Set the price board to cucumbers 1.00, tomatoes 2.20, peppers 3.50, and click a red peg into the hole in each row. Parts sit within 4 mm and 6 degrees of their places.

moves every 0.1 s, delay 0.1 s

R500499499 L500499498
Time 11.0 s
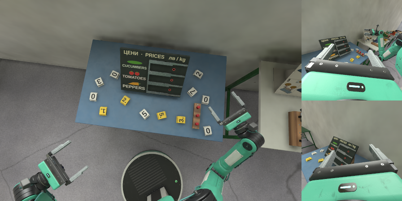C579 R581687288446506584581478554110e599761192 L432670231578507562562504421110e380744145

B502498496
B506493484
B511487468
B515480454
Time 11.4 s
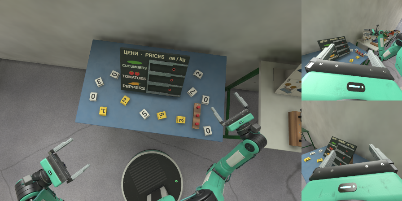C579 R589686287450506587584478550110e603761191 L437670237581506558558504418110e381744155

B519475443
B522471435
L502499499 B523470430
B522470430
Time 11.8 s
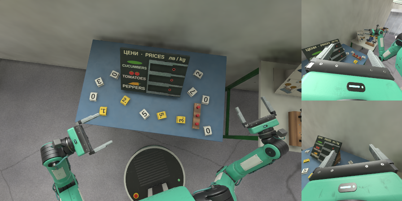C579 R619687285465507593591478536110e614761188 L461670259590507544544504410110e390744181

B521472434
B519475442
B515480453
B511486468
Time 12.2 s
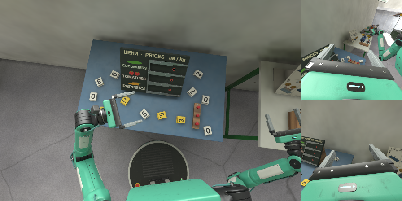C579 R652687274483507598596479518110e630761179 L492670279596507526526504403110e408744218

B506493483
hold
hold
hold
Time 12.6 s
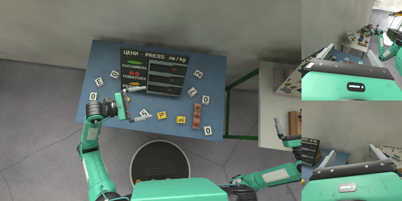C579 R659687270488506599597478514110e634761176 L499670282597507522522504402110e415744228

hold
hold
hold
hold
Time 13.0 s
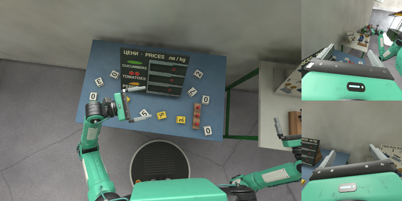C579 R659687271488507599597479514110e634761176 L500670283597507522522504402110e415744228

L498500498500500500460
L496504499498497502460
L492510500496494504469
L486518500494492506500
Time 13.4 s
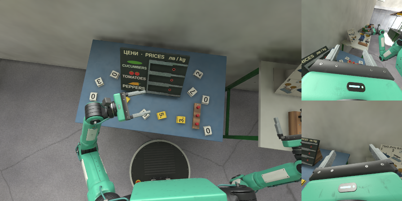C579 R659687270488507599597478514110e634761176 L498672283596509525524502403069e414744227

L480525500492490508500
L474533500491488509500
L470539500491488508500
L467543500492488508500e480505458
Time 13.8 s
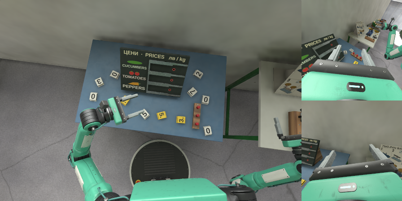C579 R659687270488506599597478514110e634761176 L489684284590524537540494408066e405743218

L466544500492487508500e483504457
L466543499492487508500e484502457
L466543499492487507500
L466543500493486507500
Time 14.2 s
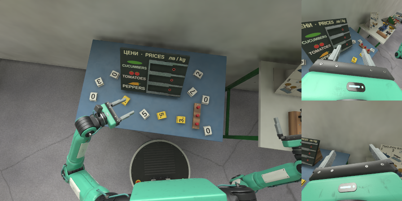C579 R659687270488506599597478514110e634761176 L473706284576540551560488420066e396745194

L467543500493486507500
L467543499493486507500
L466542499493486507500
L465542499494485506500e503504468
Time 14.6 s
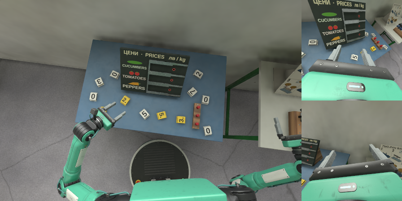C579 R659687270488506599597478514110e634761176 L458725284560552561576487436066e393745177

L465543499494485506500e507506470
L466542499495485506500
L465542499495485506500
L465542499495484506500
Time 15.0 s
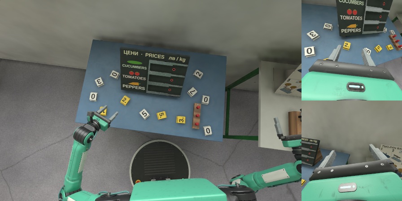C579 R659687270488506599597478514110e634761176 L445741284543561567588489453066e396747167

L466542499496484506500
L468539498496484506500
L470534498496485506500
L475527499497486506500
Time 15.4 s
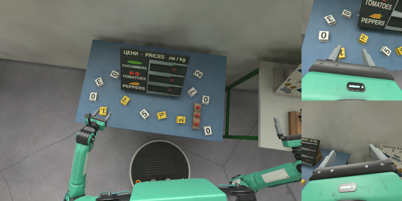C579 R659687270488507599597478514110e634761176 L430759284521568570597494476066e401750158

L481521499498487505500
L488513499499490503500
L494506499500494502500
L497502499
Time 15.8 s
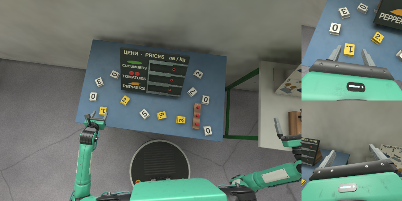C579 R659687270488507599597478514110e634761176 L423767284506570571600500492066e408754156

hold
hold
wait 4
L500499498
hold
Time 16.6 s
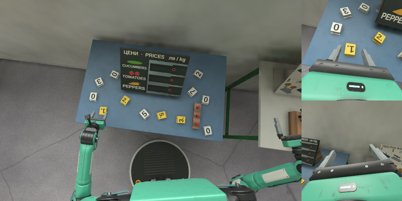C579 R659687270488507599597478514110e634761176 L422768284504570571600500493066e409754155

L500499499
hold
hold
L500505502
L499511505
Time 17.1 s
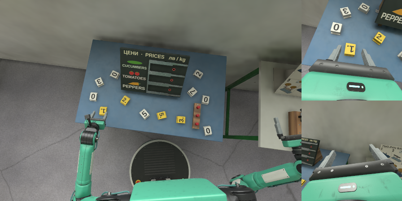C579 R659687270488507599597478514110e634761176 L422768284504570571600500493066e409754155

L499517507499499500500
L499520508
L500520508
L500518507
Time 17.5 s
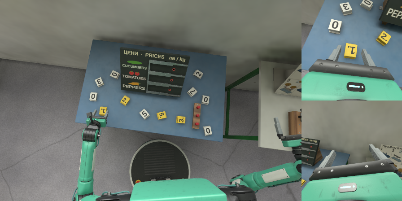C579 R659687270488507599597478514110e634761176 L422777288504571570600500494066e411757158

L501514505
L502510503
L502506501
L500503500500500500468
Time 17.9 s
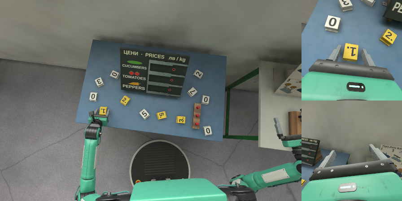C579 R659687270488507599597478514110e634761176 L423782290504571570600500494066e413758159

hold
L498499500
hold
hold
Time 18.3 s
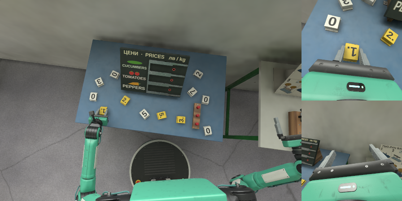C579 R659687270488507599597478514110e634761176 L422782290504571570600500494043e413758159

hold
R496504501498497499460 L500496499
R492510504495494497500 L500491499
R487516507492491496500 L501485499
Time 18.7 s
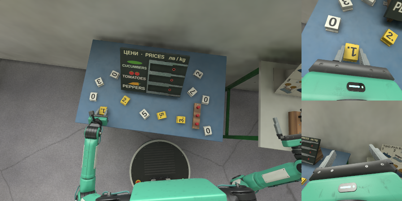C579 R657689271484510598596477518087e636760175 L422780290504571570600500494043e413758160

R482522510490489495500 L502481500
R477530514489488495500 L508477502500503503500
R472536517490488495500 L515475504499508507500
R470538518490487495500 L521477506497512510500
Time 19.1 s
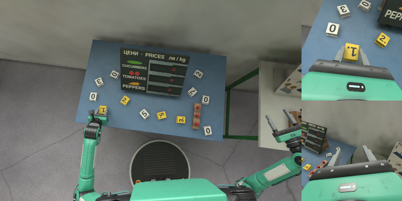C579 R649700277470525592590475536070e639758173 L425773291504571570600504491043e411757162

R470539518490487495500 L524480507496514512500
R471539518490487495500 L527483507497515514500
R471538518490487495500 L529485507497516514500
R470538518491487495500 L530486507497516513500
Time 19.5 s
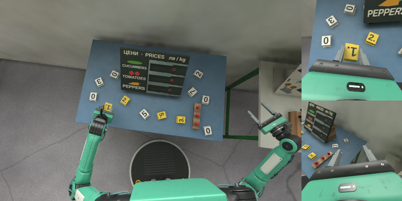C579 R636717285456540580579475556070e641757173 L436765294503576565593522470043e405754173

R470538517491486496500 L529487508496516512500
R471537517491486496500 L529488508496516512500
R471537517491486496500 L530489508496517512500
R471537517491486496500e505497525 L531490508497517511500e507497537
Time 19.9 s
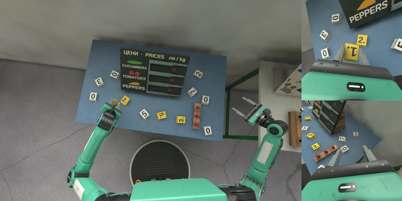C579 R623734294444554563564479574070e646754179 L449759298503580560577536448043e402751189

R472537517492486497500 L531490508497517511500e510497537
R472537517492486497500 L531490508497517511500e510495538
R472537516492486497500 L530489508496518511500e511493538
R473534515492486497500 L530490508496518511500
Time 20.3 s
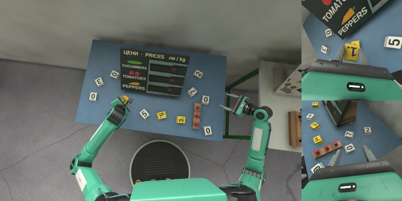C579 R611751301436563543545487588070e647753190 L462755302503584555554545429043e405750205

R476530513492486498500 L531490508497518510500e507485540
R481523510492487498500 L531490508497518510500e500475543
R485517506493488498500 L530489508496518510500e500470544
R491510503496492499500 L530489507496518509500e508476540
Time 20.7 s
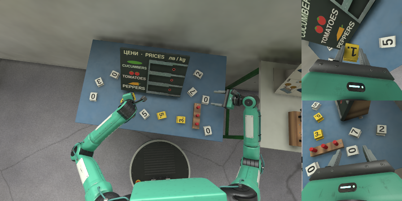C579 R601764307431570521526497596070e646752205 L476751306503587549525547415043e408743222

R495506501498496499500 L530490507496518508500e511477537
R498502499499498500500 L531490507496518508500e513475537
L530489508496518509500
R499498499500500500500 L530490508497519508500
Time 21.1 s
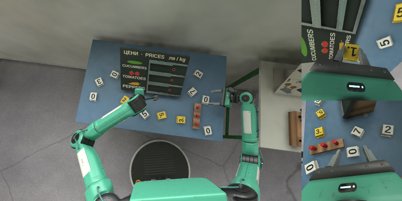C579 R600767308430570514520500598070e645751210 L491747311502591542490542410043e414730243

L531489508497519508500e520478530
L530489507496519508500e518471531
R500499499 L529489508496519507500
L530490508496519506500
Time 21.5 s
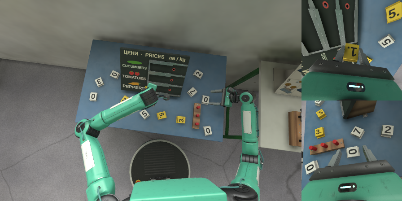C579 R600766308431571514520500598070e645751210 L503743314502593537463535414043e420722253

L530490507496519506500
L530489507497520506500
L530489508497520506500
L530489508496519506500
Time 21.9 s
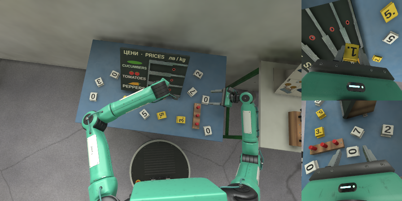C579 R600766308431571514520500598070e645751210 L518738318502595530434524429043e435712264

L530490508496519506500
L529490508497520505500
L529490509497520504500e532485511
L529490509496520504500e535487509
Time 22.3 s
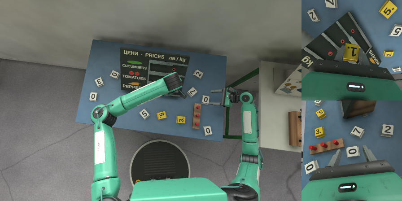C579 R600767308431571514520500598070e645751210 L530735322502597524416514448043e445706269

L530491509496520504500
L530492510497520504500
L529493511497520503500
L526495512497520503500
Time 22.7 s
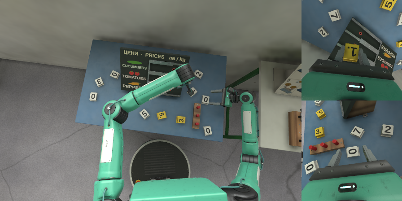C579 R600767308431571514520500598070e645751210 L543732327501598517403506475043e460699273

L521498513497520503500
L513503512497519502500
L505506510497517501500
L500505506498512501500
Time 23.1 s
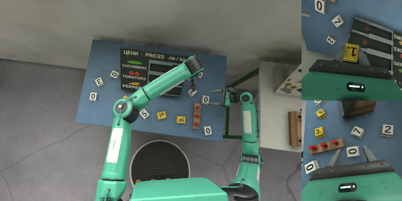C579 R600767308431571514520500598070e645751210 L551732333501599511400501504043e473692274

L500502503499507501500
hold
L499499499
hold
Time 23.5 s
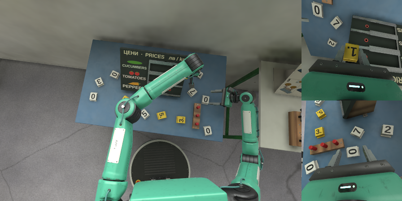C579 R600766308431571514520500598070e645751210 L552734334501600509401500513043e476691274

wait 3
R499498499 L499499498
R498497498 L498499498
hold
hold
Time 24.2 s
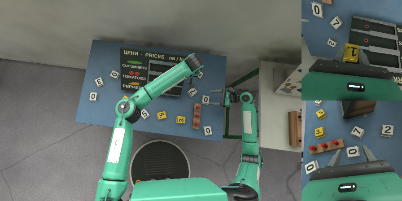C579 R599766308431571514520500598070e645751210 L551734334501600510401500513043e475691274

hold
hold
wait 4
L500500502
L500502506501500500500
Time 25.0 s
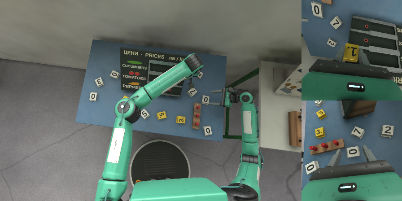C579 R599766308431571514520500598070e645751210 L551734334501600510401500513043e475691274

L500503508
L500505508
L500505507501500499500
L500504506
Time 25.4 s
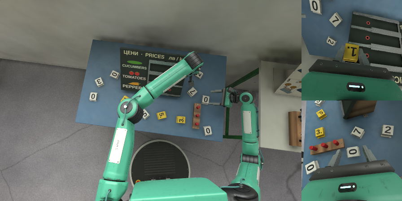C579 R599766308431571514520500598070e645751210 L552736339501599510401500513043e479691274

R499499499 L499503504
L499502502
hold
L500499499
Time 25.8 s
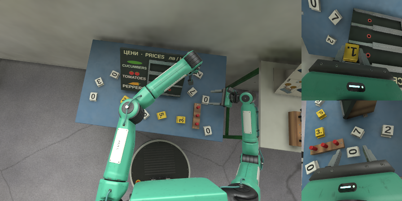C579 R599766308431571514520500598070e645751210 L552738340502599511401500512043e480691273

hold
hold
hold
L495499500
L491500500
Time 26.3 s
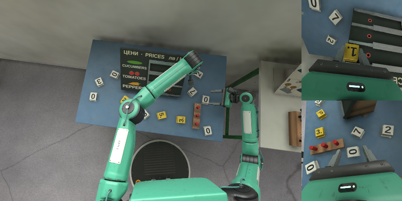C579 R599766308431571514520500598070e645751210 L552738340502599511401500513043e480691273

L485500501
L480500501
L476500502
L475500502e483506501
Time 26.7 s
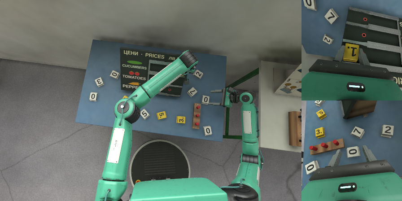C579 R599766308431571514520500598070e645751210 L546738341502599511401500513043e475692274

L476500501e484505501
L478500501e485504500
L483500501
L489500500500500500510
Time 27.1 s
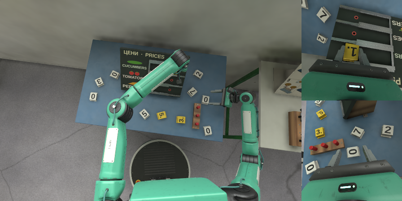C579 R599766308431571514520500598070e645751210 L536738343502599511401500513043e465694274

L493500499500500500508
hold
L498499499
hold
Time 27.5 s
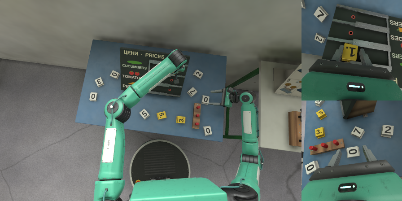C579 R599766308431571514520500598070e645751210 L534738343502599511401500513053e463694274

hold
hold
hold
hold
R497505499
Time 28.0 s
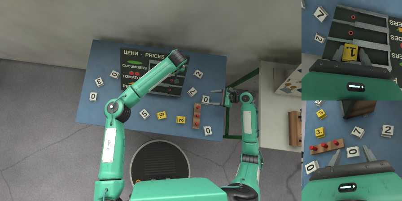C579 R599766308431571514520500598070e645751210 L534738343502599511401500512051e463694274

R495511499
R493517499
R491520499
R491521499
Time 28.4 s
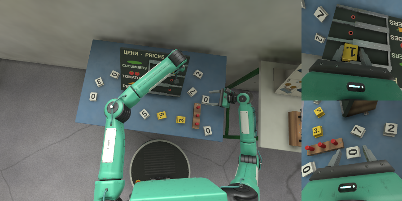C579 R597772308430571514520500598070e644752209 L534738343502599511401500512051e463694274

R492519500
R494514501
R496509501
R497505500
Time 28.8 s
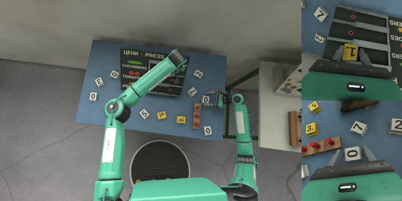C579 R595780308431571514520500598070e640754208 L534738343502599511401500513051e463694274

R498502499500499500469
R499500498
R499499498501500500500
hold
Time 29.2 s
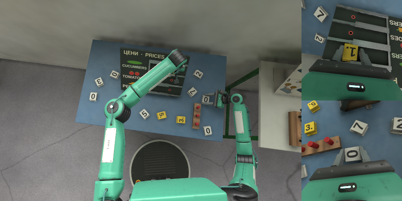C579 R594781308430570513519500598048e640755209 L534738343502599511401500513051e463694274

hold
hold
R499497499 L499495496
R499495499500500500500 L498489492
R499491499 L494482486
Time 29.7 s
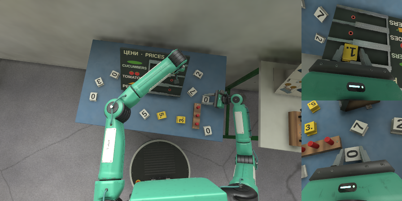C579 R594781308430570514519500598047e640755208 L534738342502599511401500513051e463694274

R499487499 L489478481500499500500
R499484500504498497500 L475482479499496498500
R500482500508495494500 L461491479498492495519
R498481501512492490500 L452500482497488493500e449519487
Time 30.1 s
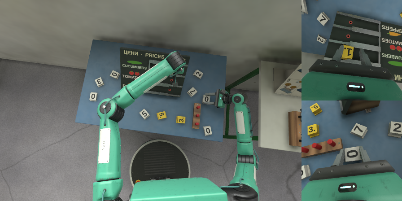C579 R594776308431571515518497598047e641754209 L529730335502599511401501510051e453693274

R497482502515490487500 L449506485497485491500e450523483
R496482503515489487500 L450512488496484491500e452523479
R495482503515488487500 L450514490495484491500
R495483503514488486500 L451514491495484491500
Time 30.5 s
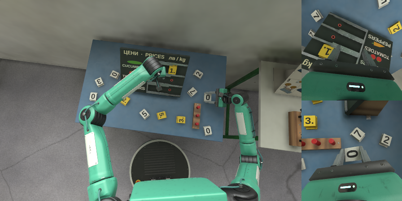C579 R593769309442578521502475597047e645750210 L508732329513599509402514489070e430702267

R494483503513488485500 L451515491495483491500
R492483503513487485500 L450515491494484491500
R492483504512487484500 L450515492494484491500
R492484504511487484500 L451515492493484491500
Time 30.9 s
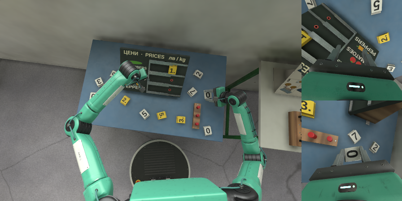C579 R591762311455585528477458588047e649746214 L487739325525597506410525464070e412709255

R492484504511487484500 L451515492493485492500
R492484504510486484500 L451515492492485492500e475511472
R491484504508486484500 L452515492492485492500
R491484504508486483500 L451515492491485492500
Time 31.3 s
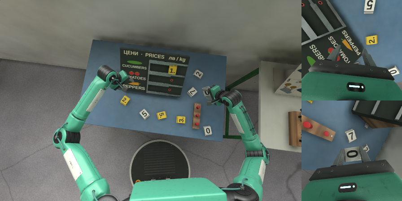C579 R587755313470589535449454573047e650742221 L465746322537593503425531442070e398713242

R491484504507486483500 L452514492491485492500
R491485504506486482500 L451514491491485492500
R490485504506486482500 L451514492490486493500
R490485504505486482500 L451515492489486493500
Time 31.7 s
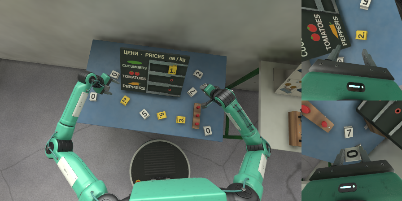C579 R583749315486591540425464555047e649736231 L444752319548588500445531423070e389715230

R491485504504486482500 L453514492489487493500
R490485504503486482500 L452514492489487493500
R489486504502487482500 L452514492489487493500
R489487504501487481500 L456513492488487493500
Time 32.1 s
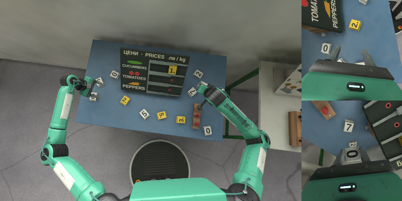C579 R578742318504589545406487532047e645730244 L420760316559580497468520408070e385714223

R489487505500487481500 L461511493488488493500
R489487505499487481500 L469508494489489494500
R489487504499487481500 L477505495490490495500
R489488504498487481500 L486503497492493497500
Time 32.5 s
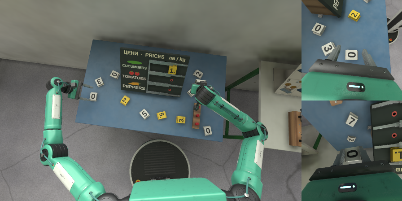C579 R573738320518586547402512516047e640725253 L405765313568573495484507402070e385714224

R488489504497487481500 L493501497495496499500
R487490505497488481500e481479524 L498500498
R486491505496488480500e485466527
R486491505495488480500e487453529 L501498499500500500500
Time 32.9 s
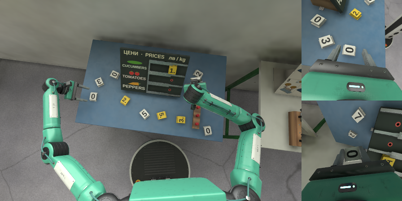C579 R567733322535579550410544494047e631713266 L401766313571571494491500400070e386714226

R486492505494489481500e484448528
R486493505493490481500e478449526
R486493505493490481500e475454522
R487494506492491481500e470459519
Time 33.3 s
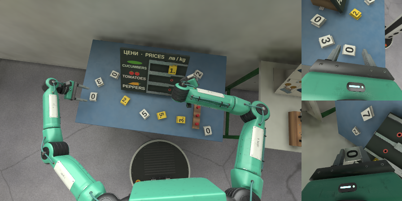C579 R561730325549572550427565477047e625696275 L401766313571570494491500400070e386714226

R487495507491491481500e467464516
R488496509490492481500e465469513
R489498510490492481500e465476510
R493501510489492481500e465476508
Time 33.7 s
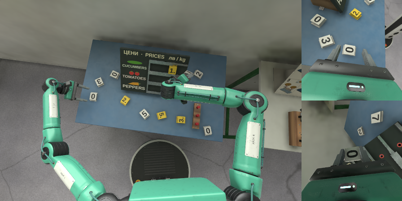C579 R555729328562562548453579459047e611679282 L401766313571571494491500400070e386714226

R498504510489493482500e465473506 Le503499505
R501504509490494483500e466475504
R502503506490495485500e469478502
R502501503493497490500e478483500
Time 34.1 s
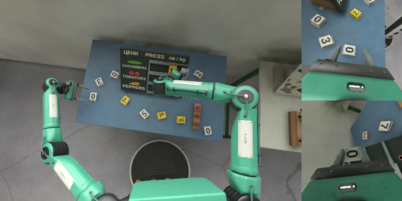C579 R553730333573550547481580443047e597668284 L401766313571571494491500400070e386714226

R502499501496499494500
R502500499e491497500
Re496498500
hold
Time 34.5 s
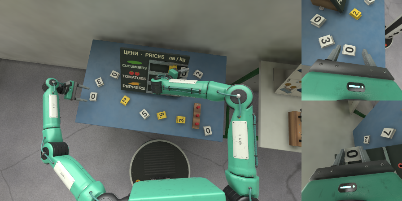C579 R554731335577545545492577437047e590662284 L401766313571570494491500400070e386714226

hold
R501499499500499500500
hold
R501499499500500500500 L503498499
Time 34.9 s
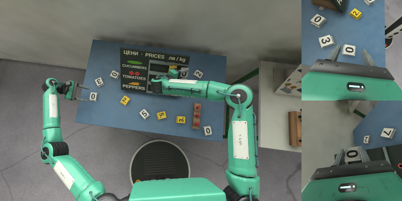C579 R554731335577545545492577437047e590662284 L401766313571570494491500400070e386714226

hold
hold
L502499499
hold
hold
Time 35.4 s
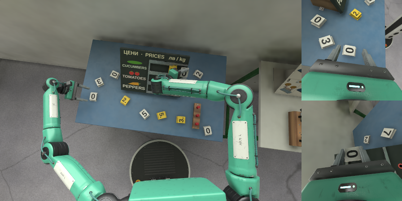C579 R554731335577545545492577437047e590662284 L401766313571570494491500400070e386714226

L501498499
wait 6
R503499498
hold
hold
hold
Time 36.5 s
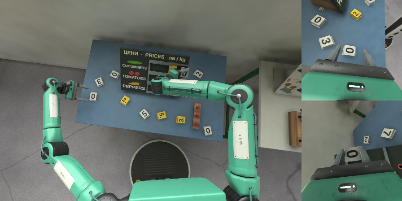C579 R554731334577545545492577437047e591662284 L401766313571570494491500400070e386714226

R503504500
R504509502499500501500
R505510505
R504508506
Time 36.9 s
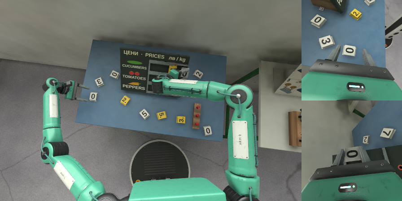C579 R555734335577546545492576436047e591664284 L401766313571570494491500400070e386714226

R503507506
R501506506
R501504504
R502502502
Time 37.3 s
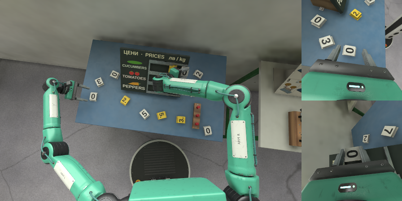C579 R556737338577546545491576436047e590666284 L401766313571570494491500400070e386714226

hold
R501500500
hold
hold
hold
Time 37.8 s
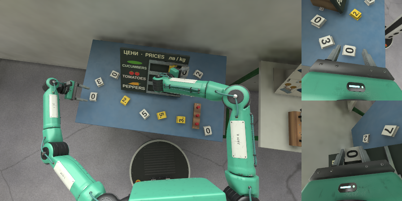C579 R556737339577546545491576436047e590667284 L401766313571570494491500400070e386714226

R498499500
R493499501
R488500501
R483500501
R479500502
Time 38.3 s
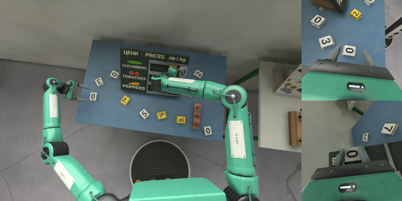C579 R552737339577546545491576436047e585668284 L401766313571571494491500400070e386714226

R477500502
R478500502e475504498
R481500502
R486500501
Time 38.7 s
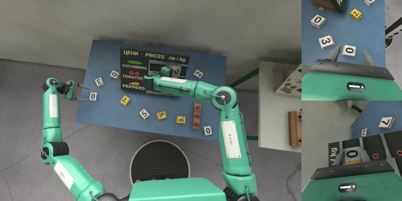C579 R542737341577546545491576436047e576670284 L401766313571571494491500400070e386715226

R492500500500500500510
R496500500
hold
hold
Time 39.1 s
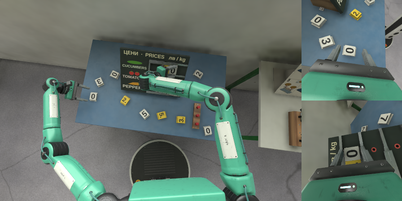C579 R538738341577546544492576436057e573671283 L401766313571571494491500400070e386715226

hold
hold
R499496495
R497492490
R495487483e498489499
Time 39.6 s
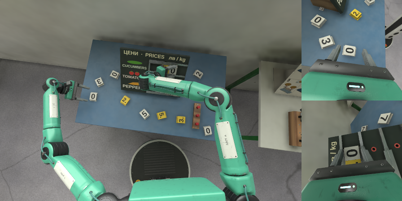C579 R538737341577546545492576436057e573671283 L401766313571571494491500400070e386715226

R496485476e496479498
R503489466497499500500e500473498
R513496458494499500513e508473498
R523504456491499500500e513475498
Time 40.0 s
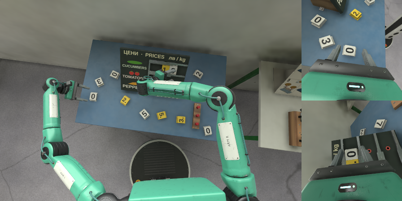C579 R536732330576547545492575434057e573662283 L401766313571570494491500400070e386714226

R528511456488498500500e519482499
R531515458487498501500e526494501
R532517460486498501500e531503502
R532519461486498501500e530505501
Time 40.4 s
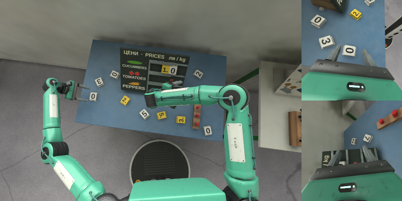C579 R547736312575553540495564424070e582653283 L401766313571570494491500400070e386714226

R532519461487497501500
R533519461488497501500
R533519462488497501500
R533520463487497501500
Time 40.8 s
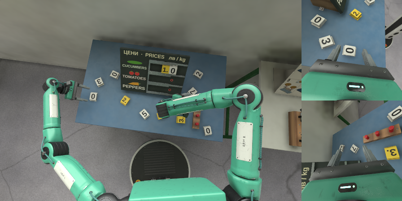C579 R562745294572562531498546411070e599656283 L401766313571570494491500400070e386714226

R533519463487496502500
R532519462487496502500e529507496
R532519462488496502500e532515494
R532519462488496502500e535519492
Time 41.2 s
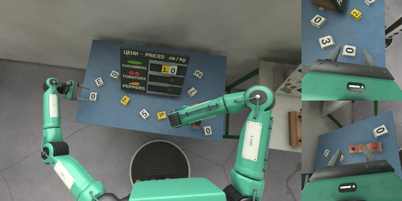C579 R574753280569568524503531405070e609659281 L401766313571570494491500400070e386714226

R532519463488496503500e532514491
R529516466489495503500e528508491
R526515468489495503500
R521513474489496503500
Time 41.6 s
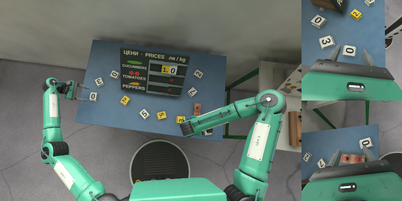C579 R588761264565574517509514401070e623665278 L401765313571571494491500400070e386714226

R516509481491496502500e524509490
R511506487494497502500e519509491
R507503492496498501500
hold
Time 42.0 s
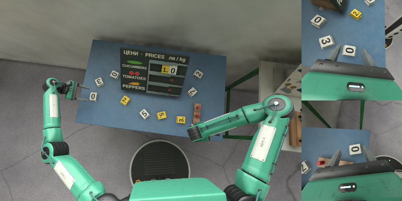C579 R595765256561578510515501401070e633669273 L401766313571570494491500400070e386714226

R501500499
hold
hold
hold
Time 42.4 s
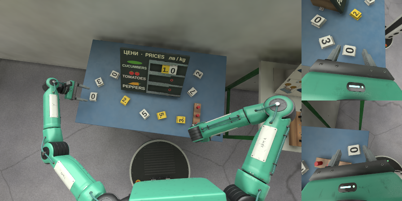C579 R595766255561579509515500401070e634669273 L401766313571570494491500400070e386714226

R502506498e507512497 Le502499503
R503513498e512523494
R506519497500501501500
R507523498
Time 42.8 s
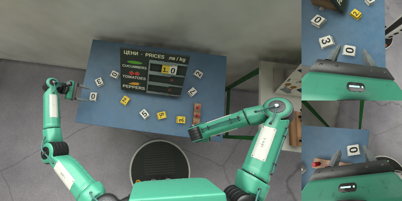C579 R597771255561579509515500401070e637676271 L401766313571571494491500400070e386713226

R506523498e507521495
R505520499e510524492
R505515498e508516494
R505510498
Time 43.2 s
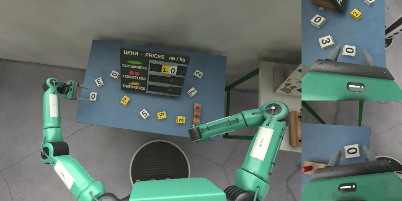C579 R598779254561579508514499401070e639683269 L401766313571571494491500400070e386714226

R503506499
R501503500501500500468
R500501500
hold
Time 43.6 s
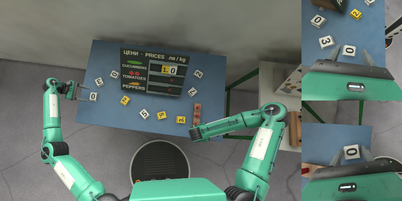C579 R599781254561579509514500401051e640686269 L401766313571571494491500400070e386714226

R501500500
hold
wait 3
R501497499
R501494499
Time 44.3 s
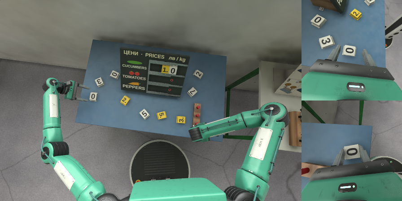C579 R599781254561579509514500401047e640686269 L401766313571571494491500400070e386714226

R500490499
R500487499500499501500
R499483502498496501500
R498481504497491502500
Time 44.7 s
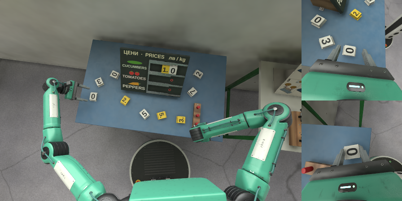C579 R599777255560580510516500401047e641683268 L401766313571570494491500400070e386714226

R495480508496486503500
R493482511495483504500e511485494
R492483514495482504500e512491491
R491485515495481503500e510489494
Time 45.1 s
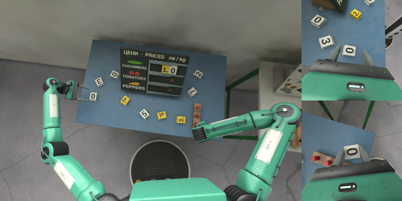C579 R596769259553583516537495407047e644676267 L401766313571570494491500400070e386714226

R490486516496480503500e510495492
R490486516497480503500e511496491
R490487516497480502500
R489488517497480502500e507491495
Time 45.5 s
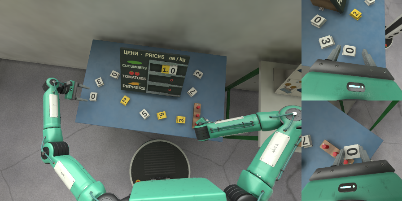C579 R592763266543587525563491423047e649673263 L401766313571571494491500400070e386714226

R489488518498480502500e508498492
R490489517498480501500e506495494
R489489517499480501500e503489497
R488488518499480500500e503487498
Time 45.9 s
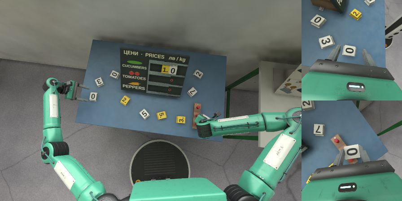C579 R587758274532588534583490446047e652670261 L401766313571571494491500400070e386714226

R488488518500480500500e501488498
R489489518501480500500
R489489518501480499500
R488490518501480499500
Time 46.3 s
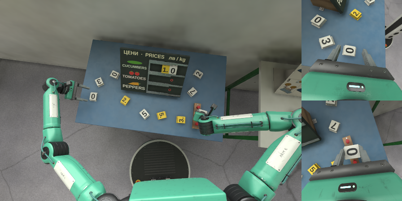C579 R581753283520588543597490477047e653663259 L401766313571571494491500400070e386714226

R488490518502480499500e505501495
R488489518502480499500e506503494
R489489517503480498500e504498496
R489488518504480498500
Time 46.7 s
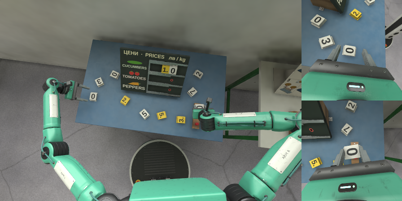C579 R575749291509587548599488503047e655663258 L401766313571571494491500400070e386714226

R488489517504480498500
R488489517504480497500
R488489518505481497500
R488489518506481497500
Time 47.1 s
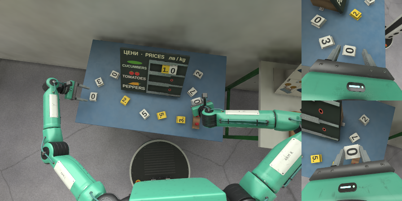C579 R570744299497584554593483531047e655660257 L401766313571571494491500400070e386714226

R488489518506481497500
R488489517507481497500e500498499
R488489517508482496500e503506499
R489489518508482496500
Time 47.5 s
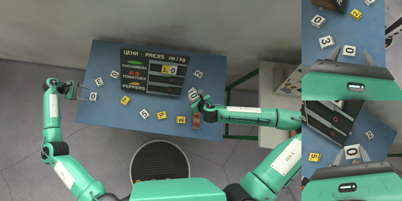C579 R564740307484579560580475554047e655657256 L401766313571571494491500400070e386714226

R489489518508482496500
R489489518509483496500
R489490517509483495500
R489490518510483495500
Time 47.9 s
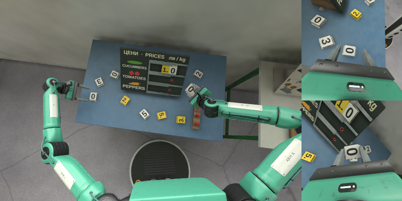C579 R559736315473572564561462569047e655657256 L401766313571571494491500400070e386714226

R489490518510483495500
R490491519511484495500
R490492519512484495500
R490493519512484495500
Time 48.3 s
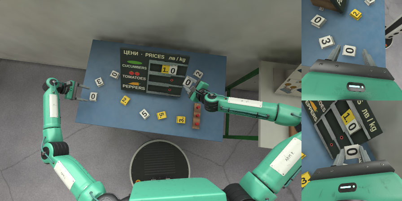C579 R553732325460563567536444575047e653654258 L401766313571571494491500400070e386714226

R492496518512485495500
R495499516512486495500
R498502512512487495500e499510503
R500503508511489496500e500511502
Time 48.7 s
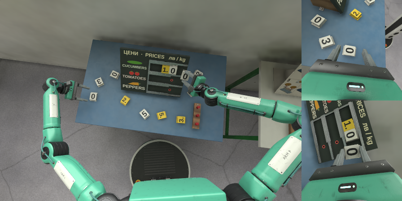C579 R550731332451556567518431570047e652656260 L401766313571571494491500400070e386714226

R501503504508492497500
R501501502505495499500
hold
hold
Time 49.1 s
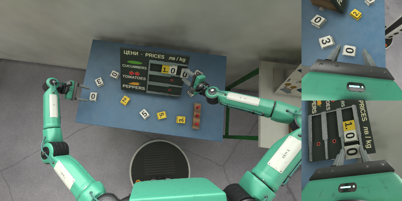C579 R551732334446550568508423564047e653660259 L401766313571571494491500400070e386714226

hold
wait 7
R500502502
R500505505
R501506507499500500500
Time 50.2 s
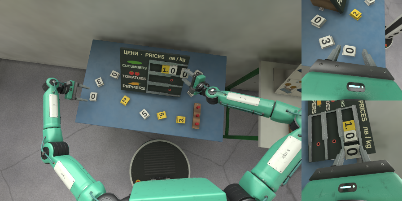C579 R550733334446550568508423564047e653660260 L401766313571571494491500400070e386714226

R502506508
R501506507
R502505506
R502503503
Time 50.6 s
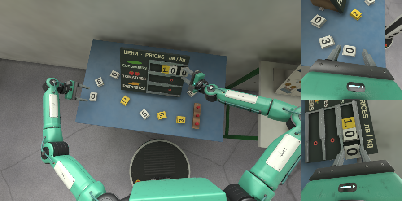C579 R550736338446551567508424564047e651662261 L401766313571571494491500400070e386714226

R501501502
hold
R501500500
hold
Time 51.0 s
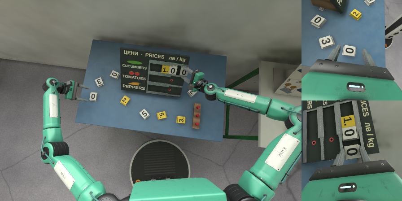C579 R551737339446551567508424564047e650663262 L401766313571571494491500400070e386714226

hold
R497500500
R492500501
R486499502
R481499503
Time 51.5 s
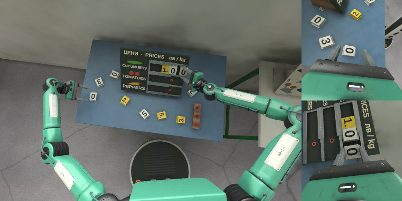C579 R549737339446551567508424565047e649663263 L401766313571571494491500400070e386714226

R475500503
R472500503
R472500503
R474500503
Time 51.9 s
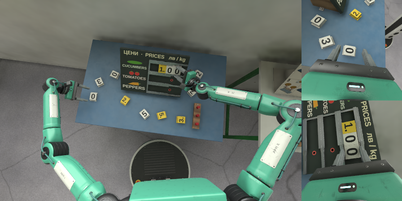C579 R538737341446551567508424564047e641663269 L401766313571571494491500400070e386714226

R479500502
R483500501
R488500501
R493500500
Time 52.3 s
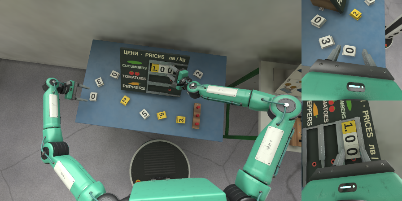C579 R528737342446551567508424564047e632663273 L401766313571571494491500400070e386714226

R497500499
Re499506501
hold
hold
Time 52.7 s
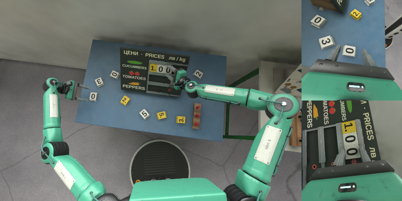C579 R527737342447551567508424564047e631663274 L402766313571571494491500400070e386714226

hold
R499499499500500501510
hold
R499499499
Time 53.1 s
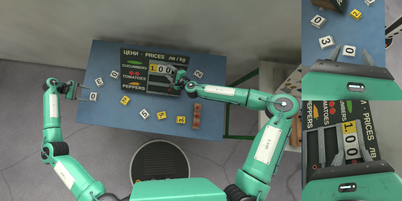C579 R526737342446551567508424564057e631663274 L401766313571571494491500400070e386714226

hold
R502498498
hold
hold
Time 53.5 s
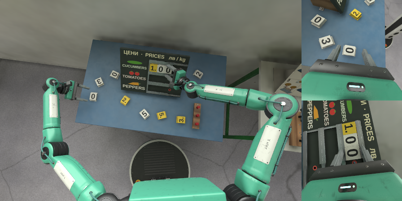C579 R526737342446551567508424564057e631664274 L401766313571571494491500400070e386714226

hold
R502496494
R502491489
R501486481
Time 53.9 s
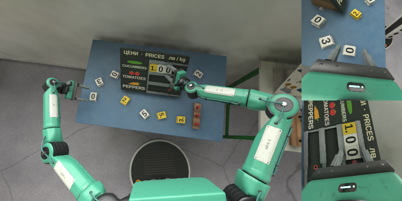C579 R526736341446551567509424564057e632663274 L401766313571570494491500400070e386714226

R497486474
R483494468497501503500
R469505466494502507513
R460516469490504510500
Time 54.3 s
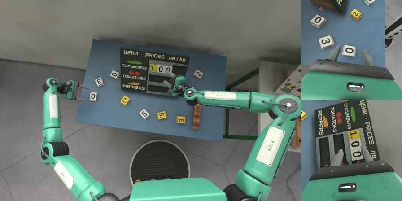C579 R521733329445551566512426566057e632660273 L401766313571571494491500400070e386714226

R456522473487505511500
R455525476486505512500
R456526478487505512500
R457527479487506512500
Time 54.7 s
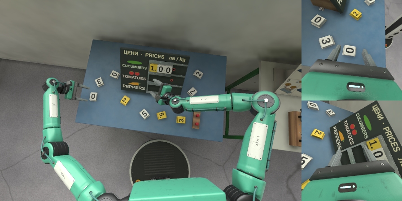C579 R500744317441554560530446579070e618677280 L401766313571571494491500400070e386714226

R456528480486506512500e467547504
R455528480486506511500
R456527481486506511500
R459525482485506511500
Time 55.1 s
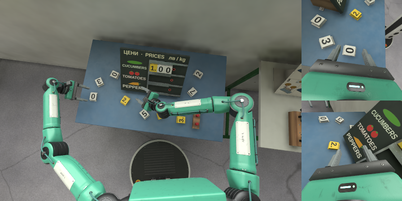C579 R482755310438556554543467584070e607692281 L401766313571571494491500400070e386714226

R464523483485506510500
R472518486487505509500
R479513489488505508500
R487508492491503505500
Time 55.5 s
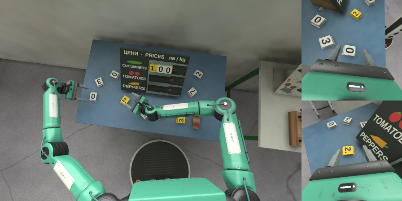C579 R467765304434558547553492584070e594706279 L401766313571571494491500400070e386714226

R493504495495502503500
hold
hold
hold
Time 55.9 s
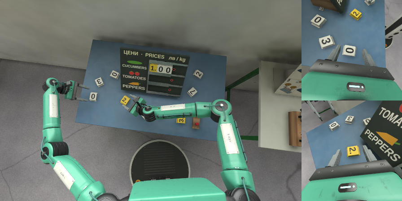C579 R464767302433559545556500583070e591710277 L401766313571571494491500400070e386714226

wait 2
R499505500
R497511501500500501500
R494517502499500501500
R493520504
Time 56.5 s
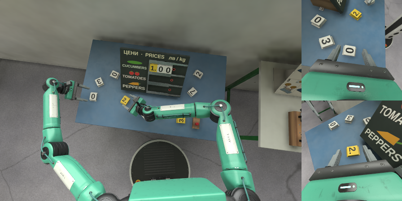C579 R463770303433558545556500583070e589713276 L401766313571571494491500400070e386714226

R493521504
R494518503
R496514502
R498509502
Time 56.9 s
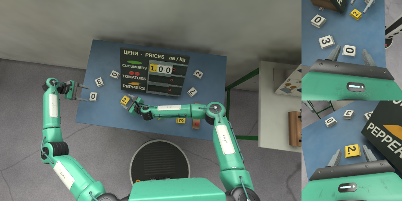C579 R460778305433559545556501583070e586717274 L401766313571570494491500400070e386714226

R500505502
R500502500500500500468
R500500499
R500499498
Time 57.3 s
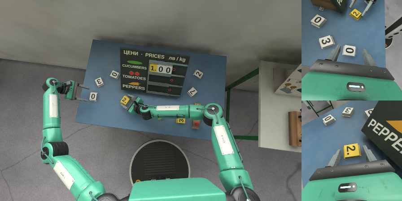C579 R459782306433559545556501583064e584719273 L401766313571571494491500400070e386714226

hold
hold
hold
R501493499
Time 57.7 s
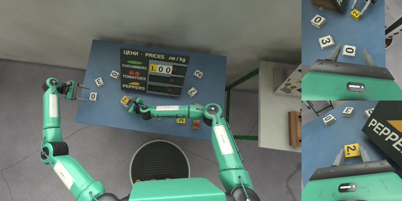C579 R459782305433559545556501583047e584719273 L401766313571570494491500400070e386714226

R501486499
R505478500
R511471501
R524469502503498500500e526481508
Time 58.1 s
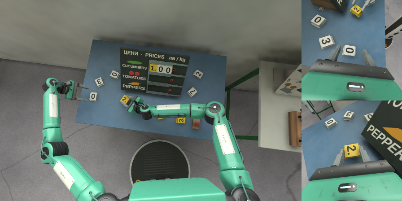C579 R461773306433559545556501583047e587713276 L401766313571570494491500400070e386714226

R537469503506496499500e537479507
R546473504509494497500e545476505
R549477504511492496500
R551480504513492496500
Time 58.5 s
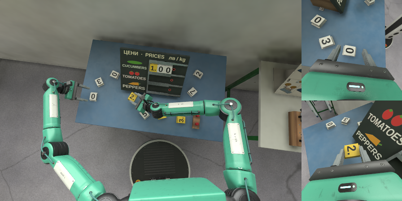C579 R476763307431556546550490586047e600706278 L401766313571570494491500400070e386714226

R552483505513493496500
R552484505513493496500
R552485505512493495500
R553485505512493495500
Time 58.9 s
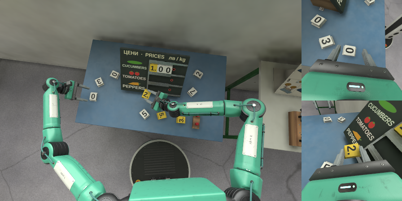C579 R499756310429551549539471587047e622697275 L401766313571570494491500400070e386714226

R553485505513493496500
R553485505513493496500
R553485505513493495500
R552486506513494495500
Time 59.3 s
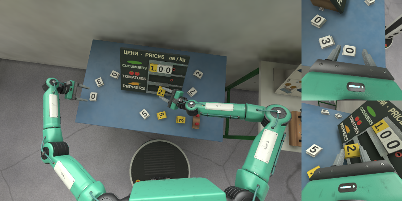C579 R522749312427546551528452583047e643688267 L401766313571570494491500400070e386714226

R552488507513494495500
R548490509513494495500
R543494511513495495500
R531500513512495496500
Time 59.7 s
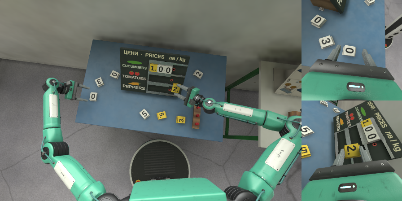C579 R545744317426541553515432572047e662683251 L401766313571570494491500400070e386714226

R518505514511496496500
R508506511508497497500
R503504506505499498500
hold
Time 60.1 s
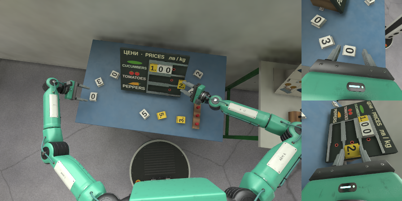C579 R550747322425538554508424564047e664688247 L401766313571571494491500400070e386714226

hold
hold
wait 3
R500499499
R499499499
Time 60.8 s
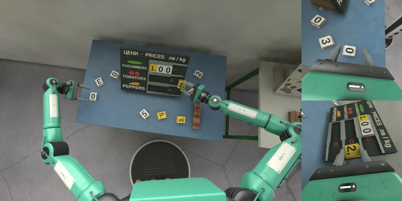C579 R550747322426538555508423564047e664689247 L401766313571571494491500400070e386714226

hold
hold
hold
R501501502500499501500
R502504505499499501500
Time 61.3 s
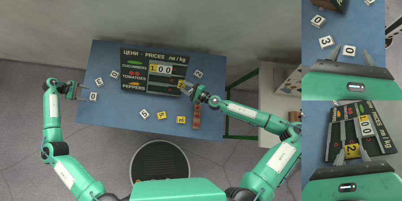C579 R550747322425538555508423564047e664689247 L401766313571571494491500400070e386714226

R502506507
R502506508
R501506507
R501505506
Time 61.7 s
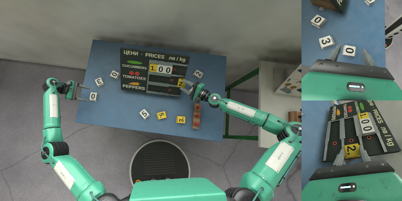C579 R550750326425538554508424564047e662692248 L401766313571571494491500400070e386714226

R502504504
R502502502
hold
R500499500
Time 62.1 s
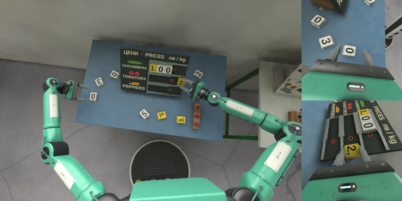C579 R550752327425538554508424565047e662694248 L401766313571571494491500400070e386714226

hold
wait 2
R497500500
R493500501
R487500502
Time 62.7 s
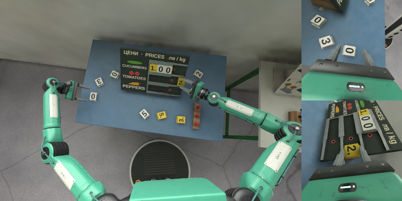C579 R550752327425538554508424565047e661694249 L401766313571571494491500400070e386714226

R483499503
R479500503
R477500503
R478500503
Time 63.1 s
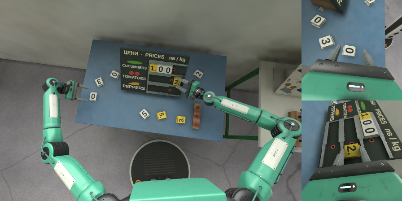C579 R542752328425538554508424565048e657693254 L401766313571571494491500400070e386714226

R480500502e485506512
R485500502e489506508
R490500501500500500510e491505506
R496500500e494502504
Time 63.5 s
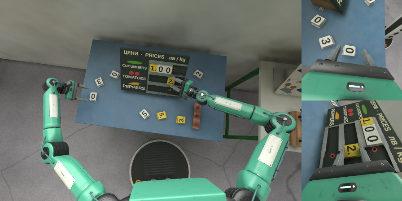C579 R534752329425538554508424565047e651694259 L401766313571571494491500400070e386714226

R498500500e497502502
Re499500501
hold
hold
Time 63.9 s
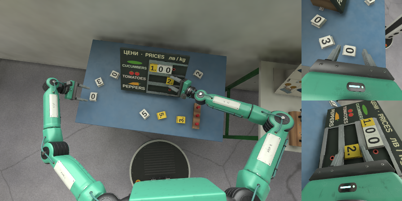C579 R532752330425538554508424565057e649694260 L401766313571571494491499400070e386714226

hold
hold
hold
R502496495
R503492490
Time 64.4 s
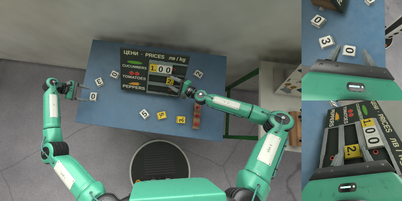C579 R532752330425538554508424565057e649694260 L401766313571571494491500400070e386714226

R505486484
R509482479500500501500
R519482475497501501500
R530483474492503502509
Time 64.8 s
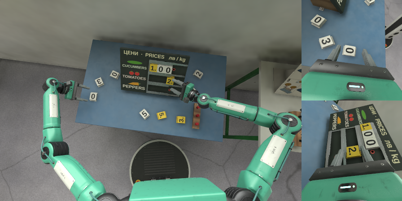C579 R535746322425538554509425565057e654690258 L401766313571570494491500400070e386714226

R540491481488505503500
R545501492485506503500
R546509506484506503500
R543514517484507503500
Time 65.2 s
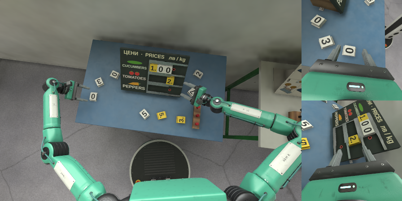C579 R552744316427545552517439577066e665679248 L401766313571571494491500400070e386714226

R539518524484507502500
R535519528484508502500
R532520530485508502500
R531521531485509502500
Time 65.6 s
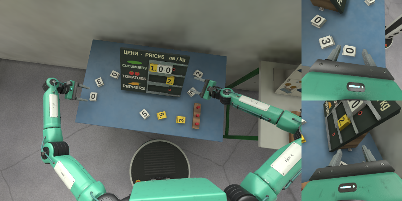C579 R569752328431554548529460587066e665671248 L401766313571571494491500400070e386714226

R530521532485509502500
R529520532485509501500
R527519531486510501500
R523517528486510501500
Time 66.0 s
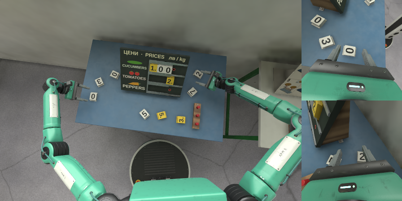C579 R583762344436564543543483589066e654667259 L401766313571571494491500400070e386714226

R519514521487510501500e477502520
R515510516489509500500e483504514
R510507509493507500500e489505509
R505503504496504500500e493505506
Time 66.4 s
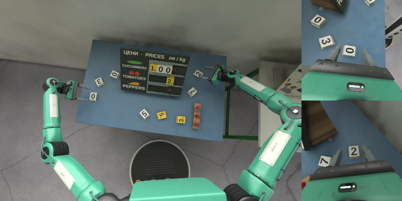C579 R589767352440570540553498585066e648667264 L401766313571571494491500400070e386714226

R503501501
hold
hold
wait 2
R498505499
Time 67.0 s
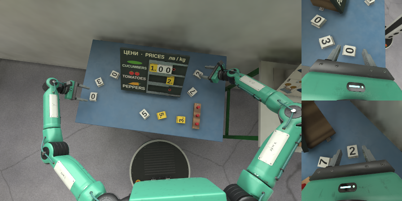C579 R590768352441571539555500583066e647667265 L401766313571571494491500400070e386714226

R496512500e498517502
R495518501500500501500e498526502 Le503501504
R495522502e497529501
R494521502e493526504
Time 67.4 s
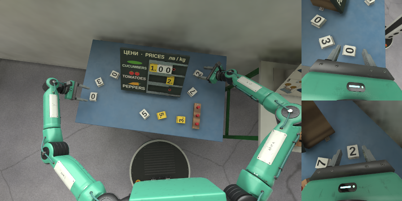C579 R588773353441570539555500583066e647673265 L401766313571571494491500400070e386714226

R495518502e490520506
R496514502
R497509502
R499506501501501500500
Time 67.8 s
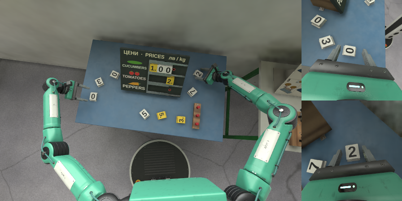C579 R586781354440570539555500583066e644681266 L401766313571571494491500400070e386714226

R500502500501500500468
R500500498
R500499498500500500500
R500499499
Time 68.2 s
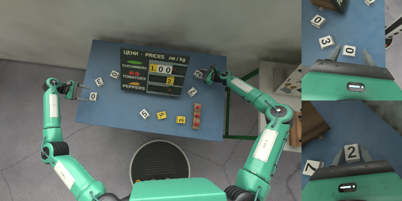C579 R585783355441570540555500583044e644683267 L401766313571571494491500400070e386714226

R500499499
hold
hold
R501495499
R500489499
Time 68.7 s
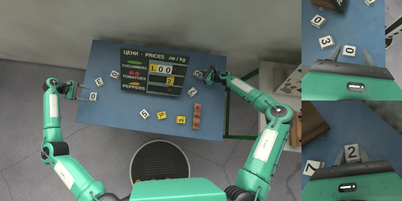C579 R585783355441570540555500583044e644683267 L401766313571571494491500400070e386714226

R500482498
R501475497500501500500
R500468492502504501500
R499463487505507501500
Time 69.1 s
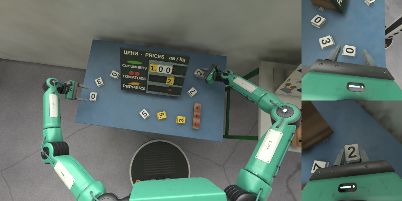C579 R585773353442569542558499582044e648674265 L401766313571570494491499400070e386714226

R499464481508511502500
R498465478510514503500
R498466475510516503500
R498468474510516504500
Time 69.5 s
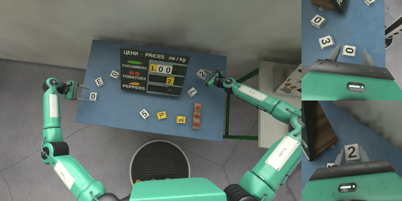C579 R584758344450561562573491568044e660667254 L401766313571571494491500400070e386714226

R496470472511515504500
R494472471511514504500
R488474471511515504500
R482477473512515505500
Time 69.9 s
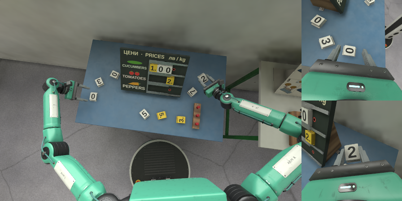C579 R582747333461549578585487550044e667670245 L401766313571571494491500400070e386714226

R475482477512514505500
R470488480512514505500
R466494485513514505500
R464499488513514505500
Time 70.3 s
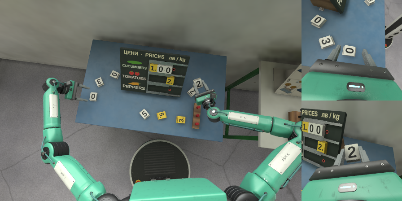C579 R571740324477532592595486528044e665679248 L401766313571571494491500400070e386714226

R463502491513513506500e452536538
R464504493514513506500e447537535
R468506497514513505500
R474508501513513505500
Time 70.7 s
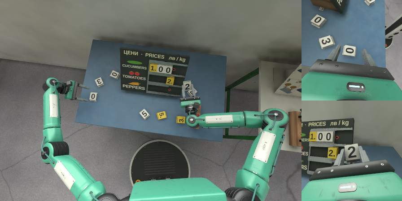C579 R555742321494512599599491507044e645695263 L401766313571571494491500400070e386714226

R485509506513511505500
R496509509511509505500
R502506507508507503500
R503502504505504502500
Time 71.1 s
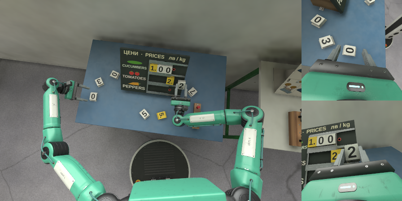C579 R549746324511493599599499489044e627710268 L401766313571571494491500400070e386714226

hold
hold
hold
hold
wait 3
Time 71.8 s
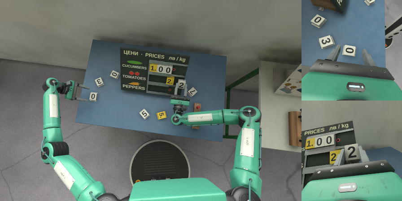C579 R550746325512492599599500488044e627711268 L401766313571570494491500400070e386714226

hold
R502500499
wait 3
R502502502
R503505505500501500500
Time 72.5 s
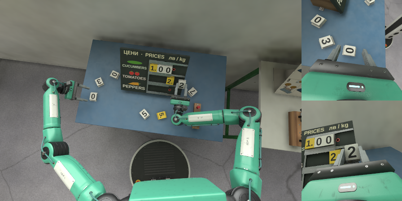C579 R550747325512492599599500488044e627711268 L401766313571570494491500400070e386714226

R504506507
R503507507
R502507507
R502505506
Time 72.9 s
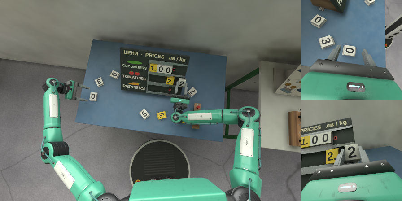C579 R551750329513492599599500487044e626712268 L401766313571571494491500400070e386714226

R502503504
R502502502
R501501500
R501501500
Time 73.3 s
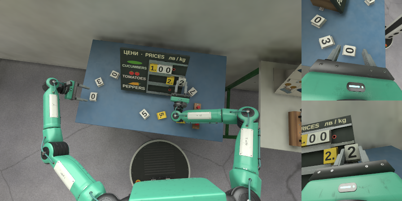C579 R551751330513492599599500487044e626712268 L401766313571570494491500400070e386714226

hold
hold
R498500501
R493500501
R488500502e487500506
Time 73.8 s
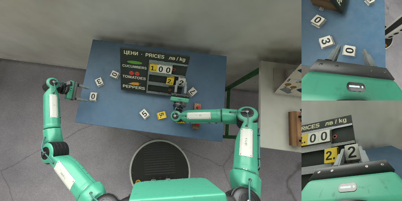C579 R549752330513491599599500487044e624713268 L401766313571571494491500400070e386714226

R483500502
R479499503
R477500503
R478500503
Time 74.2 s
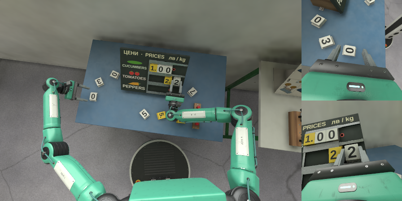C579 R541752331513492599599500486044e616714271 L401766313571570494491500400070e386714226

R481500502
R486500501
R491500501500499500510
R495500500500499500508
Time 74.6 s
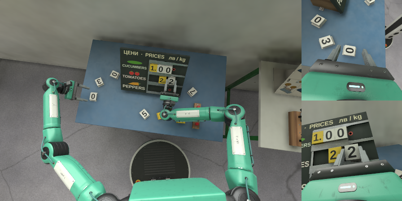C579 R534752332513492599599500487054e610716272 L401766313571570494491500400070e386714226

R499500500
hold
hold
hold
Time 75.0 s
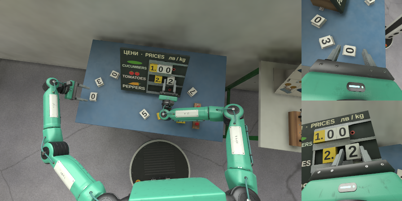C579 R533752332513492599599500487052e610716272 L401766313571571494491500400070e386714226

hold
R501499499
hold
L501500499
L503504499
L505510499
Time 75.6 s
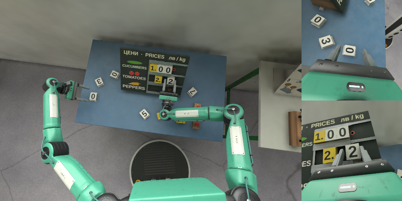C579 R533752332513492599599500487052e610716272 L401766313571570494491500400070e386714226

L506516500
L507519500501501500500
L507519499
L507517498
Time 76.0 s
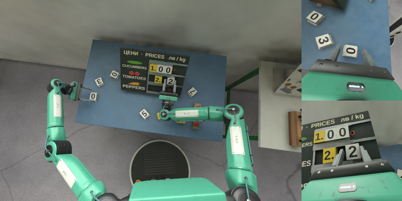C579 R533752332513492599599500487052e610716272 L404774313571570493490500400070e389717227

L506513497
L505508497
L503504498
L502501499500500500468
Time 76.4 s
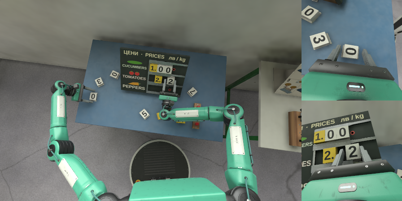C579 R533752332513492599599500487052e610716272 L406779313571570493490500400070e390719228

hold
L502499500
hold
hold
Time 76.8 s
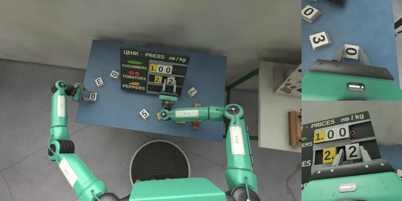C579 R533752332513492599599500487052e610716272 L406780313571570493490500400047e391719228

hold
R500497494 L501493499
R500494488 L502486499
R500491481e500498501 L505477499
R500490473500500501500e501498501 L512471499
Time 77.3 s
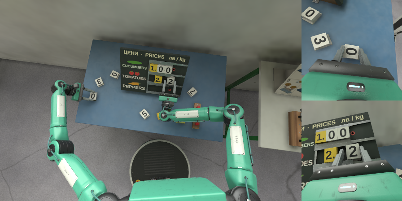C579 R533751330513492599599500487052e610716272 L406777313571570493490500400047e390719227

R504494464496500501500 L527469499502500499500
R509500457491500501518 L541472499504500499500
R514506454486500502500 L551477499507500498500
R518511454483499502500e521506489 L554481500508501497500
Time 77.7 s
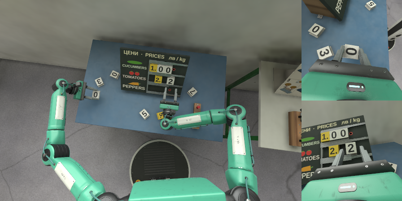C579 R535749313512501599599500488068e616717270 L419764313571570496490505401047e385718221

R520515454481499502500e523505488 L556486500509501497500
R520517456481499502500 L556488501509500497500e507514497
R521519456481499502500 L555489501509500497500
R522519457481499502500 L556490500509501497500
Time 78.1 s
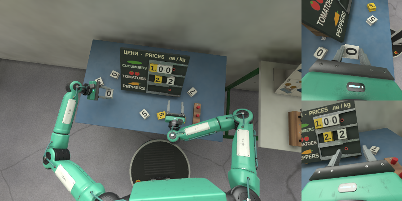C579 R542755296510526596599499490070e624719265 L440759314573568504490516402047e386721219

R521518459481499502500 L556489500509501498500
R518517463481499502500 L556489500509500498500
R514514470482499502500 L555490500509500498500
R511511476484500502500 L556490500509500498500
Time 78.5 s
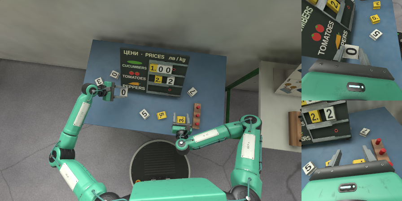C579 R551763278507553585600499492070e634722258 L464755314575565512490530405047e390726220

R508507484489500501500 L556490500509500498500
R504504491494499501500 L555490500509500498500
R502502496497500500500 L555490500509500499500
L555489500510500499500
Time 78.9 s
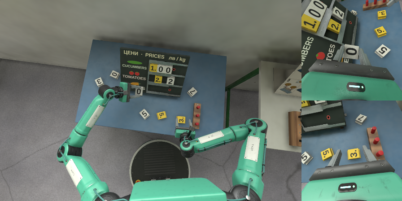C579 R554767271505567574600500493070e640722254 L491751315577560521491544411047e400733226

R500499499500500500500 L554489500510500499500
R500499499 L554490499509500499500
L555490500509500499500
L556490500509500500500
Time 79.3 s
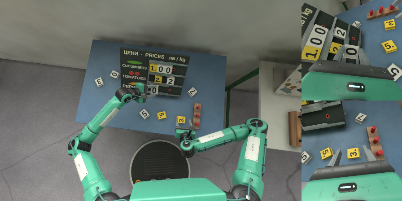C579 R554767271506567574600500492070e640722254 L515747315578556529491556418047e411737234

L555490501509499500500e539512517
L553492503509499500500
L550495504509499500500
L544497506509499500500
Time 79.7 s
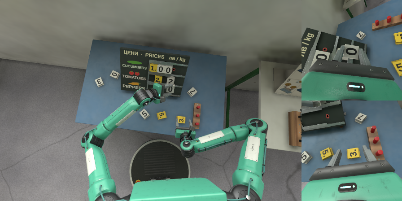C579 R554767271506567574600500492070e640722254 L539743317578551537491567426047e428741241

L532502510509500500500
L519506512508500500500
L507506510505499500500
L501504506503499500500
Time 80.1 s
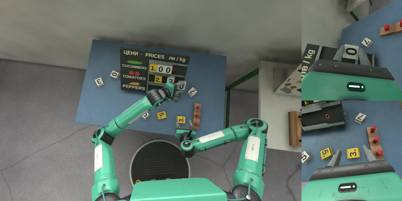C579 R554767271506567574600500492070e640722254 L551744321577547542491574434047e436743243

L499501502
hold
hold
hold
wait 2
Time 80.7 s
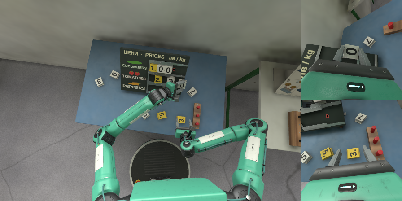C579 R554767271506567574600500492070e640722254 L552746323577546544492576435047e437743243

hold
R498499499 L498499499
hold
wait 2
L500501502502500500500
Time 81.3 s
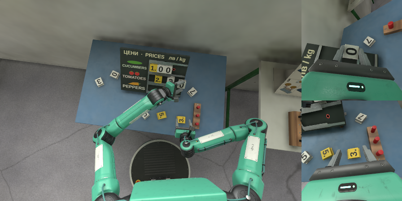C579 R554767271506567574600500492070e639722254 L551746323577546544492576435047e437743243

L499503505
L499504506502500500500
L500504507
L501505506
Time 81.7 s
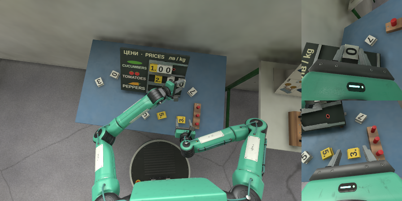C579 R554767271506567574600500492070e639722254 L551748326577545545492578437047e437743243

L501504505
L500503504
L499501502
L499500500
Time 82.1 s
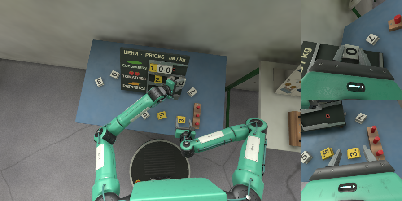C579 R554767271506567574600500492070e639722254 L552750328577545545492578437047e438743244

hold
hold
L496500500
L491500501
L484500502
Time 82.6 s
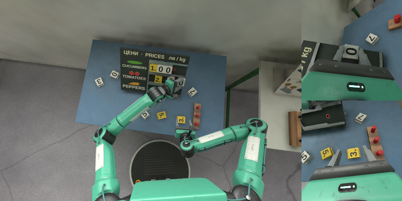C579 R554767271506567574600500492070e639722254 L551750328577545545492577437047e438742244

L479500503
L474500503
L471500504
L470501503
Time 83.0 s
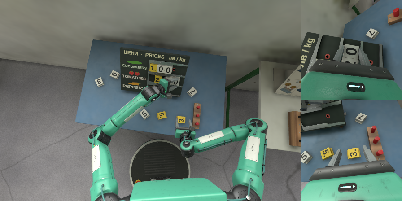C579 R554767271506567574600500492070e640722254 L541750329577544545492578438047e431741243

L472500503
L477500502
L482501502
L487501501
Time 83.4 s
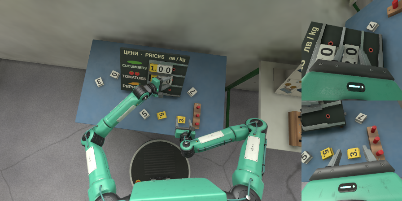C579 R554767271506567574600500492070e640722254 L530750331577544545492578437047e422739240

L491501500
hold
hold
hold
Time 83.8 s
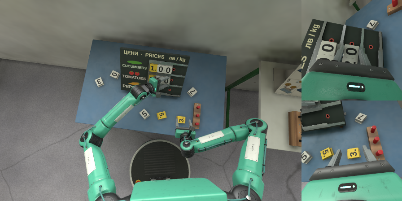C579 R554767271506567574600500492070e640722254 L528750331577544545492578438047e420738239

L497500499500500501510
hold
hold
L499498498500500500500
hold
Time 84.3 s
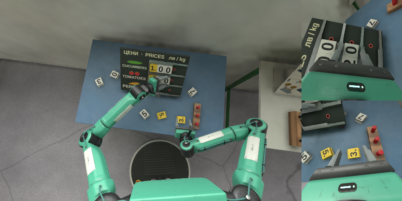C579 R554767271506567574600500493070e639722254 L527750331577545545492578438057e420738239

hold
hold
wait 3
L501499499
hold
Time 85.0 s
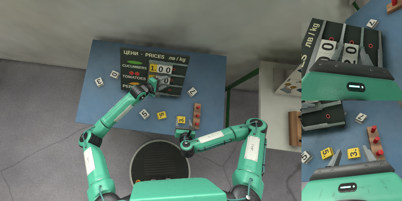C579 R554767271506567574600500492070e639722254 L527750331577545545492578437057e420738239

hold
hold
R500506501
R500513502
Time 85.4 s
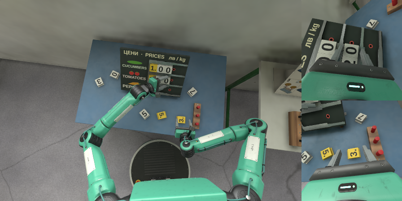C579 R554767271506567574600500492070e639722254 L527750331577545545492578437057e420738239

R500518504e502501499
R501521505499500501500e502500498
R500521506
R501519505
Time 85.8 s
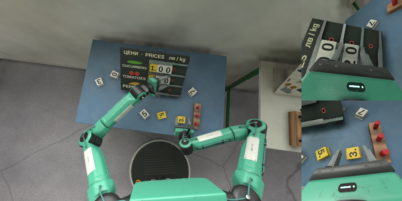C579 R554776273505568573600500492070e640723253 L527750331577545545492578437057e420738239

R501514504
R501510503
R501506501
R500502500500499500469
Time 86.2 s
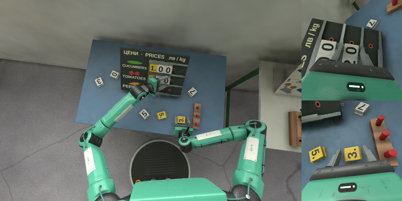C579 R555782275505568573600500492070e640724252 L527750331577545545492578437057e420738239

R499500500
hold
R499499499
R499499499
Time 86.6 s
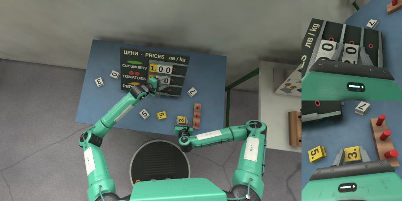C579 R554782275505568573600500493047e640724252 L527750331577545545492578437057e420738239

hold
hold
R500497499 L499496495
R500495499 L496492490
R500492499 L491487485
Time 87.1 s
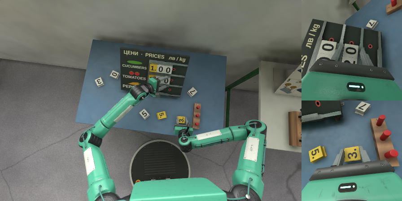C579 R554782275505568573600501493047e640724252 L527749330577545545492578437057e420738239

R499489499501501500500 L487484480
R500485499501505501500 L477485475498497500500e478501481
R501483500501509503500 L468488472496493499500
R500483502501513505500 L461493472494489499500
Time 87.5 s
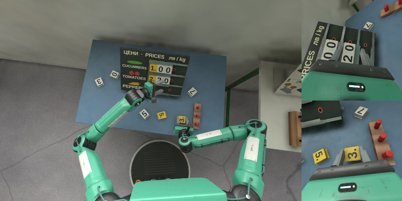C579 R554777276507568573599502488047e640724253 L519743321576546547494576436057e412738233

R500483504501517506500 L458498474492487499500
R500484507502518506500 L456502476491486499500
R499485510503518506500 L456503477492486498500
R499487511504518505500 L455505478493485498500
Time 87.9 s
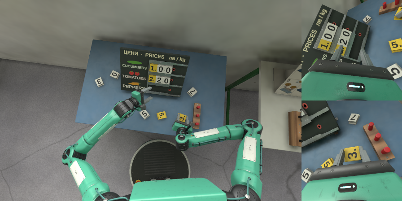C579 R554770278519567571593511465047e636727253 L501743310566550556509568428057e400738219

R498489511504517505500e482502510 L457506480493486498500
R495491509503513505500e481472532 L467504484495489498500
R499494507503509503500e481451543 L477503489497492498500
R502495507502508502500e486461531 L482503492498494499500
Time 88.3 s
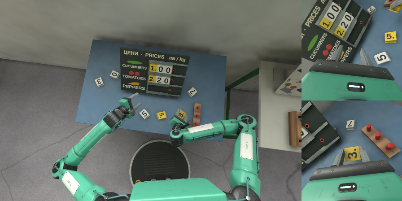C579 R553765283530565570582520446047e628725260 L484745302557553563525561425057e390736203

R502496506501507502500e489475518 L483503492498494499500
R500496505502508502500e487478516 L481501490497493499500
R499494508504511504500e480472519 L471503485496490498500
R498493513506515505500e476468521 L460506482495486497500
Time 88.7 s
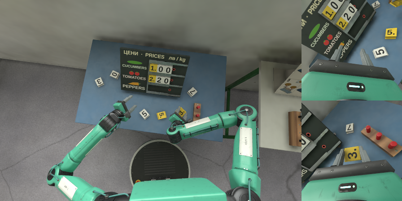C579 R553764286536564568574524437047e622711270 L475746298552554566535557426057e385733195

R497493515506517505500e474469519 L458507481496485497500
R497494515507517505500e475474515 L462505483496485497500
R498494515508517505500e476477512 L469504486496485496500
R499494515508517505500e478479510 L477503489497487497500
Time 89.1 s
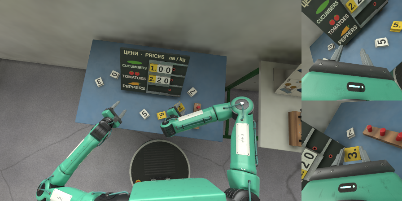C579 R552762293548560563554536424047e611698278 L457750291539557573554550432057e379727179

R499495515508517504500e479483508 L486501493498491498500
R498495515509516504500e479485507 L493501496499494499500
R498496515510516504500e480486506 L497500498
R499497515510516504500e480490504 L500499499
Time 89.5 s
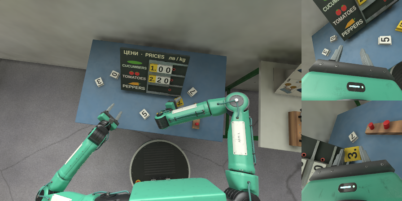C579 R551760300562555556528551419047e599689283 L452751288532557575563546438057e379727172

R500499515510516503500e478488504
R501501515511515503500e477486504
R501502513512514503500e476487503
R502503511512514502500e477491501
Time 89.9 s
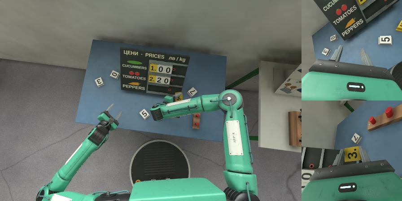C579 R550760307572549549507565425047e590684284 L452751288532557575563546438057e378727172

R502504508511513502500e479494500
R503504505510512502500e481495500
R502502502507508501500e486497500
R501500501504504500500e490496500
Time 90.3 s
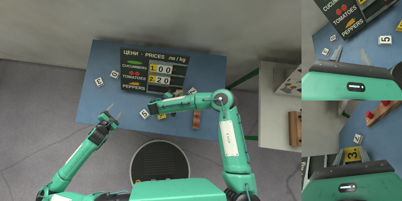C579 R551762310578544543494575434047e583682284 L452751288532557575563546438057e379727172

R502500500502502500500
hold
R501499499
hold
hold
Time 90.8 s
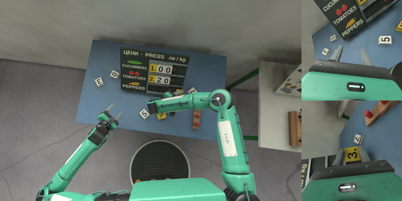C579 R551762310580543542492577436047e581681284 L452751288532557576563546438057e379727172

hold
hold
R502499499
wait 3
R502501501
R503504504
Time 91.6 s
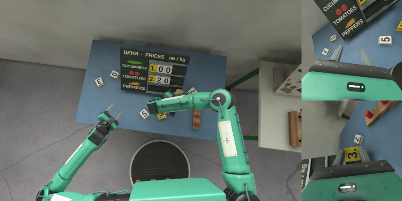C579 R551762310580543542492577436047e581681284 L452751288532557575563546438057e379727172

R504506506
R503506506
R502506506
R502505505
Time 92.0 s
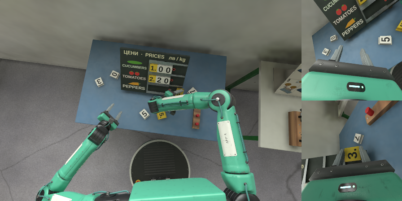C579 R552765313580543542492577436047e581682284 L452751288532557575563546438057e379727172

R502503504500499501500
R501501502
R501500500
hold
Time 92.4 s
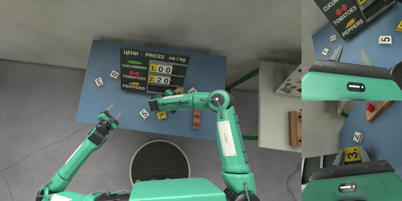C579 R553766315579544543492576436047e581683284 L452751288532557576563546438057e379727172

hold
R497500501
R493500501
R488500502500500500500
R483500502
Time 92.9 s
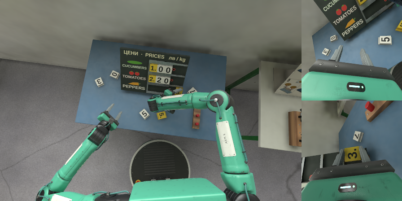C579 R551767315579544543492576436047e579684284 L452751288532557576563547438057e379727172

R479500503e479503497
R477500503
R478500503
R482501502
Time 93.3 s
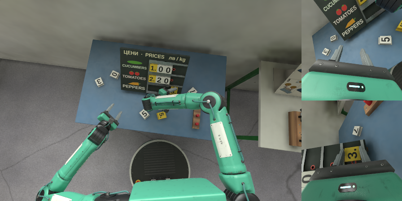C579 R542766316580544542492576436047e571686282 L452751288532557576563547438057e379727172

R486500501
R491500501500500501510
R496500500
R499500500
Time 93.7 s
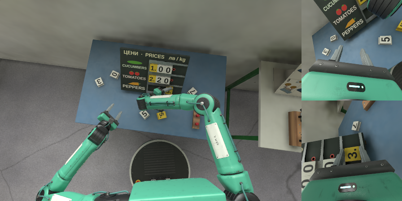C579 R535767317579544542492576436057e565688281 L452751288532557575563546438057e379727172

R500499499500499500500
hold
hold
hold
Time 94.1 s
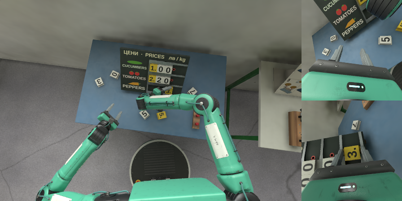C579 R535767317579544543492576436057e565688281 L452751288532557576563546438057e379727172

R499495495
R497491491 L502499499500500499513
R496484485 L507501498498501497500
R498477482e500481502 L514505496495501495500
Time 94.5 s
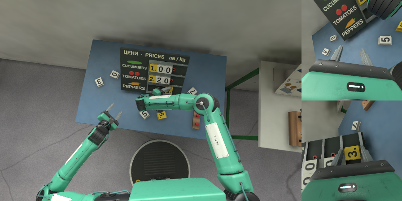C579 R534765316579544543492576436057e565687281 L452751288532557575564546438059e379727172

R511470488501497502500e510462505 L523508494493502493500
R527466496501494504500 L532512492491502492500
R539467504502492506500e544455506 L543516491490502491500
R544472511502490508500 L551520490490502491500
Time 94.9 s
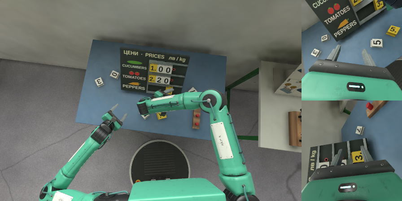C579 R538753311576546547493577436057e572673283 L461755287540561569566533432070e382732175

R544474515502489508500 L550519490490502491500e529530515
R543474516502488508500e564471494 L546517491489503491500e527522513
R544476516502488508500e568477489 L537515491490503492500e522518512
R545478517502488508500e568477482 L529511492491502493500e517515510
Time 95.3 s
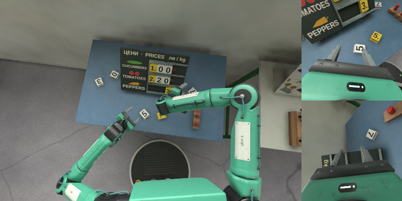C579 R559741318558553562495578438057e605654281 L484764283552565555566510426070e396747182

R543477518502488508500e571484476 L518506495494501495500e511508508
R542476517502488509500e581502469 L510503497496500497500
R544477517503488509500e585515461 L505501498498500499500
R544478516503488508500e574510456
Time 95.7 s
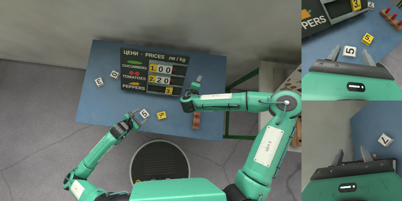C579 R575732325541557571495579439057e630651273 L490767281557565550566500425070e399750184

R541478515503488508500e561504454 L500499499
R534479514502488508500e555511453
R527483511502489507500e543515459
R522488508502490506500
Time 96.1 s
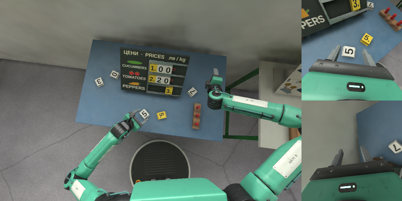C579 R592723332520559579496581441057e659655253 L491767281557566549566499425070e399750184

R513492505502493505500
R506495502501496503500
hold
hold
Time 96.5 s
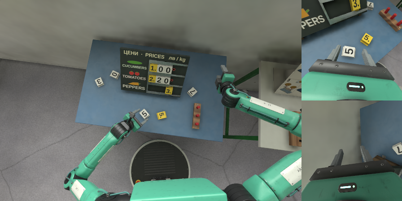C579 R598719335507558581497582442057e668658242 L491767281557566549566500425070e399750184

R499499499
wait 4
R499499499
hold
R499499499
hold
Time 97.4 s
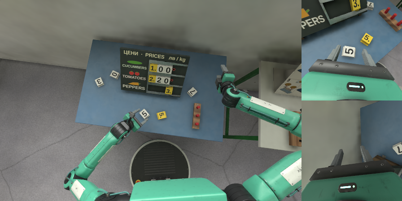C579 R598719335507558581497582442057e668658242 L491767281557566549566500425070e399750184

hold
L501504501
L502510504
L504516506
L505519506501500501500
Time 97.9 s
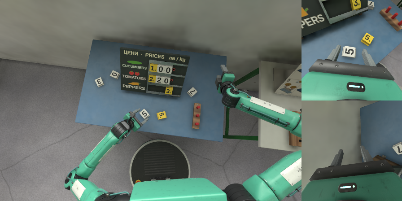C579 R598719335507558581497582442057e668658242 L491769282557566549566500424070e400751185

L505519505
L504517504
L504513502
L503509500
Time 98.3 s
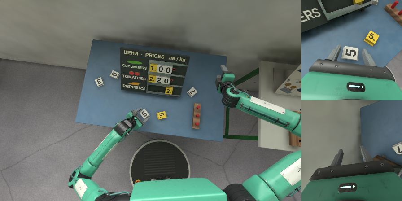C579 R598719335507558581497582442057e668658242 L494777285557566550565501424070e404753185

L502505500
L500502500500500500468
L499500500
hold
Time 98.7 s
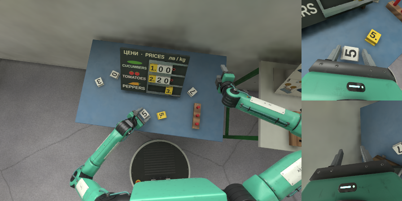C579 R598719335507558581497582442057e668658242 L495780285557566550565501424060e405754185

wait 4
L499500500
hold
hold
hold
L499496499
L499491499
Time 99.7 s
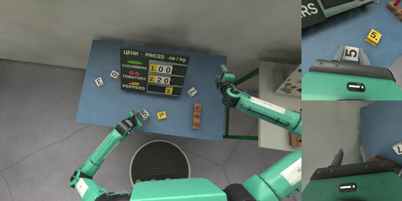C579 R598719335507558581497582442057e668658242 L494780286557566550565501424047e405754185

L500484500
L503479501
L511475503503503501500
L519474506506507501500
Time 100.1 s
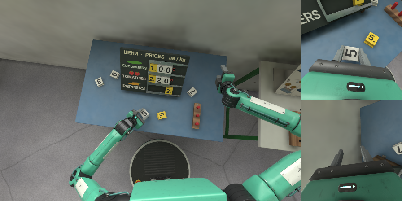C579 R598719335507558581497582442057e668658242 L495775286556566550566501424047e405754187

L526477508508511502500
L530482509510513503500
L533485510512513504500
L534487511512513503500
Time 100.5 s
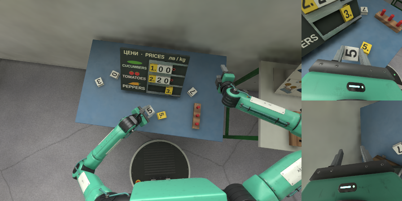C579 R598719335507558581497582442057e668658242 L505765290561563548554512416047e409754197

L534489511512513503500
L534491511512513503500
L534492511513513503500
L534492511513513503500
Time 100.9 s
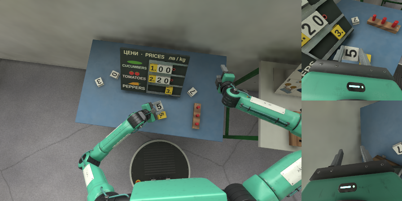C579 R598719335507558581497582442057e668658242 L521761295567558547535531412047e416755209

L534493511513512503500
L534493512513512503500
L533494513514512503500
L532496514514511503500
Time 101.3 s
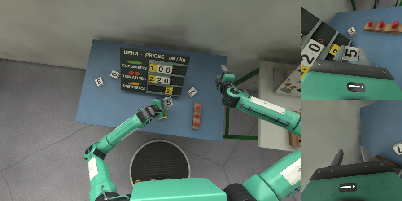C579 R598719335507558581497582442057e668658242 L536758300573552544517549415047e424753221

L529499514514511502500
L524501514514511502500
L515504514514510502500
L507506512512508502500
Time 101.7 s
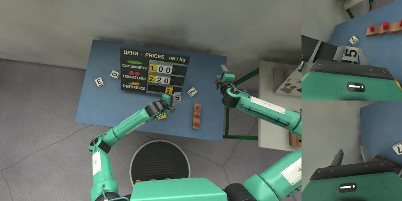C579 R598719335507558581497582442057e668658242 L549758307578546542500567426047e430750232

L501505507508505501500
L499502503505503501500
L499500501
hold
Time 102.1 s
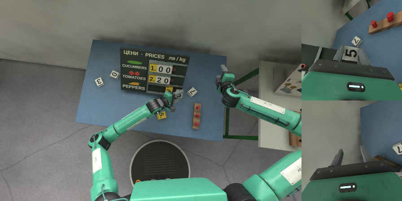C579 R598719335507558581497582442057e668658242 L551760311581543541492576436047e430747236

hold
hold
hold
L500501501501500499500
L501504503
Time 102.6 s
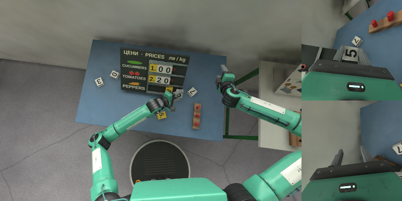C579 R598719335507558581497582442057e668658242 L551760312581543541492576436047e430746236

L502506505
L501506506501500500500
L500505506
L500503505
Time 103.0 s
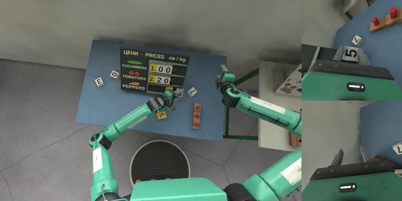C579 R598719335507558581497582442057e668658242 L552763314581542541492577437047e431746237

L500503504
L500501502
hold
hold
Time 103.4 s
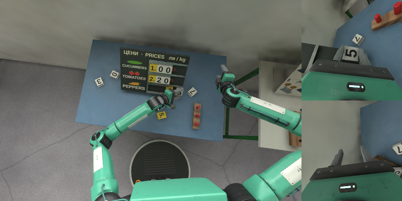C579 R598719335507558581497582442057e668658242 L552764316581542541492577437047e432746238

L499500499
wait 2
L496499500
L492499501
L486499501
L481500502
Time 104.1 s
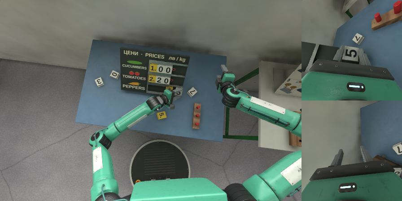C579 R598719335507558581497582442057e668658242 L550764316581542541492577437047e429745238

L477500502
L475500502
L477500502
L479500502
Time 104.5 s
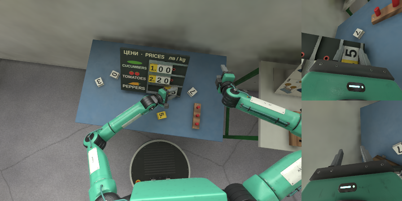C579 R598719335507558581497582442057e668658242 L542765317581542541492577437047e423742237

L484500501
L489500501500500500510
L493500500
hold
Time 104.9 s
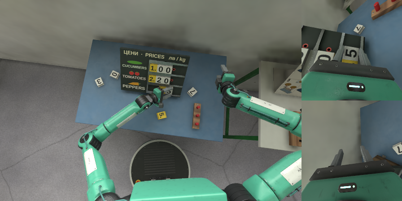C579 R598719335507558581497582442057e668658242 L535765318581542541493577437053e418740236

L499499499
hold
hold
L498495495
L495491491
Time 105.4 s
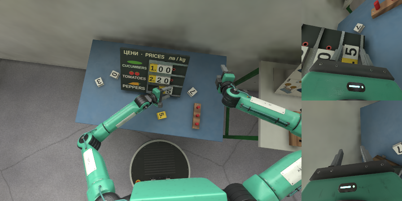C579 R598719335507558581497582442057e668658242 L534765318581542541492577437057e418740236

L491487485
L485483482
L474480482497497499500
L464481486494494498513
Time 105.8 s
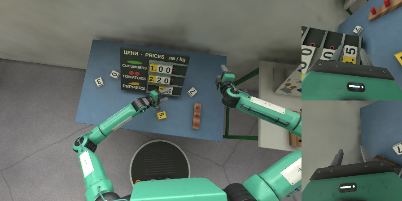C579 R598719335507558581497582442057e668658242 L529759312581542542493577436057e412739232

L456484493491491498500
L452489500489488497500e472487482
L451493505488486496500
L451495508488486496500
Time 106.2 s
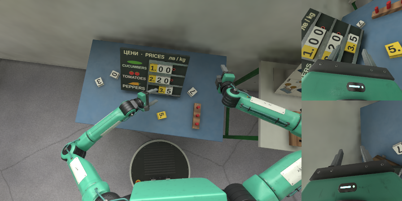C579 R598719335507558581497582442057e668658242 L510753310575545548507567426070e400735223

L450496510489486496500
L450497512489486496500
L451498513489486496500
L451499513490486495500
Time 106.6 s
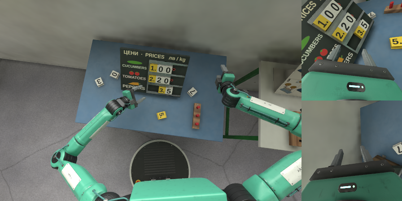C579 R598719335507558581497582442057e668658242 L488752315568549554527552419070e390730215

L452500514491485495500
L452500514491485495500
L452501515491485495500
L452502516491485494500
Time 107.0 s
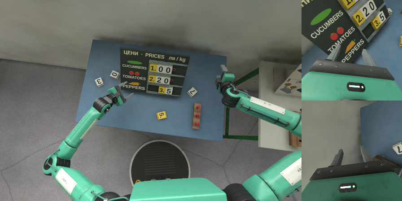C579 R598719335507558581497582442057e668658242 L464752322558553562551535422070e383724208

L453503518491484494500
L455506520492484494500
L458510525493484494500
L464514528493485493500e507504512
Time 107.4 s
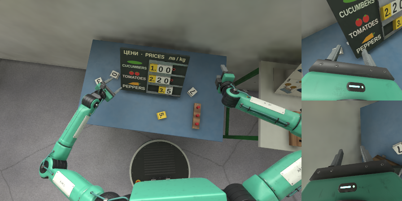C579 R598719335507558581497582442057e668658242 L446754330549556567569521431070e381722207

L476518530493485493500
L486521530494484494500
L495520525495485494500
L500515518496487494500
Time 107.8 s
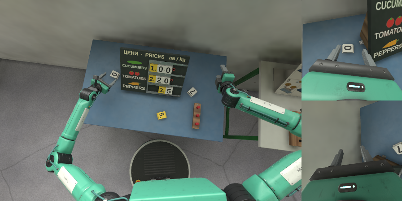C579 R598719335507558581497582442057e668658242 L437764344539558572586505449070e388728215

L502509511497490496500
L501504506499494498500
L500501502500497499500
hold
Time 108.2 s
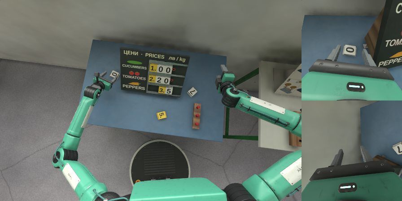C579 R598719335507558581497582442057e668658242 L437767348534558574591499458070e392731217

hold
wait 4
L501498499
hold
hold
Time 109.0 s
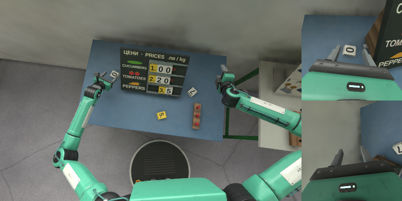C579 R598719335507558581497582442057e668658242 L437767348534558574591500458070e392731217

hold
L501503502
L502509505
L503514508
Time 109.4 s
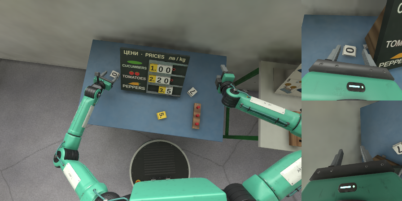C579 R598719335507558581497582442057e668658242 L438768349534558574591499458070e392731218

L503516509
L504517508
L503515506501500501500
L503512504
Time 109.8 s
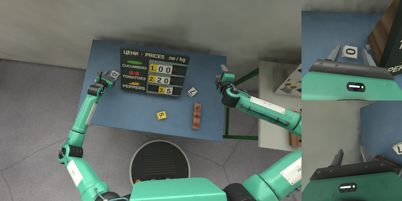C579 R598719335507558581497582442057e668658242 L439775353534558574591500458070e397733221

L502508502
L502504501
L501502500500500500468
hold
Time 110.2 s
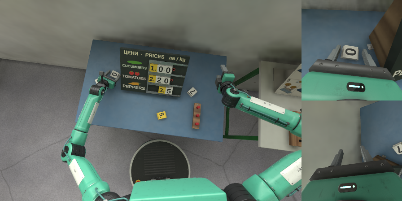C579 R598719335507558581497582442057e668658242 L440779355534558574591501458066e399735223

L499499499
hold
hold
hold
L500493499
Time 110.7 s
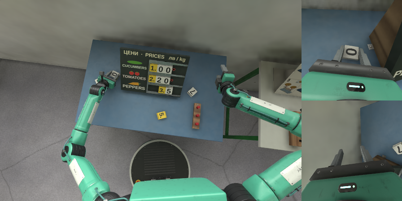C579 R598719335507558581497582442057e668658242 L440779355534558574591501458047e399735223

L500486499
L499476497
L499468494500501500500
L496460485501504501500
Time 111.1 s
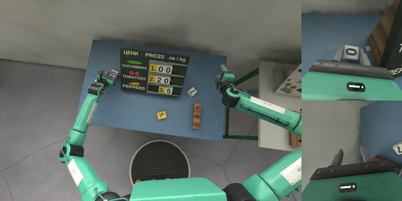C579 R598719335507558581497582442057e668658242 L440772354534558574591501458047e398733222

L494455476502507503500
L492456467503510504500
L494459461504513505500
L504465457505515505500
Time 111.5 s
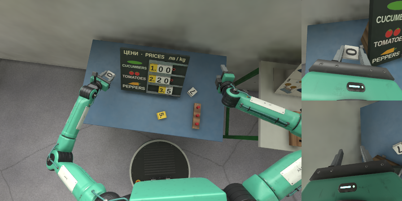C579 R598719335507558581497582442057e668658242 L437754343539557572585507448047e387725215

L518471457505515505500
L534479463506515505500
L546488470506515505500
L553496478506514504500
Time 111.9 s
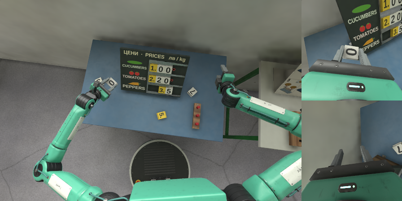C579 R598719335507558581497582442057e668658242 L449743325551555566569520431047e378718205

L556501482507514504500
L557503484507514504500
L556504486507514504500
L556504487508513504500e519516519
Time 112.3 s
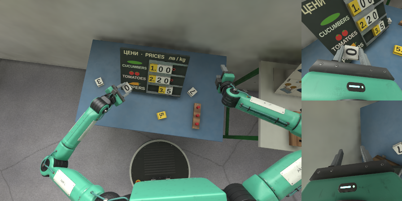C579 R598719335507558581497582442057e668658242 L474744318560553560552532421047e384725211

L556505487508513504500
L556506487508513504500
L556506488509513503500
L555505488509513503500
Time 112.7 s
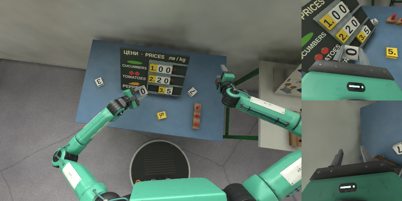C579 R598719335507558581497582442057e668658242 L495747314567550555536543417047e391730217

L555506488509513503500
L556507489509513502500
L556507490509513502500
L555507491510512502500
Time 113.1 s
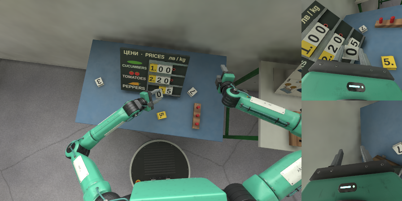C579 R598719335507558581497582442057e668658242 L520750310575546547518555419047e404738225

L553509492510512502500e532507521
L550510494511512501500e530502522
L543511498511511501500e526498522
L531512503510511501500e519492522
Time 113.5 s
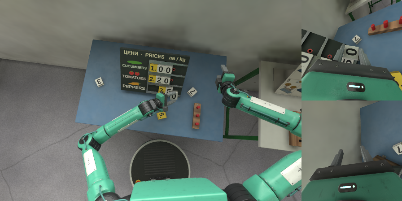C579 R598719335507558581497582442057e668658242 L543755308582541540502568427047e418741234

L518511508508509501500e511486522
L506508508506506500500
L501505504504504500500
L499502501
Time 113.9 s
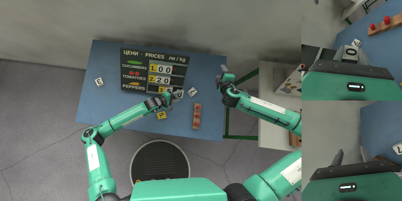C579 R598720335507558581497582442057e668658242 L550760311586538535493576435047e423737242

hold
hold
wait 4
L498498498
hold
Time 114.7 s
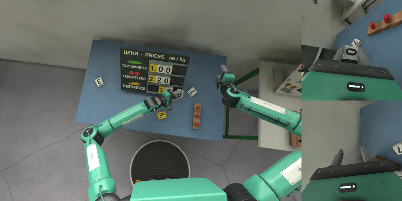C579 R598719335507558581497582442057e668658242 L550760311586538534492576436047e423736244

hold
hold
L499502501501500500500
L499504504
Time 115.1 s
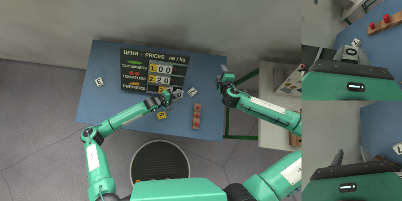C579 R598719335507558581497582442057e668658242 L550760311586538534492576436047e423736243

L500505505
L500505505501500500500
L500504505
L500503505
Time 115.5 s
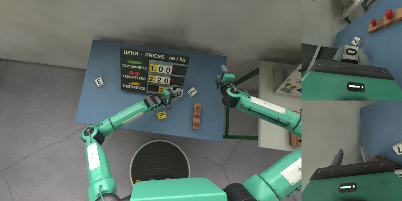C579 R598719335507558581497582442057e668658242 L550763314586538535492577437047e424735245

L500503503
L499501501
L499500500
hold
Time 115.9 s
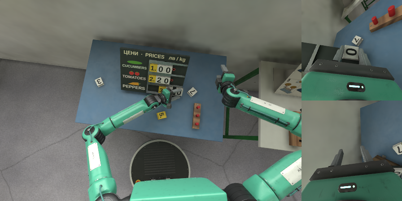C579 R598719335507558581497582442057e668658242 L550764316586538535492577437047e425735245

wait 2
L500499499
L500499500
L499499500
hold
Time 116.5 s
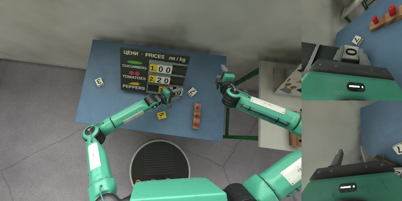C579 R598719335507558581497582442057e668658242 L551764316586538535492577437047e425735246

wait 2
L496500500
L491500500
L484500501
L479499502
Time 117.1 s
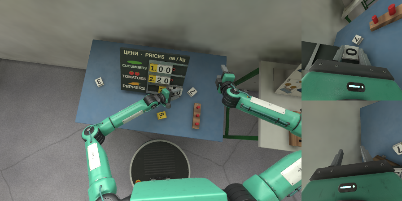C579 R598719335507558581497582442057e668658242 L549764316586537535492577437047e424734245

L474499503
L471500503
L471500503
L472500503
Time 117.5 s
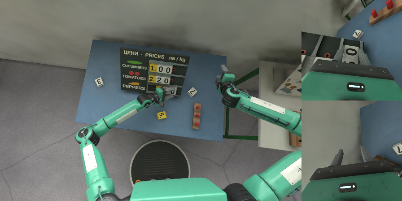C579 R598719335507558581497582442057e668658242 L538764317586537535492578437047e417733242

L476500502
L481500501
L487500501
L492500500
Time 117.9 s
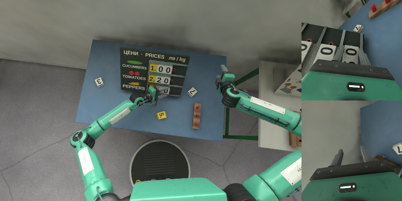C579 R598719335507558581497582442057e668658242 L528764319586537535492578437047e411732238

L495501499
hold
hold
hold
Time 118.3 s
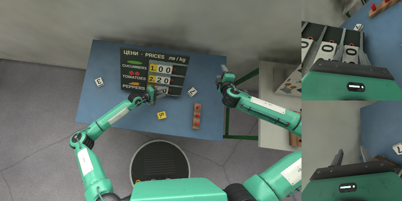C579 R599719335507558581497582442057e668658242 L527764319586537535492578437047e410733237

L497500499499500500510
L497500498
hold
hold
hold
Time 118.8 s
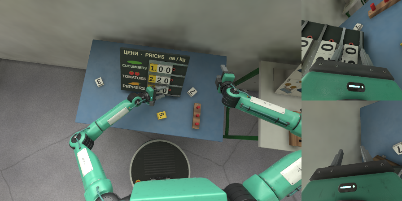C579 R598719335507558581497582442057e668658242 L526765319586537534492577437057e410733237

hold
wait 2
L500499499
hold
hold
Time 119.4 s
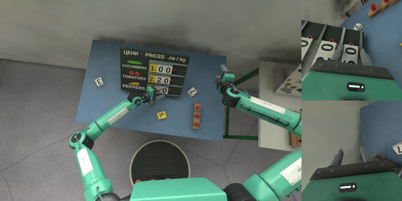C579 R598719335507558581497582442057e668658242 L526764319586537534492577437057e410733237

hold
L498496497
L496493493
L494489488
L494485483
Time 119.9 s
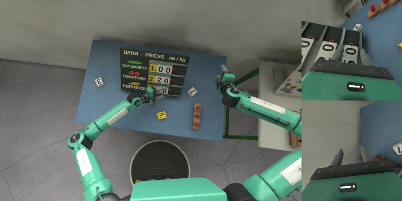C579 R598719335507558581497582442057e668658242 L525763317586537534492577437057e409732236

L502484478497499500500
L513485475492497499483
L525489477488496499500
L532494480485495500500
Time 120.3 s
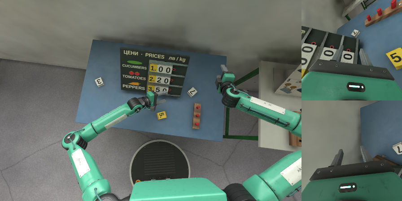C579 R598719335507558581497582442057e668658242 L528757308585539534494572431043e404727237

L536498483483493500500
L536499486483492500500
L536501487484492500500
L536502488484492499500
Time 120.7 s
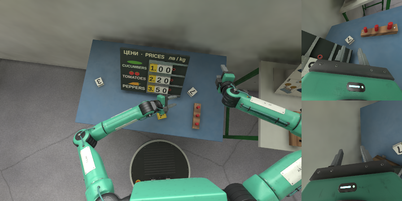C579 R598719335507558581497582442057e668658242 L544756301582547532502553415040e414734240

L536502489484492499500
L536503490485492500500
L536503489485492501500
L536503489485491501500
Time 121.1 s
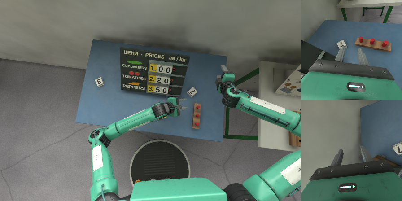C579 R598719335507558581497582442057e668658242 L560758297579554529513531406040e431742241

L533503490485491500500
L529502491486491500500
L523501493487491501500
L518501494488492501500
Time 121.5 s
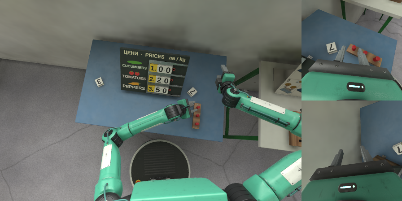C579 R598719335507558581497582442057e668658242 L574760294575561527526510404040e448748242

L511500496492494500500
L505500498496496500500
L501499498498499500500
hold
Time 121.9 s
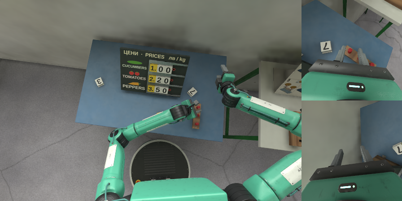C579 R598719335507558581497582442057e668658242 L579760293572564526534500406040e456749241

hold
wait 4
L498499499
hold
hold
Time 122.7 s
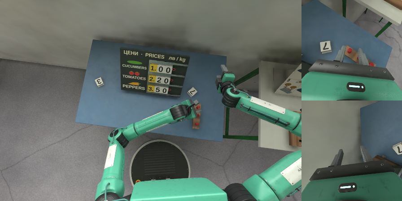C579 R598719335507558581497582442057e668658242 L579760292572564525533500406040e456749241

hold
L501505501
L504511502501499500500
L506516502
L507519503
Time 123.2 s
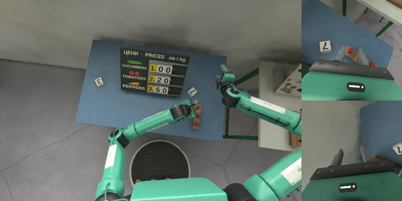C579 R598719335507558581497582442057e668658242 L579763293572564526534500406040e457750241

L506520503
L506518502
L505513500
L503509499
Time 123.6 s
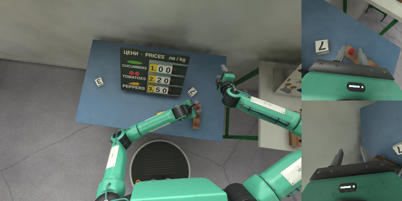C579 R598719335507558581497582442057e668658242 L583772295572564526534500406040e461751239

L501505499
L500502499501500500460
L500500500
L499499500
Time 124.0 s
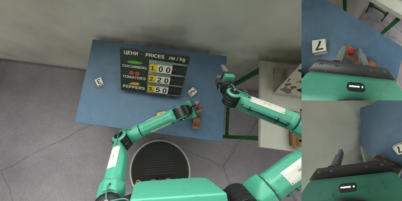C579 R598719335507558581497582442057e668658242 L584774295572564526534501406039e461752238

hold
hold
hold
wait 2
L499494499
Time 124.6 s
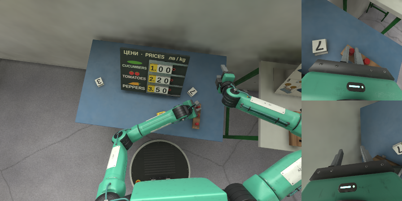C579 R598719335507558581497582442057e668658242 L584774295572564527534501406017e461752238

L499488500
L499479500
L498472501
L492465504
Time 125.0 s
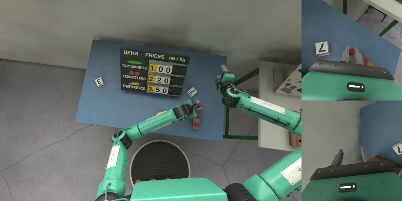C579 R598719335507558581497582442057e668658242 L584768295572564527534501406017e461750240

L485461509
L478461515504503499500
L473465519508505500500
L469469522512507500500
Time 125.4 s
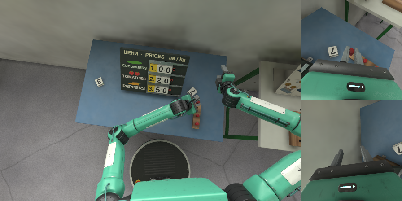C579 R598719335507558581497582442057e668658242 L577752300573563527531505405017e456745246

L467472523515509500500
L466475524517510501500
L465477525517510501500
L465477526517510501500
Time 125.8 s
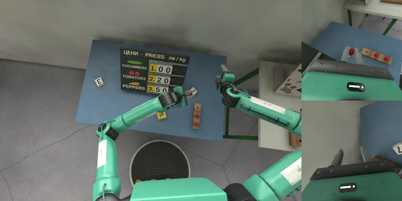C579 R598719335507558581497582442057e668658242 L562741311576557531518527405017e443737251

L465478526517509501500
L465480527518508501500
L465482528518508501500
L468485528518508502500
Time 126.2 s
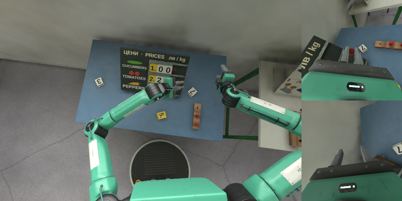C579 R598719335507558581497582442057e668658242 L547732323579550535505551414017e430729253

L474489526518507502500
L483497523516506502500
L491503519514506502500
L497504512511504501500
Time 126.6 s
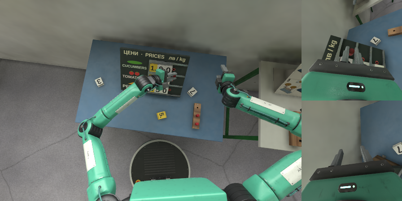C579 R598719335507558581497582442057e668658242 L538729335582543538494572431017e423724253

L499503505507502501500
hold
L499499499501500500500
hold
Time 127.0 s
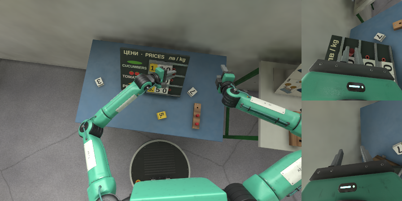C579 R598719335507558581497582442057e668658242 L537730337582542539492576436017e424725253

hold
hold
L501500500
L502501502501501500500
L501502502
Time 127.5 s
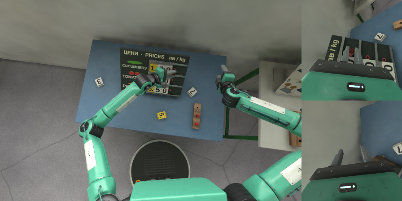C579 R598719335507558581497582442057e668658242 L538731337582541539492576436017e424725253

L500502502501500500500
L500502503
L500502503
L500503503
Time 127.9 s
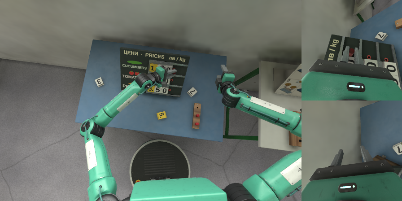C579 R598719335507558581497582442057e668658242 L538732339582541539492577437017e426725253

L499503503
L499502503
L500502503
L500502503
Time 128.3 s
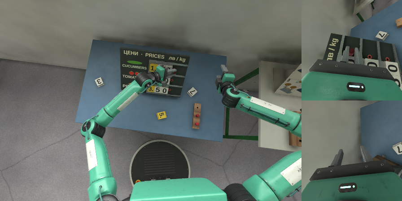C579 R598719335507558581497582442057e668658242 L538733340582541539491577437017e427725254

hold
hold
L500502502
L500503504
L501505506
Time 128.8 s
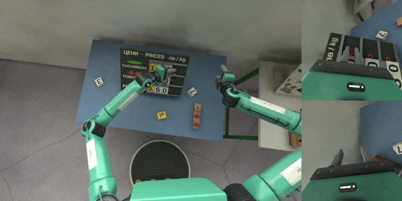C579 R598719335507558581497582442057e668658242 L538734341582541539491577437017e427725254

L501506507
hold
hold
L500503504
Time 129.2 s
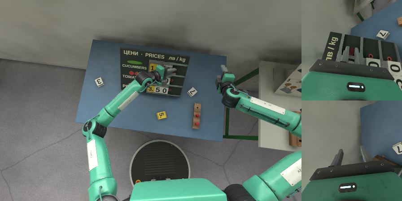C579 R598719335507558581497582442057e668658242 L539735342583541539491577437017e428726254

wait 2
L500501501
L500499499
L500498499
hold
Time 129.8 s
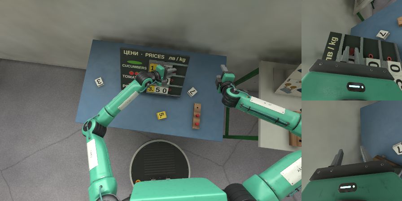C579 R598720335507558581497581442057e668658242 L539735342582541539491577437017e428726254

L500498499
hold
hold
L500498498
L500497497
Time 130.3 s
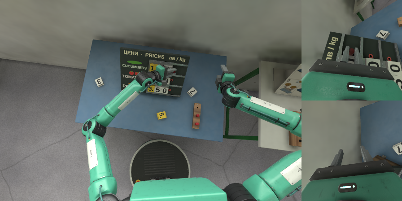C579 R598719335507558581497582442057e668658242 L539735342582541539491577437017e428726254

hold
hold
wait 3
L499498499
L500499500500500499523
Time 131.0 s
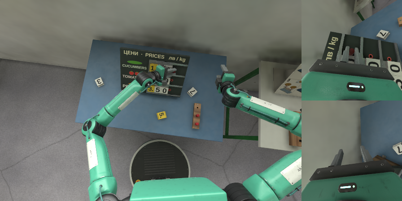C579 R598719335507558581497582442057e668658242 L539735342582541540492577437017e427725254

hold
L500499499
hold
hold
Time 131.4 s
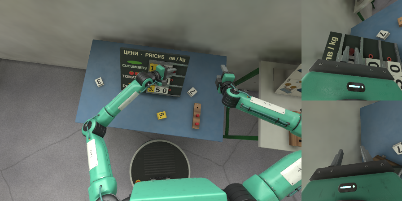C579 R598719335507558581497582442057e668658242 L539735342582541539492577437017e428726254

hold
hold
hold
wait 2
L497495495
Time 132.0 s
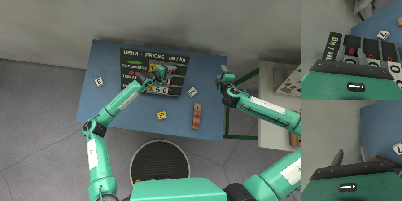C579 R598719335507558581497582442057e668658242 L539735342582541540492577437040e428726254

L494491490
L492486483
L492485475
L499490463497500500500
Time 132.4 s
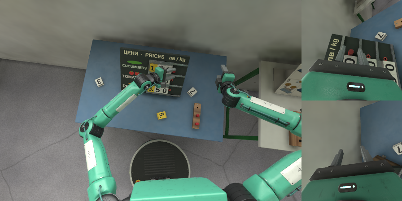C579 R598719335507558581497582442057e668658242 L537731337582541540492577437040e424725253

L508499454492499499500
L516507452488497498500
L521513453486496498500
L524517454484496499500
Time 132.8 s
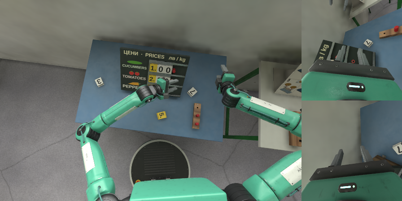C579 R598719335507558581497582442057e668658242 L541732318582544537496568427040e419728248

L525520456484496499500
L526521457484496499500
L526521458484495499500
L526521458484495499500
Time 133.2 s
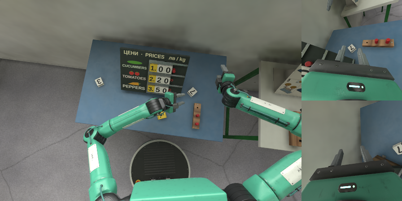C579 R598719335507558581497582442057e668658242 L553741299580551530502549413040e426737244

L526522458485495500500
L526522458485494500500
L525521458485494500500
L523520461484494501500
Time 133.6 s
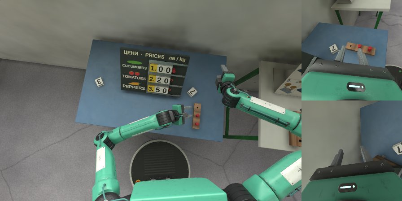C579 R598719335507558581497582442057e668658242 L564751282578557525510527404040e437748237

L521518465485494501500
L517514472487494501500
L512510478488494501500
L507506485491496501500
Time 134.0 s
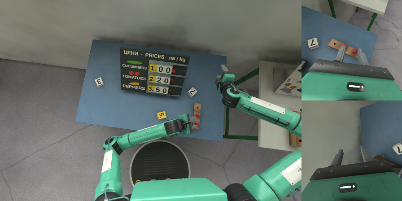C579 R598719335507558581497582442057e668658242 L573759268576563519519506402040e448756230

L503503492495498500500
L501501497
hold
L499499499500500500500
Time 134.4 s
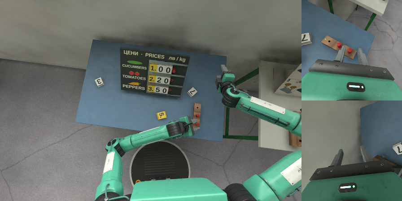C579 R598719335507558581497582442057e668658242 L575760265575564517522500403040e451759227

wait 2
L502504500
L504511501
L506517501501500500500
L507520501
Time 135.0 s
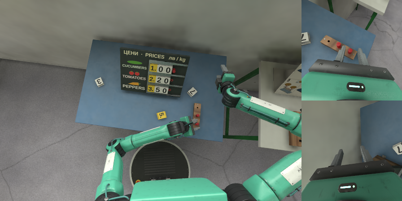C579 R598719335507558581497582442057e668658242 L576764266575564517522500403040e452759227

L507520501
L506518501
L505514500
L503509498
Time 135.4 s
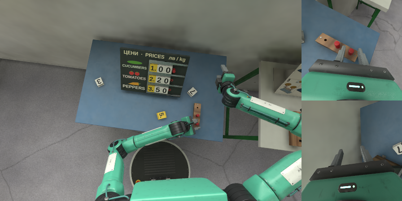C579 R598719335507558581497582442057e668658242 L580772267575564517522500403040e454760225

L502505498
L501502499500500500460
L500500500
hold
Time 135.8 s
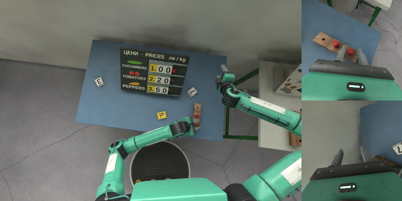C579 R598719335507558581497582442057e668658242 L581775267575564517522500403027e455761224

L499499500
hold
hold
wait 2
L499494499
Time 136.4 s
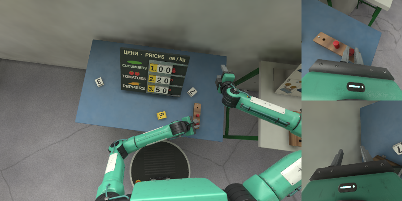C579 R598719335507558581497582442057e668658242 L581775267575564517522500403016e455761224

L499487499
L499479499
L497472501
L491465509
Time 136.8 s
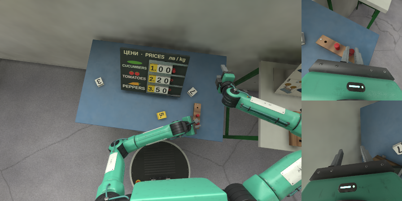C579 R598719335507558581497582442057e668658242 L581768267575564517522500403016e455760225

L484463517501501500500
L476468525504502499500
L471473531508504499500
L469478534513506499500
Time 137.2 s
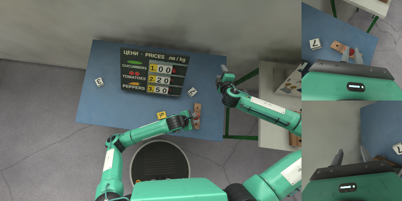C579 R598720335507558581497582442057e668658242 L571753278576563519519506402016e448753235

L468482534516507499500
L467486535517507499500
L467488536517507499500
L467489537517507500500
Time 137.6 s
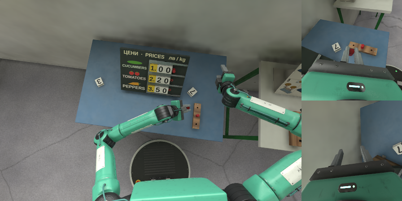C579 R598719335507558581497582442057e668658242 L559747291578557525510527404016e437746239

L467490537518506500500
L468492538518506500500
L469493538518505501500
L472494537518505501500
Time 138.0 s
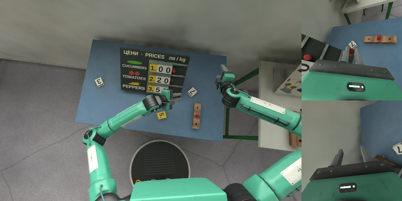C579 R598719335507558581497582442057e668658242 L545743308580551531501551414016e425738242

L476497534517505501500
L484503528516504502500
L493507520515503502500
L498506512511503501500
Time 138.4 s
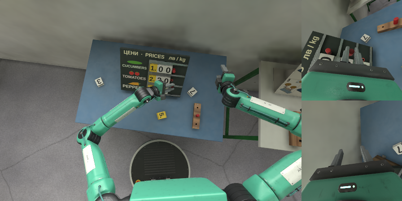C579 R598719335507558581497582442057e668658242 L536743322582544538494571430016e419733243

L500503505506502500500
L500501501
L499500499501500500500
hold
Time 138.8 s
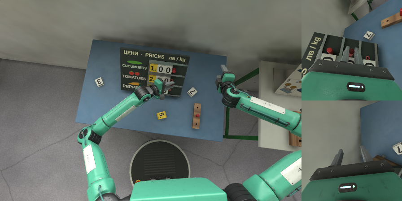C579 R598719335507558581497582442057e668658242 L536745325582541539492576436016e420734243

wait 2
L500501500
L500502501501500501500
L500502502
L500502502501500500500
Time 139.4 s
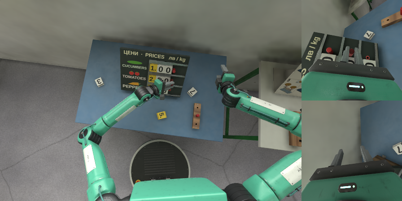C579 R598719335507558581497582442057e668658242 L537745325582542539492577436016e420734243

L500502502
L500502502
L500502503
L499503503
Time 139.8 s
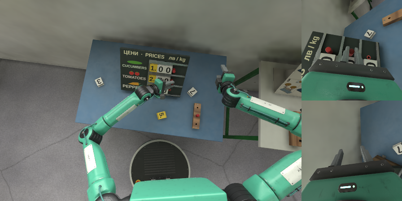C579 R598719335507558581497582442057e668658242 L537747327582541540492577437016e421734244

L499503503
L500502503
hold
hold
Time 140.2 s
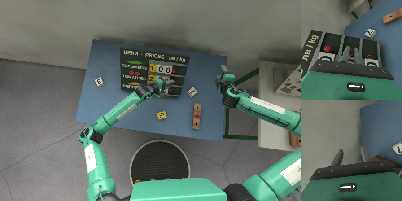C579 R598719335507558581497582442057e668658242 L537748328582541540491577437016e422734244

hold
L499500500
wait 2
L500502502
L500503504
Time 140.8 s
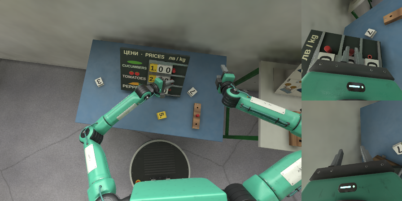C579 R598719335507558581497582442057e668658242 L537748328582541540492577437016e422734244

R499499499 L500504506
L500506507
hold
hold
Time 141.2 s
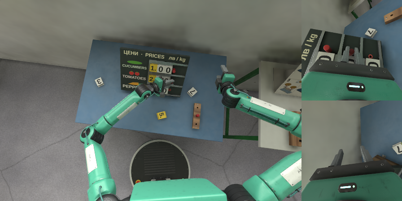C579 R598719335507558581497582442057e668658242 L537749330582541539492577437016e423734245

L500503504
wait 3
L499501501
L499499499
hold
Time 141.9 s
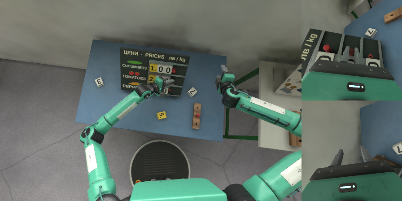C579 R598720335507558581497582442057e668658242 L537749330582541539492577437016e423734245

L499498499
hold
hold
hold
L499498498
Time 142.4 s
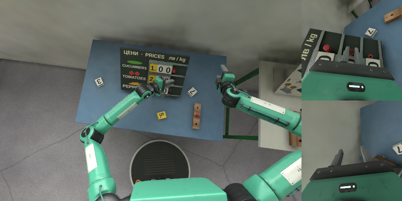C579 R598719335507558581497582442057e668658242 L537749330582541539491577437016e423734245

hold
L499497498
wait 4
L499499499
L499500500501500500524
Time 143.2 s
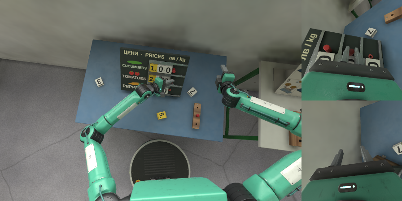C579 R598719335507558581497582442057e668658242 L537749330582542540491577437016e422734245

hold
L499499499
hold
hold
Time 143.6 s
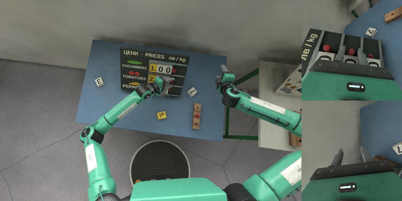C579 R598719335507558581497582442057e668658242 L537749330582541540491578437040e423734245

hold
L498496495
L496493491
L493488485
L493485479499500500500
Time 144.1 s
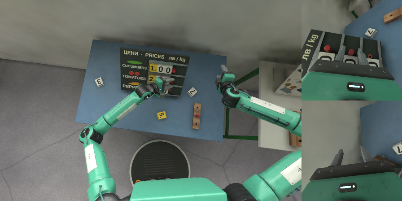C579 R598719335507558581497582442057e668658242 L537748328582541540491578437040e421734244

L501488470495499499500
L512493463491497498500
L522500461487496498500
L528506462483495498500
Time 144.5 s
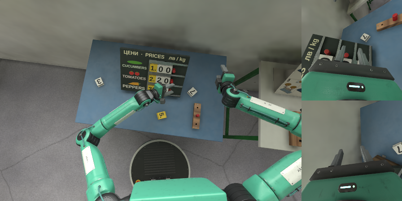C579 R598719335507558581497582442057e668658242 L537744316582543539494573432040e418735240

L530510465482494498500
L531512468482493498500
L532513469482493499500
L533513469482493499500
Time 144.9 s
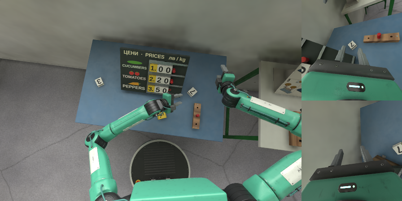C579 R598719335507558581497582442057e668658242 L551748301580550534503553415040e428744237

L533514470482493499500
L532515471482492499500
L530514472482492499500
L527512474483492500500
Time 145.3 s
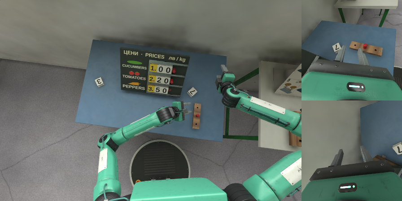C579 R598719335507558581497582442057e668658242 L567755288577558527515525404040e447755232

L521509479484492500500
L515507484486493500500
L509504490491495500500e518506492
L505502494495497500500
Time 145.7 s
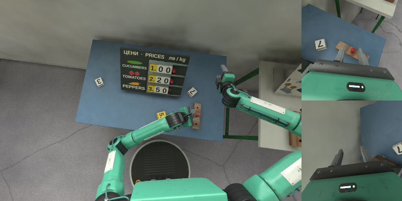C579 R598719335507558581497582442057e668658242 L575759280574563522525504403040e455758229

L501500497497498500500
hold
L499499499
hold
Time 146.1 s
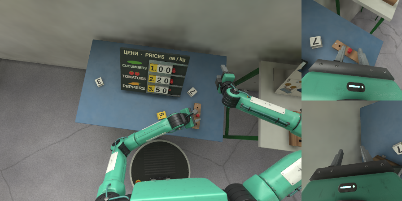C579 R598719335507558581497582442057e668658242 L577760279574564521529499404040e458759227

hold
L501505500501500500500
L504511502
L506517502501501500500
L507519503
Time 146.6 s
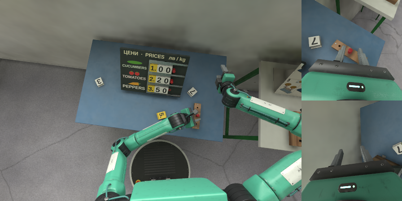C579 R598719335507558581497582442057e668658242 L578763280574564522528500404040e459760226

L507520502501500500500
L507518501
L505513500
L503509499
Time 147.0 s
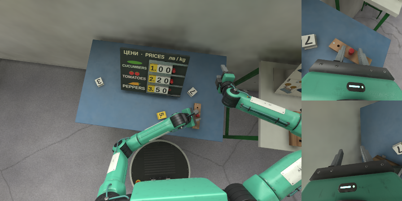C579 R598719335507558581497582442057e668658242 L581772281574564522528501404040e461760225

L502505499
L501502499500500500460
L499500500
hold
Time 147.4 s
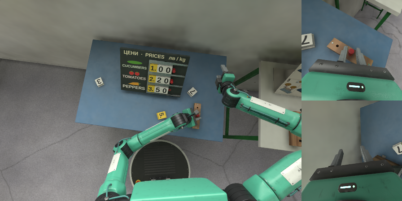C579 R598719335507558581497582442057e668658242 L583775281574564522528501404018e462761225

hold
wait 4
L499495500
L499490500
L499482499
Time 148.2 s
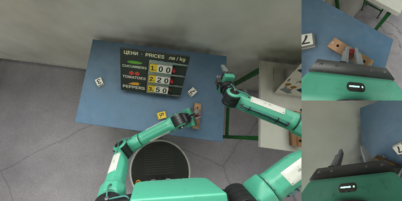C579 R598719335507558581497582442057e668658242 L582774281574564522528501404017e462760225

L498476499
L493469503
L486467506501500500500
L477472510504502500500
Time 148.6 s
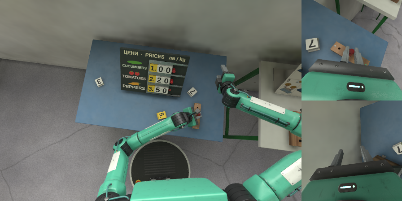C579 R598719335507558581497582442057e668658242 L580762282573564522528501404017e461758230

L470479514508505500500
L465486517512507499500
L464491518515508499500
L463495518517508500500e462491501
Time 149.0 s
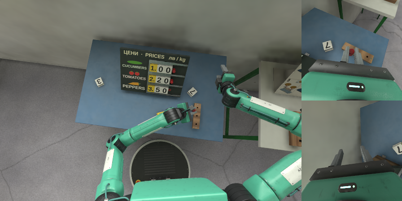C579 R598719335507558581497582442057e668658242 L569755288575561525522512403017e450755233

L463497518517509500500e462490499
L463500518517508500500e462489499
L464501518517507501500
L464502519518507501500
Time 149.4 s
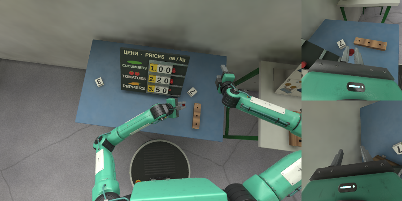C579 R598719335507558581497582442057e668658242 L553754296578555530510536407017e433750233

L465502521518507501500
L469505521517507501500
L475507521517507501500
L485508518517506502500
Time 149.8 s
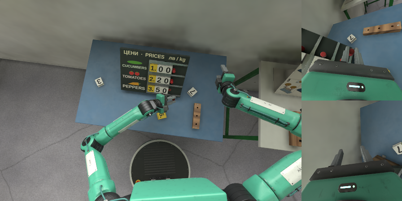C579 R598719335507558581497582442057e668658242 L537756306581547535498562421017e417743232

L494508515515504502500
L498506510510503501500
L500503504506502501500
L500501501
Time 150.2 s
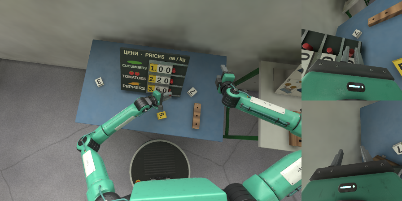C579 R598719335507558581497582442057e668658242 L535759312582542539493575434017e416741233

L500499499501500500500
L499499499
L499499499
hold
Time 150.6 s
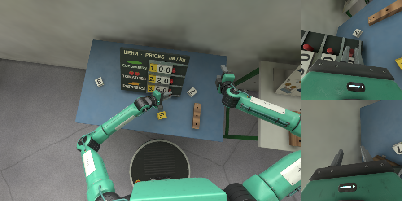C579 R598719335507558581497582442057e668658242 L535759313582542539492576436017e416741233

hold
L500501500501500500500
L500503502
L500503503501500500500
L500503503
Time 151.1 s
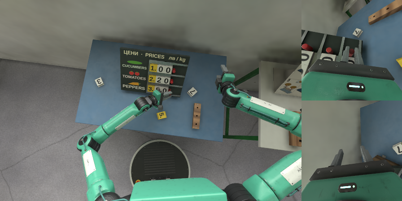C579 R598719335507558581497582442057e668658242 L535760314582541539492577437017e417742233

L501503502
L501502502
L500502503
L500503503
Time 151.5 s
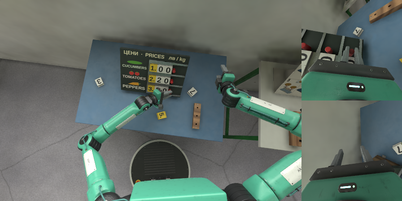C579 R598719335507558581497582442057e668658242 L535762315582541540492577437017e418742234

L500503503
L500503503
hold
hold
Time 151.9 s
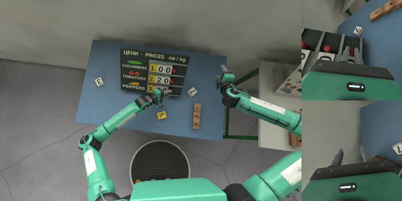C579 R598719335507558581497582442057e668658242 L536763317582541540492577437017e418741234

hold
L500502503
L500504505
L500505506
L501506507
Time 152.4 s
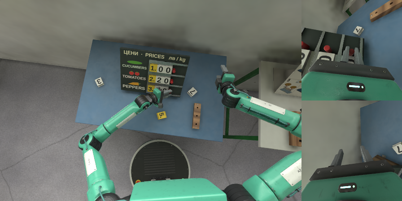C579 R598719335507558581497582442057e668658242 L536764317583541539492577437017e419741235

hold
L500504504
hold
hold
L500501501
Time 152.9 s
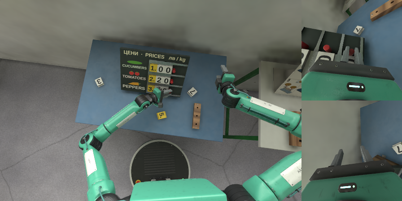C579 R598719335507558581497582442057e668658242 L536764318583541539492577437017e419741235

L499499499
L499499498
hold
hold
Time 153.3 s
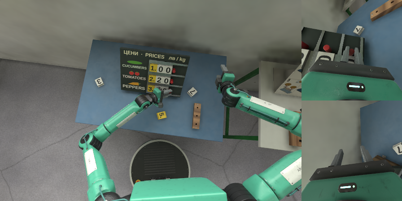C579 R598720335507558581497581442057e668658242 L536764318582541539492577437017e419741235

hold
hold
L499498498
hold
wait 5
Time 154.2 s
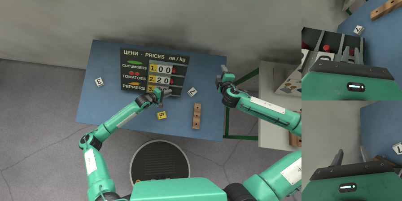C579 R598719335507558581497582442057e668658242 L536764318582541540492577437017e419741235

L499499499
L499500500500500500523
hold
L499499499
hold
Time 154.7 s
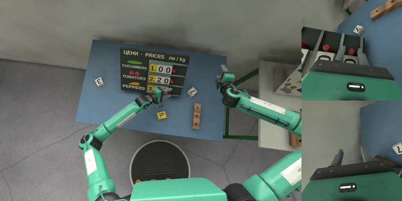C579 R598719335507558581497582442057e668658242 L536764318582541540492577437040e419741235

hold
hold
L497495494
L494490488
L490483481
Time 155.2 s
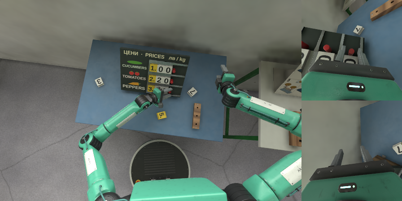C579 R598719335507558581497582442057e668658242 L535763317582541540492577437040e418741234

L486477475
L481473471
L479471469501500499526
L482475472
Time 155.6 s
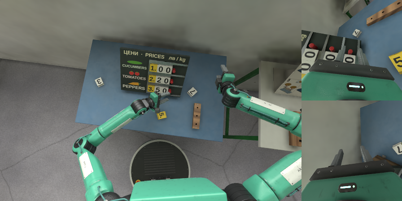C579 R598719335507558581497582442057e668658242 L529755307582541540492577437040e410740229

L486480478500501500500
L491487486
L495492493
L498497497
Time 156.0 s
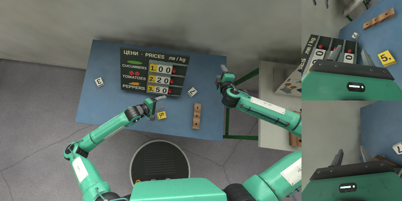C579 R598719335507558581497582442057e668658242 L523746298582541540492577437066e402737223

hold
L500499498
hold
hold
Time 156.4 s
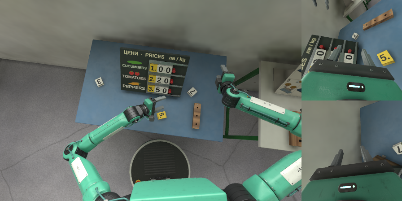C579 R598719335507558581497582442057e668658242 L523746297582541539492577437066e401737223

hold
hold
hold
hold
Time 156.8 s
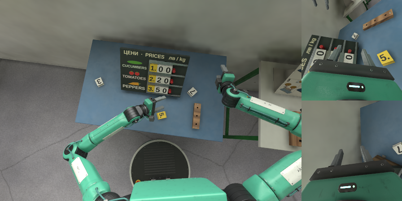C579 R598719335507558581497582442057e668658242 L523746297582541539492577437066e401737223

hold
hold
hold
hold
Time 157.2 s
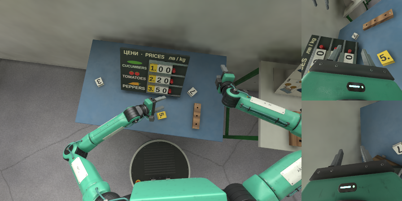C579 R598719335507558581497582442057e668658242 L523746297582541539492577437066e401737223

done
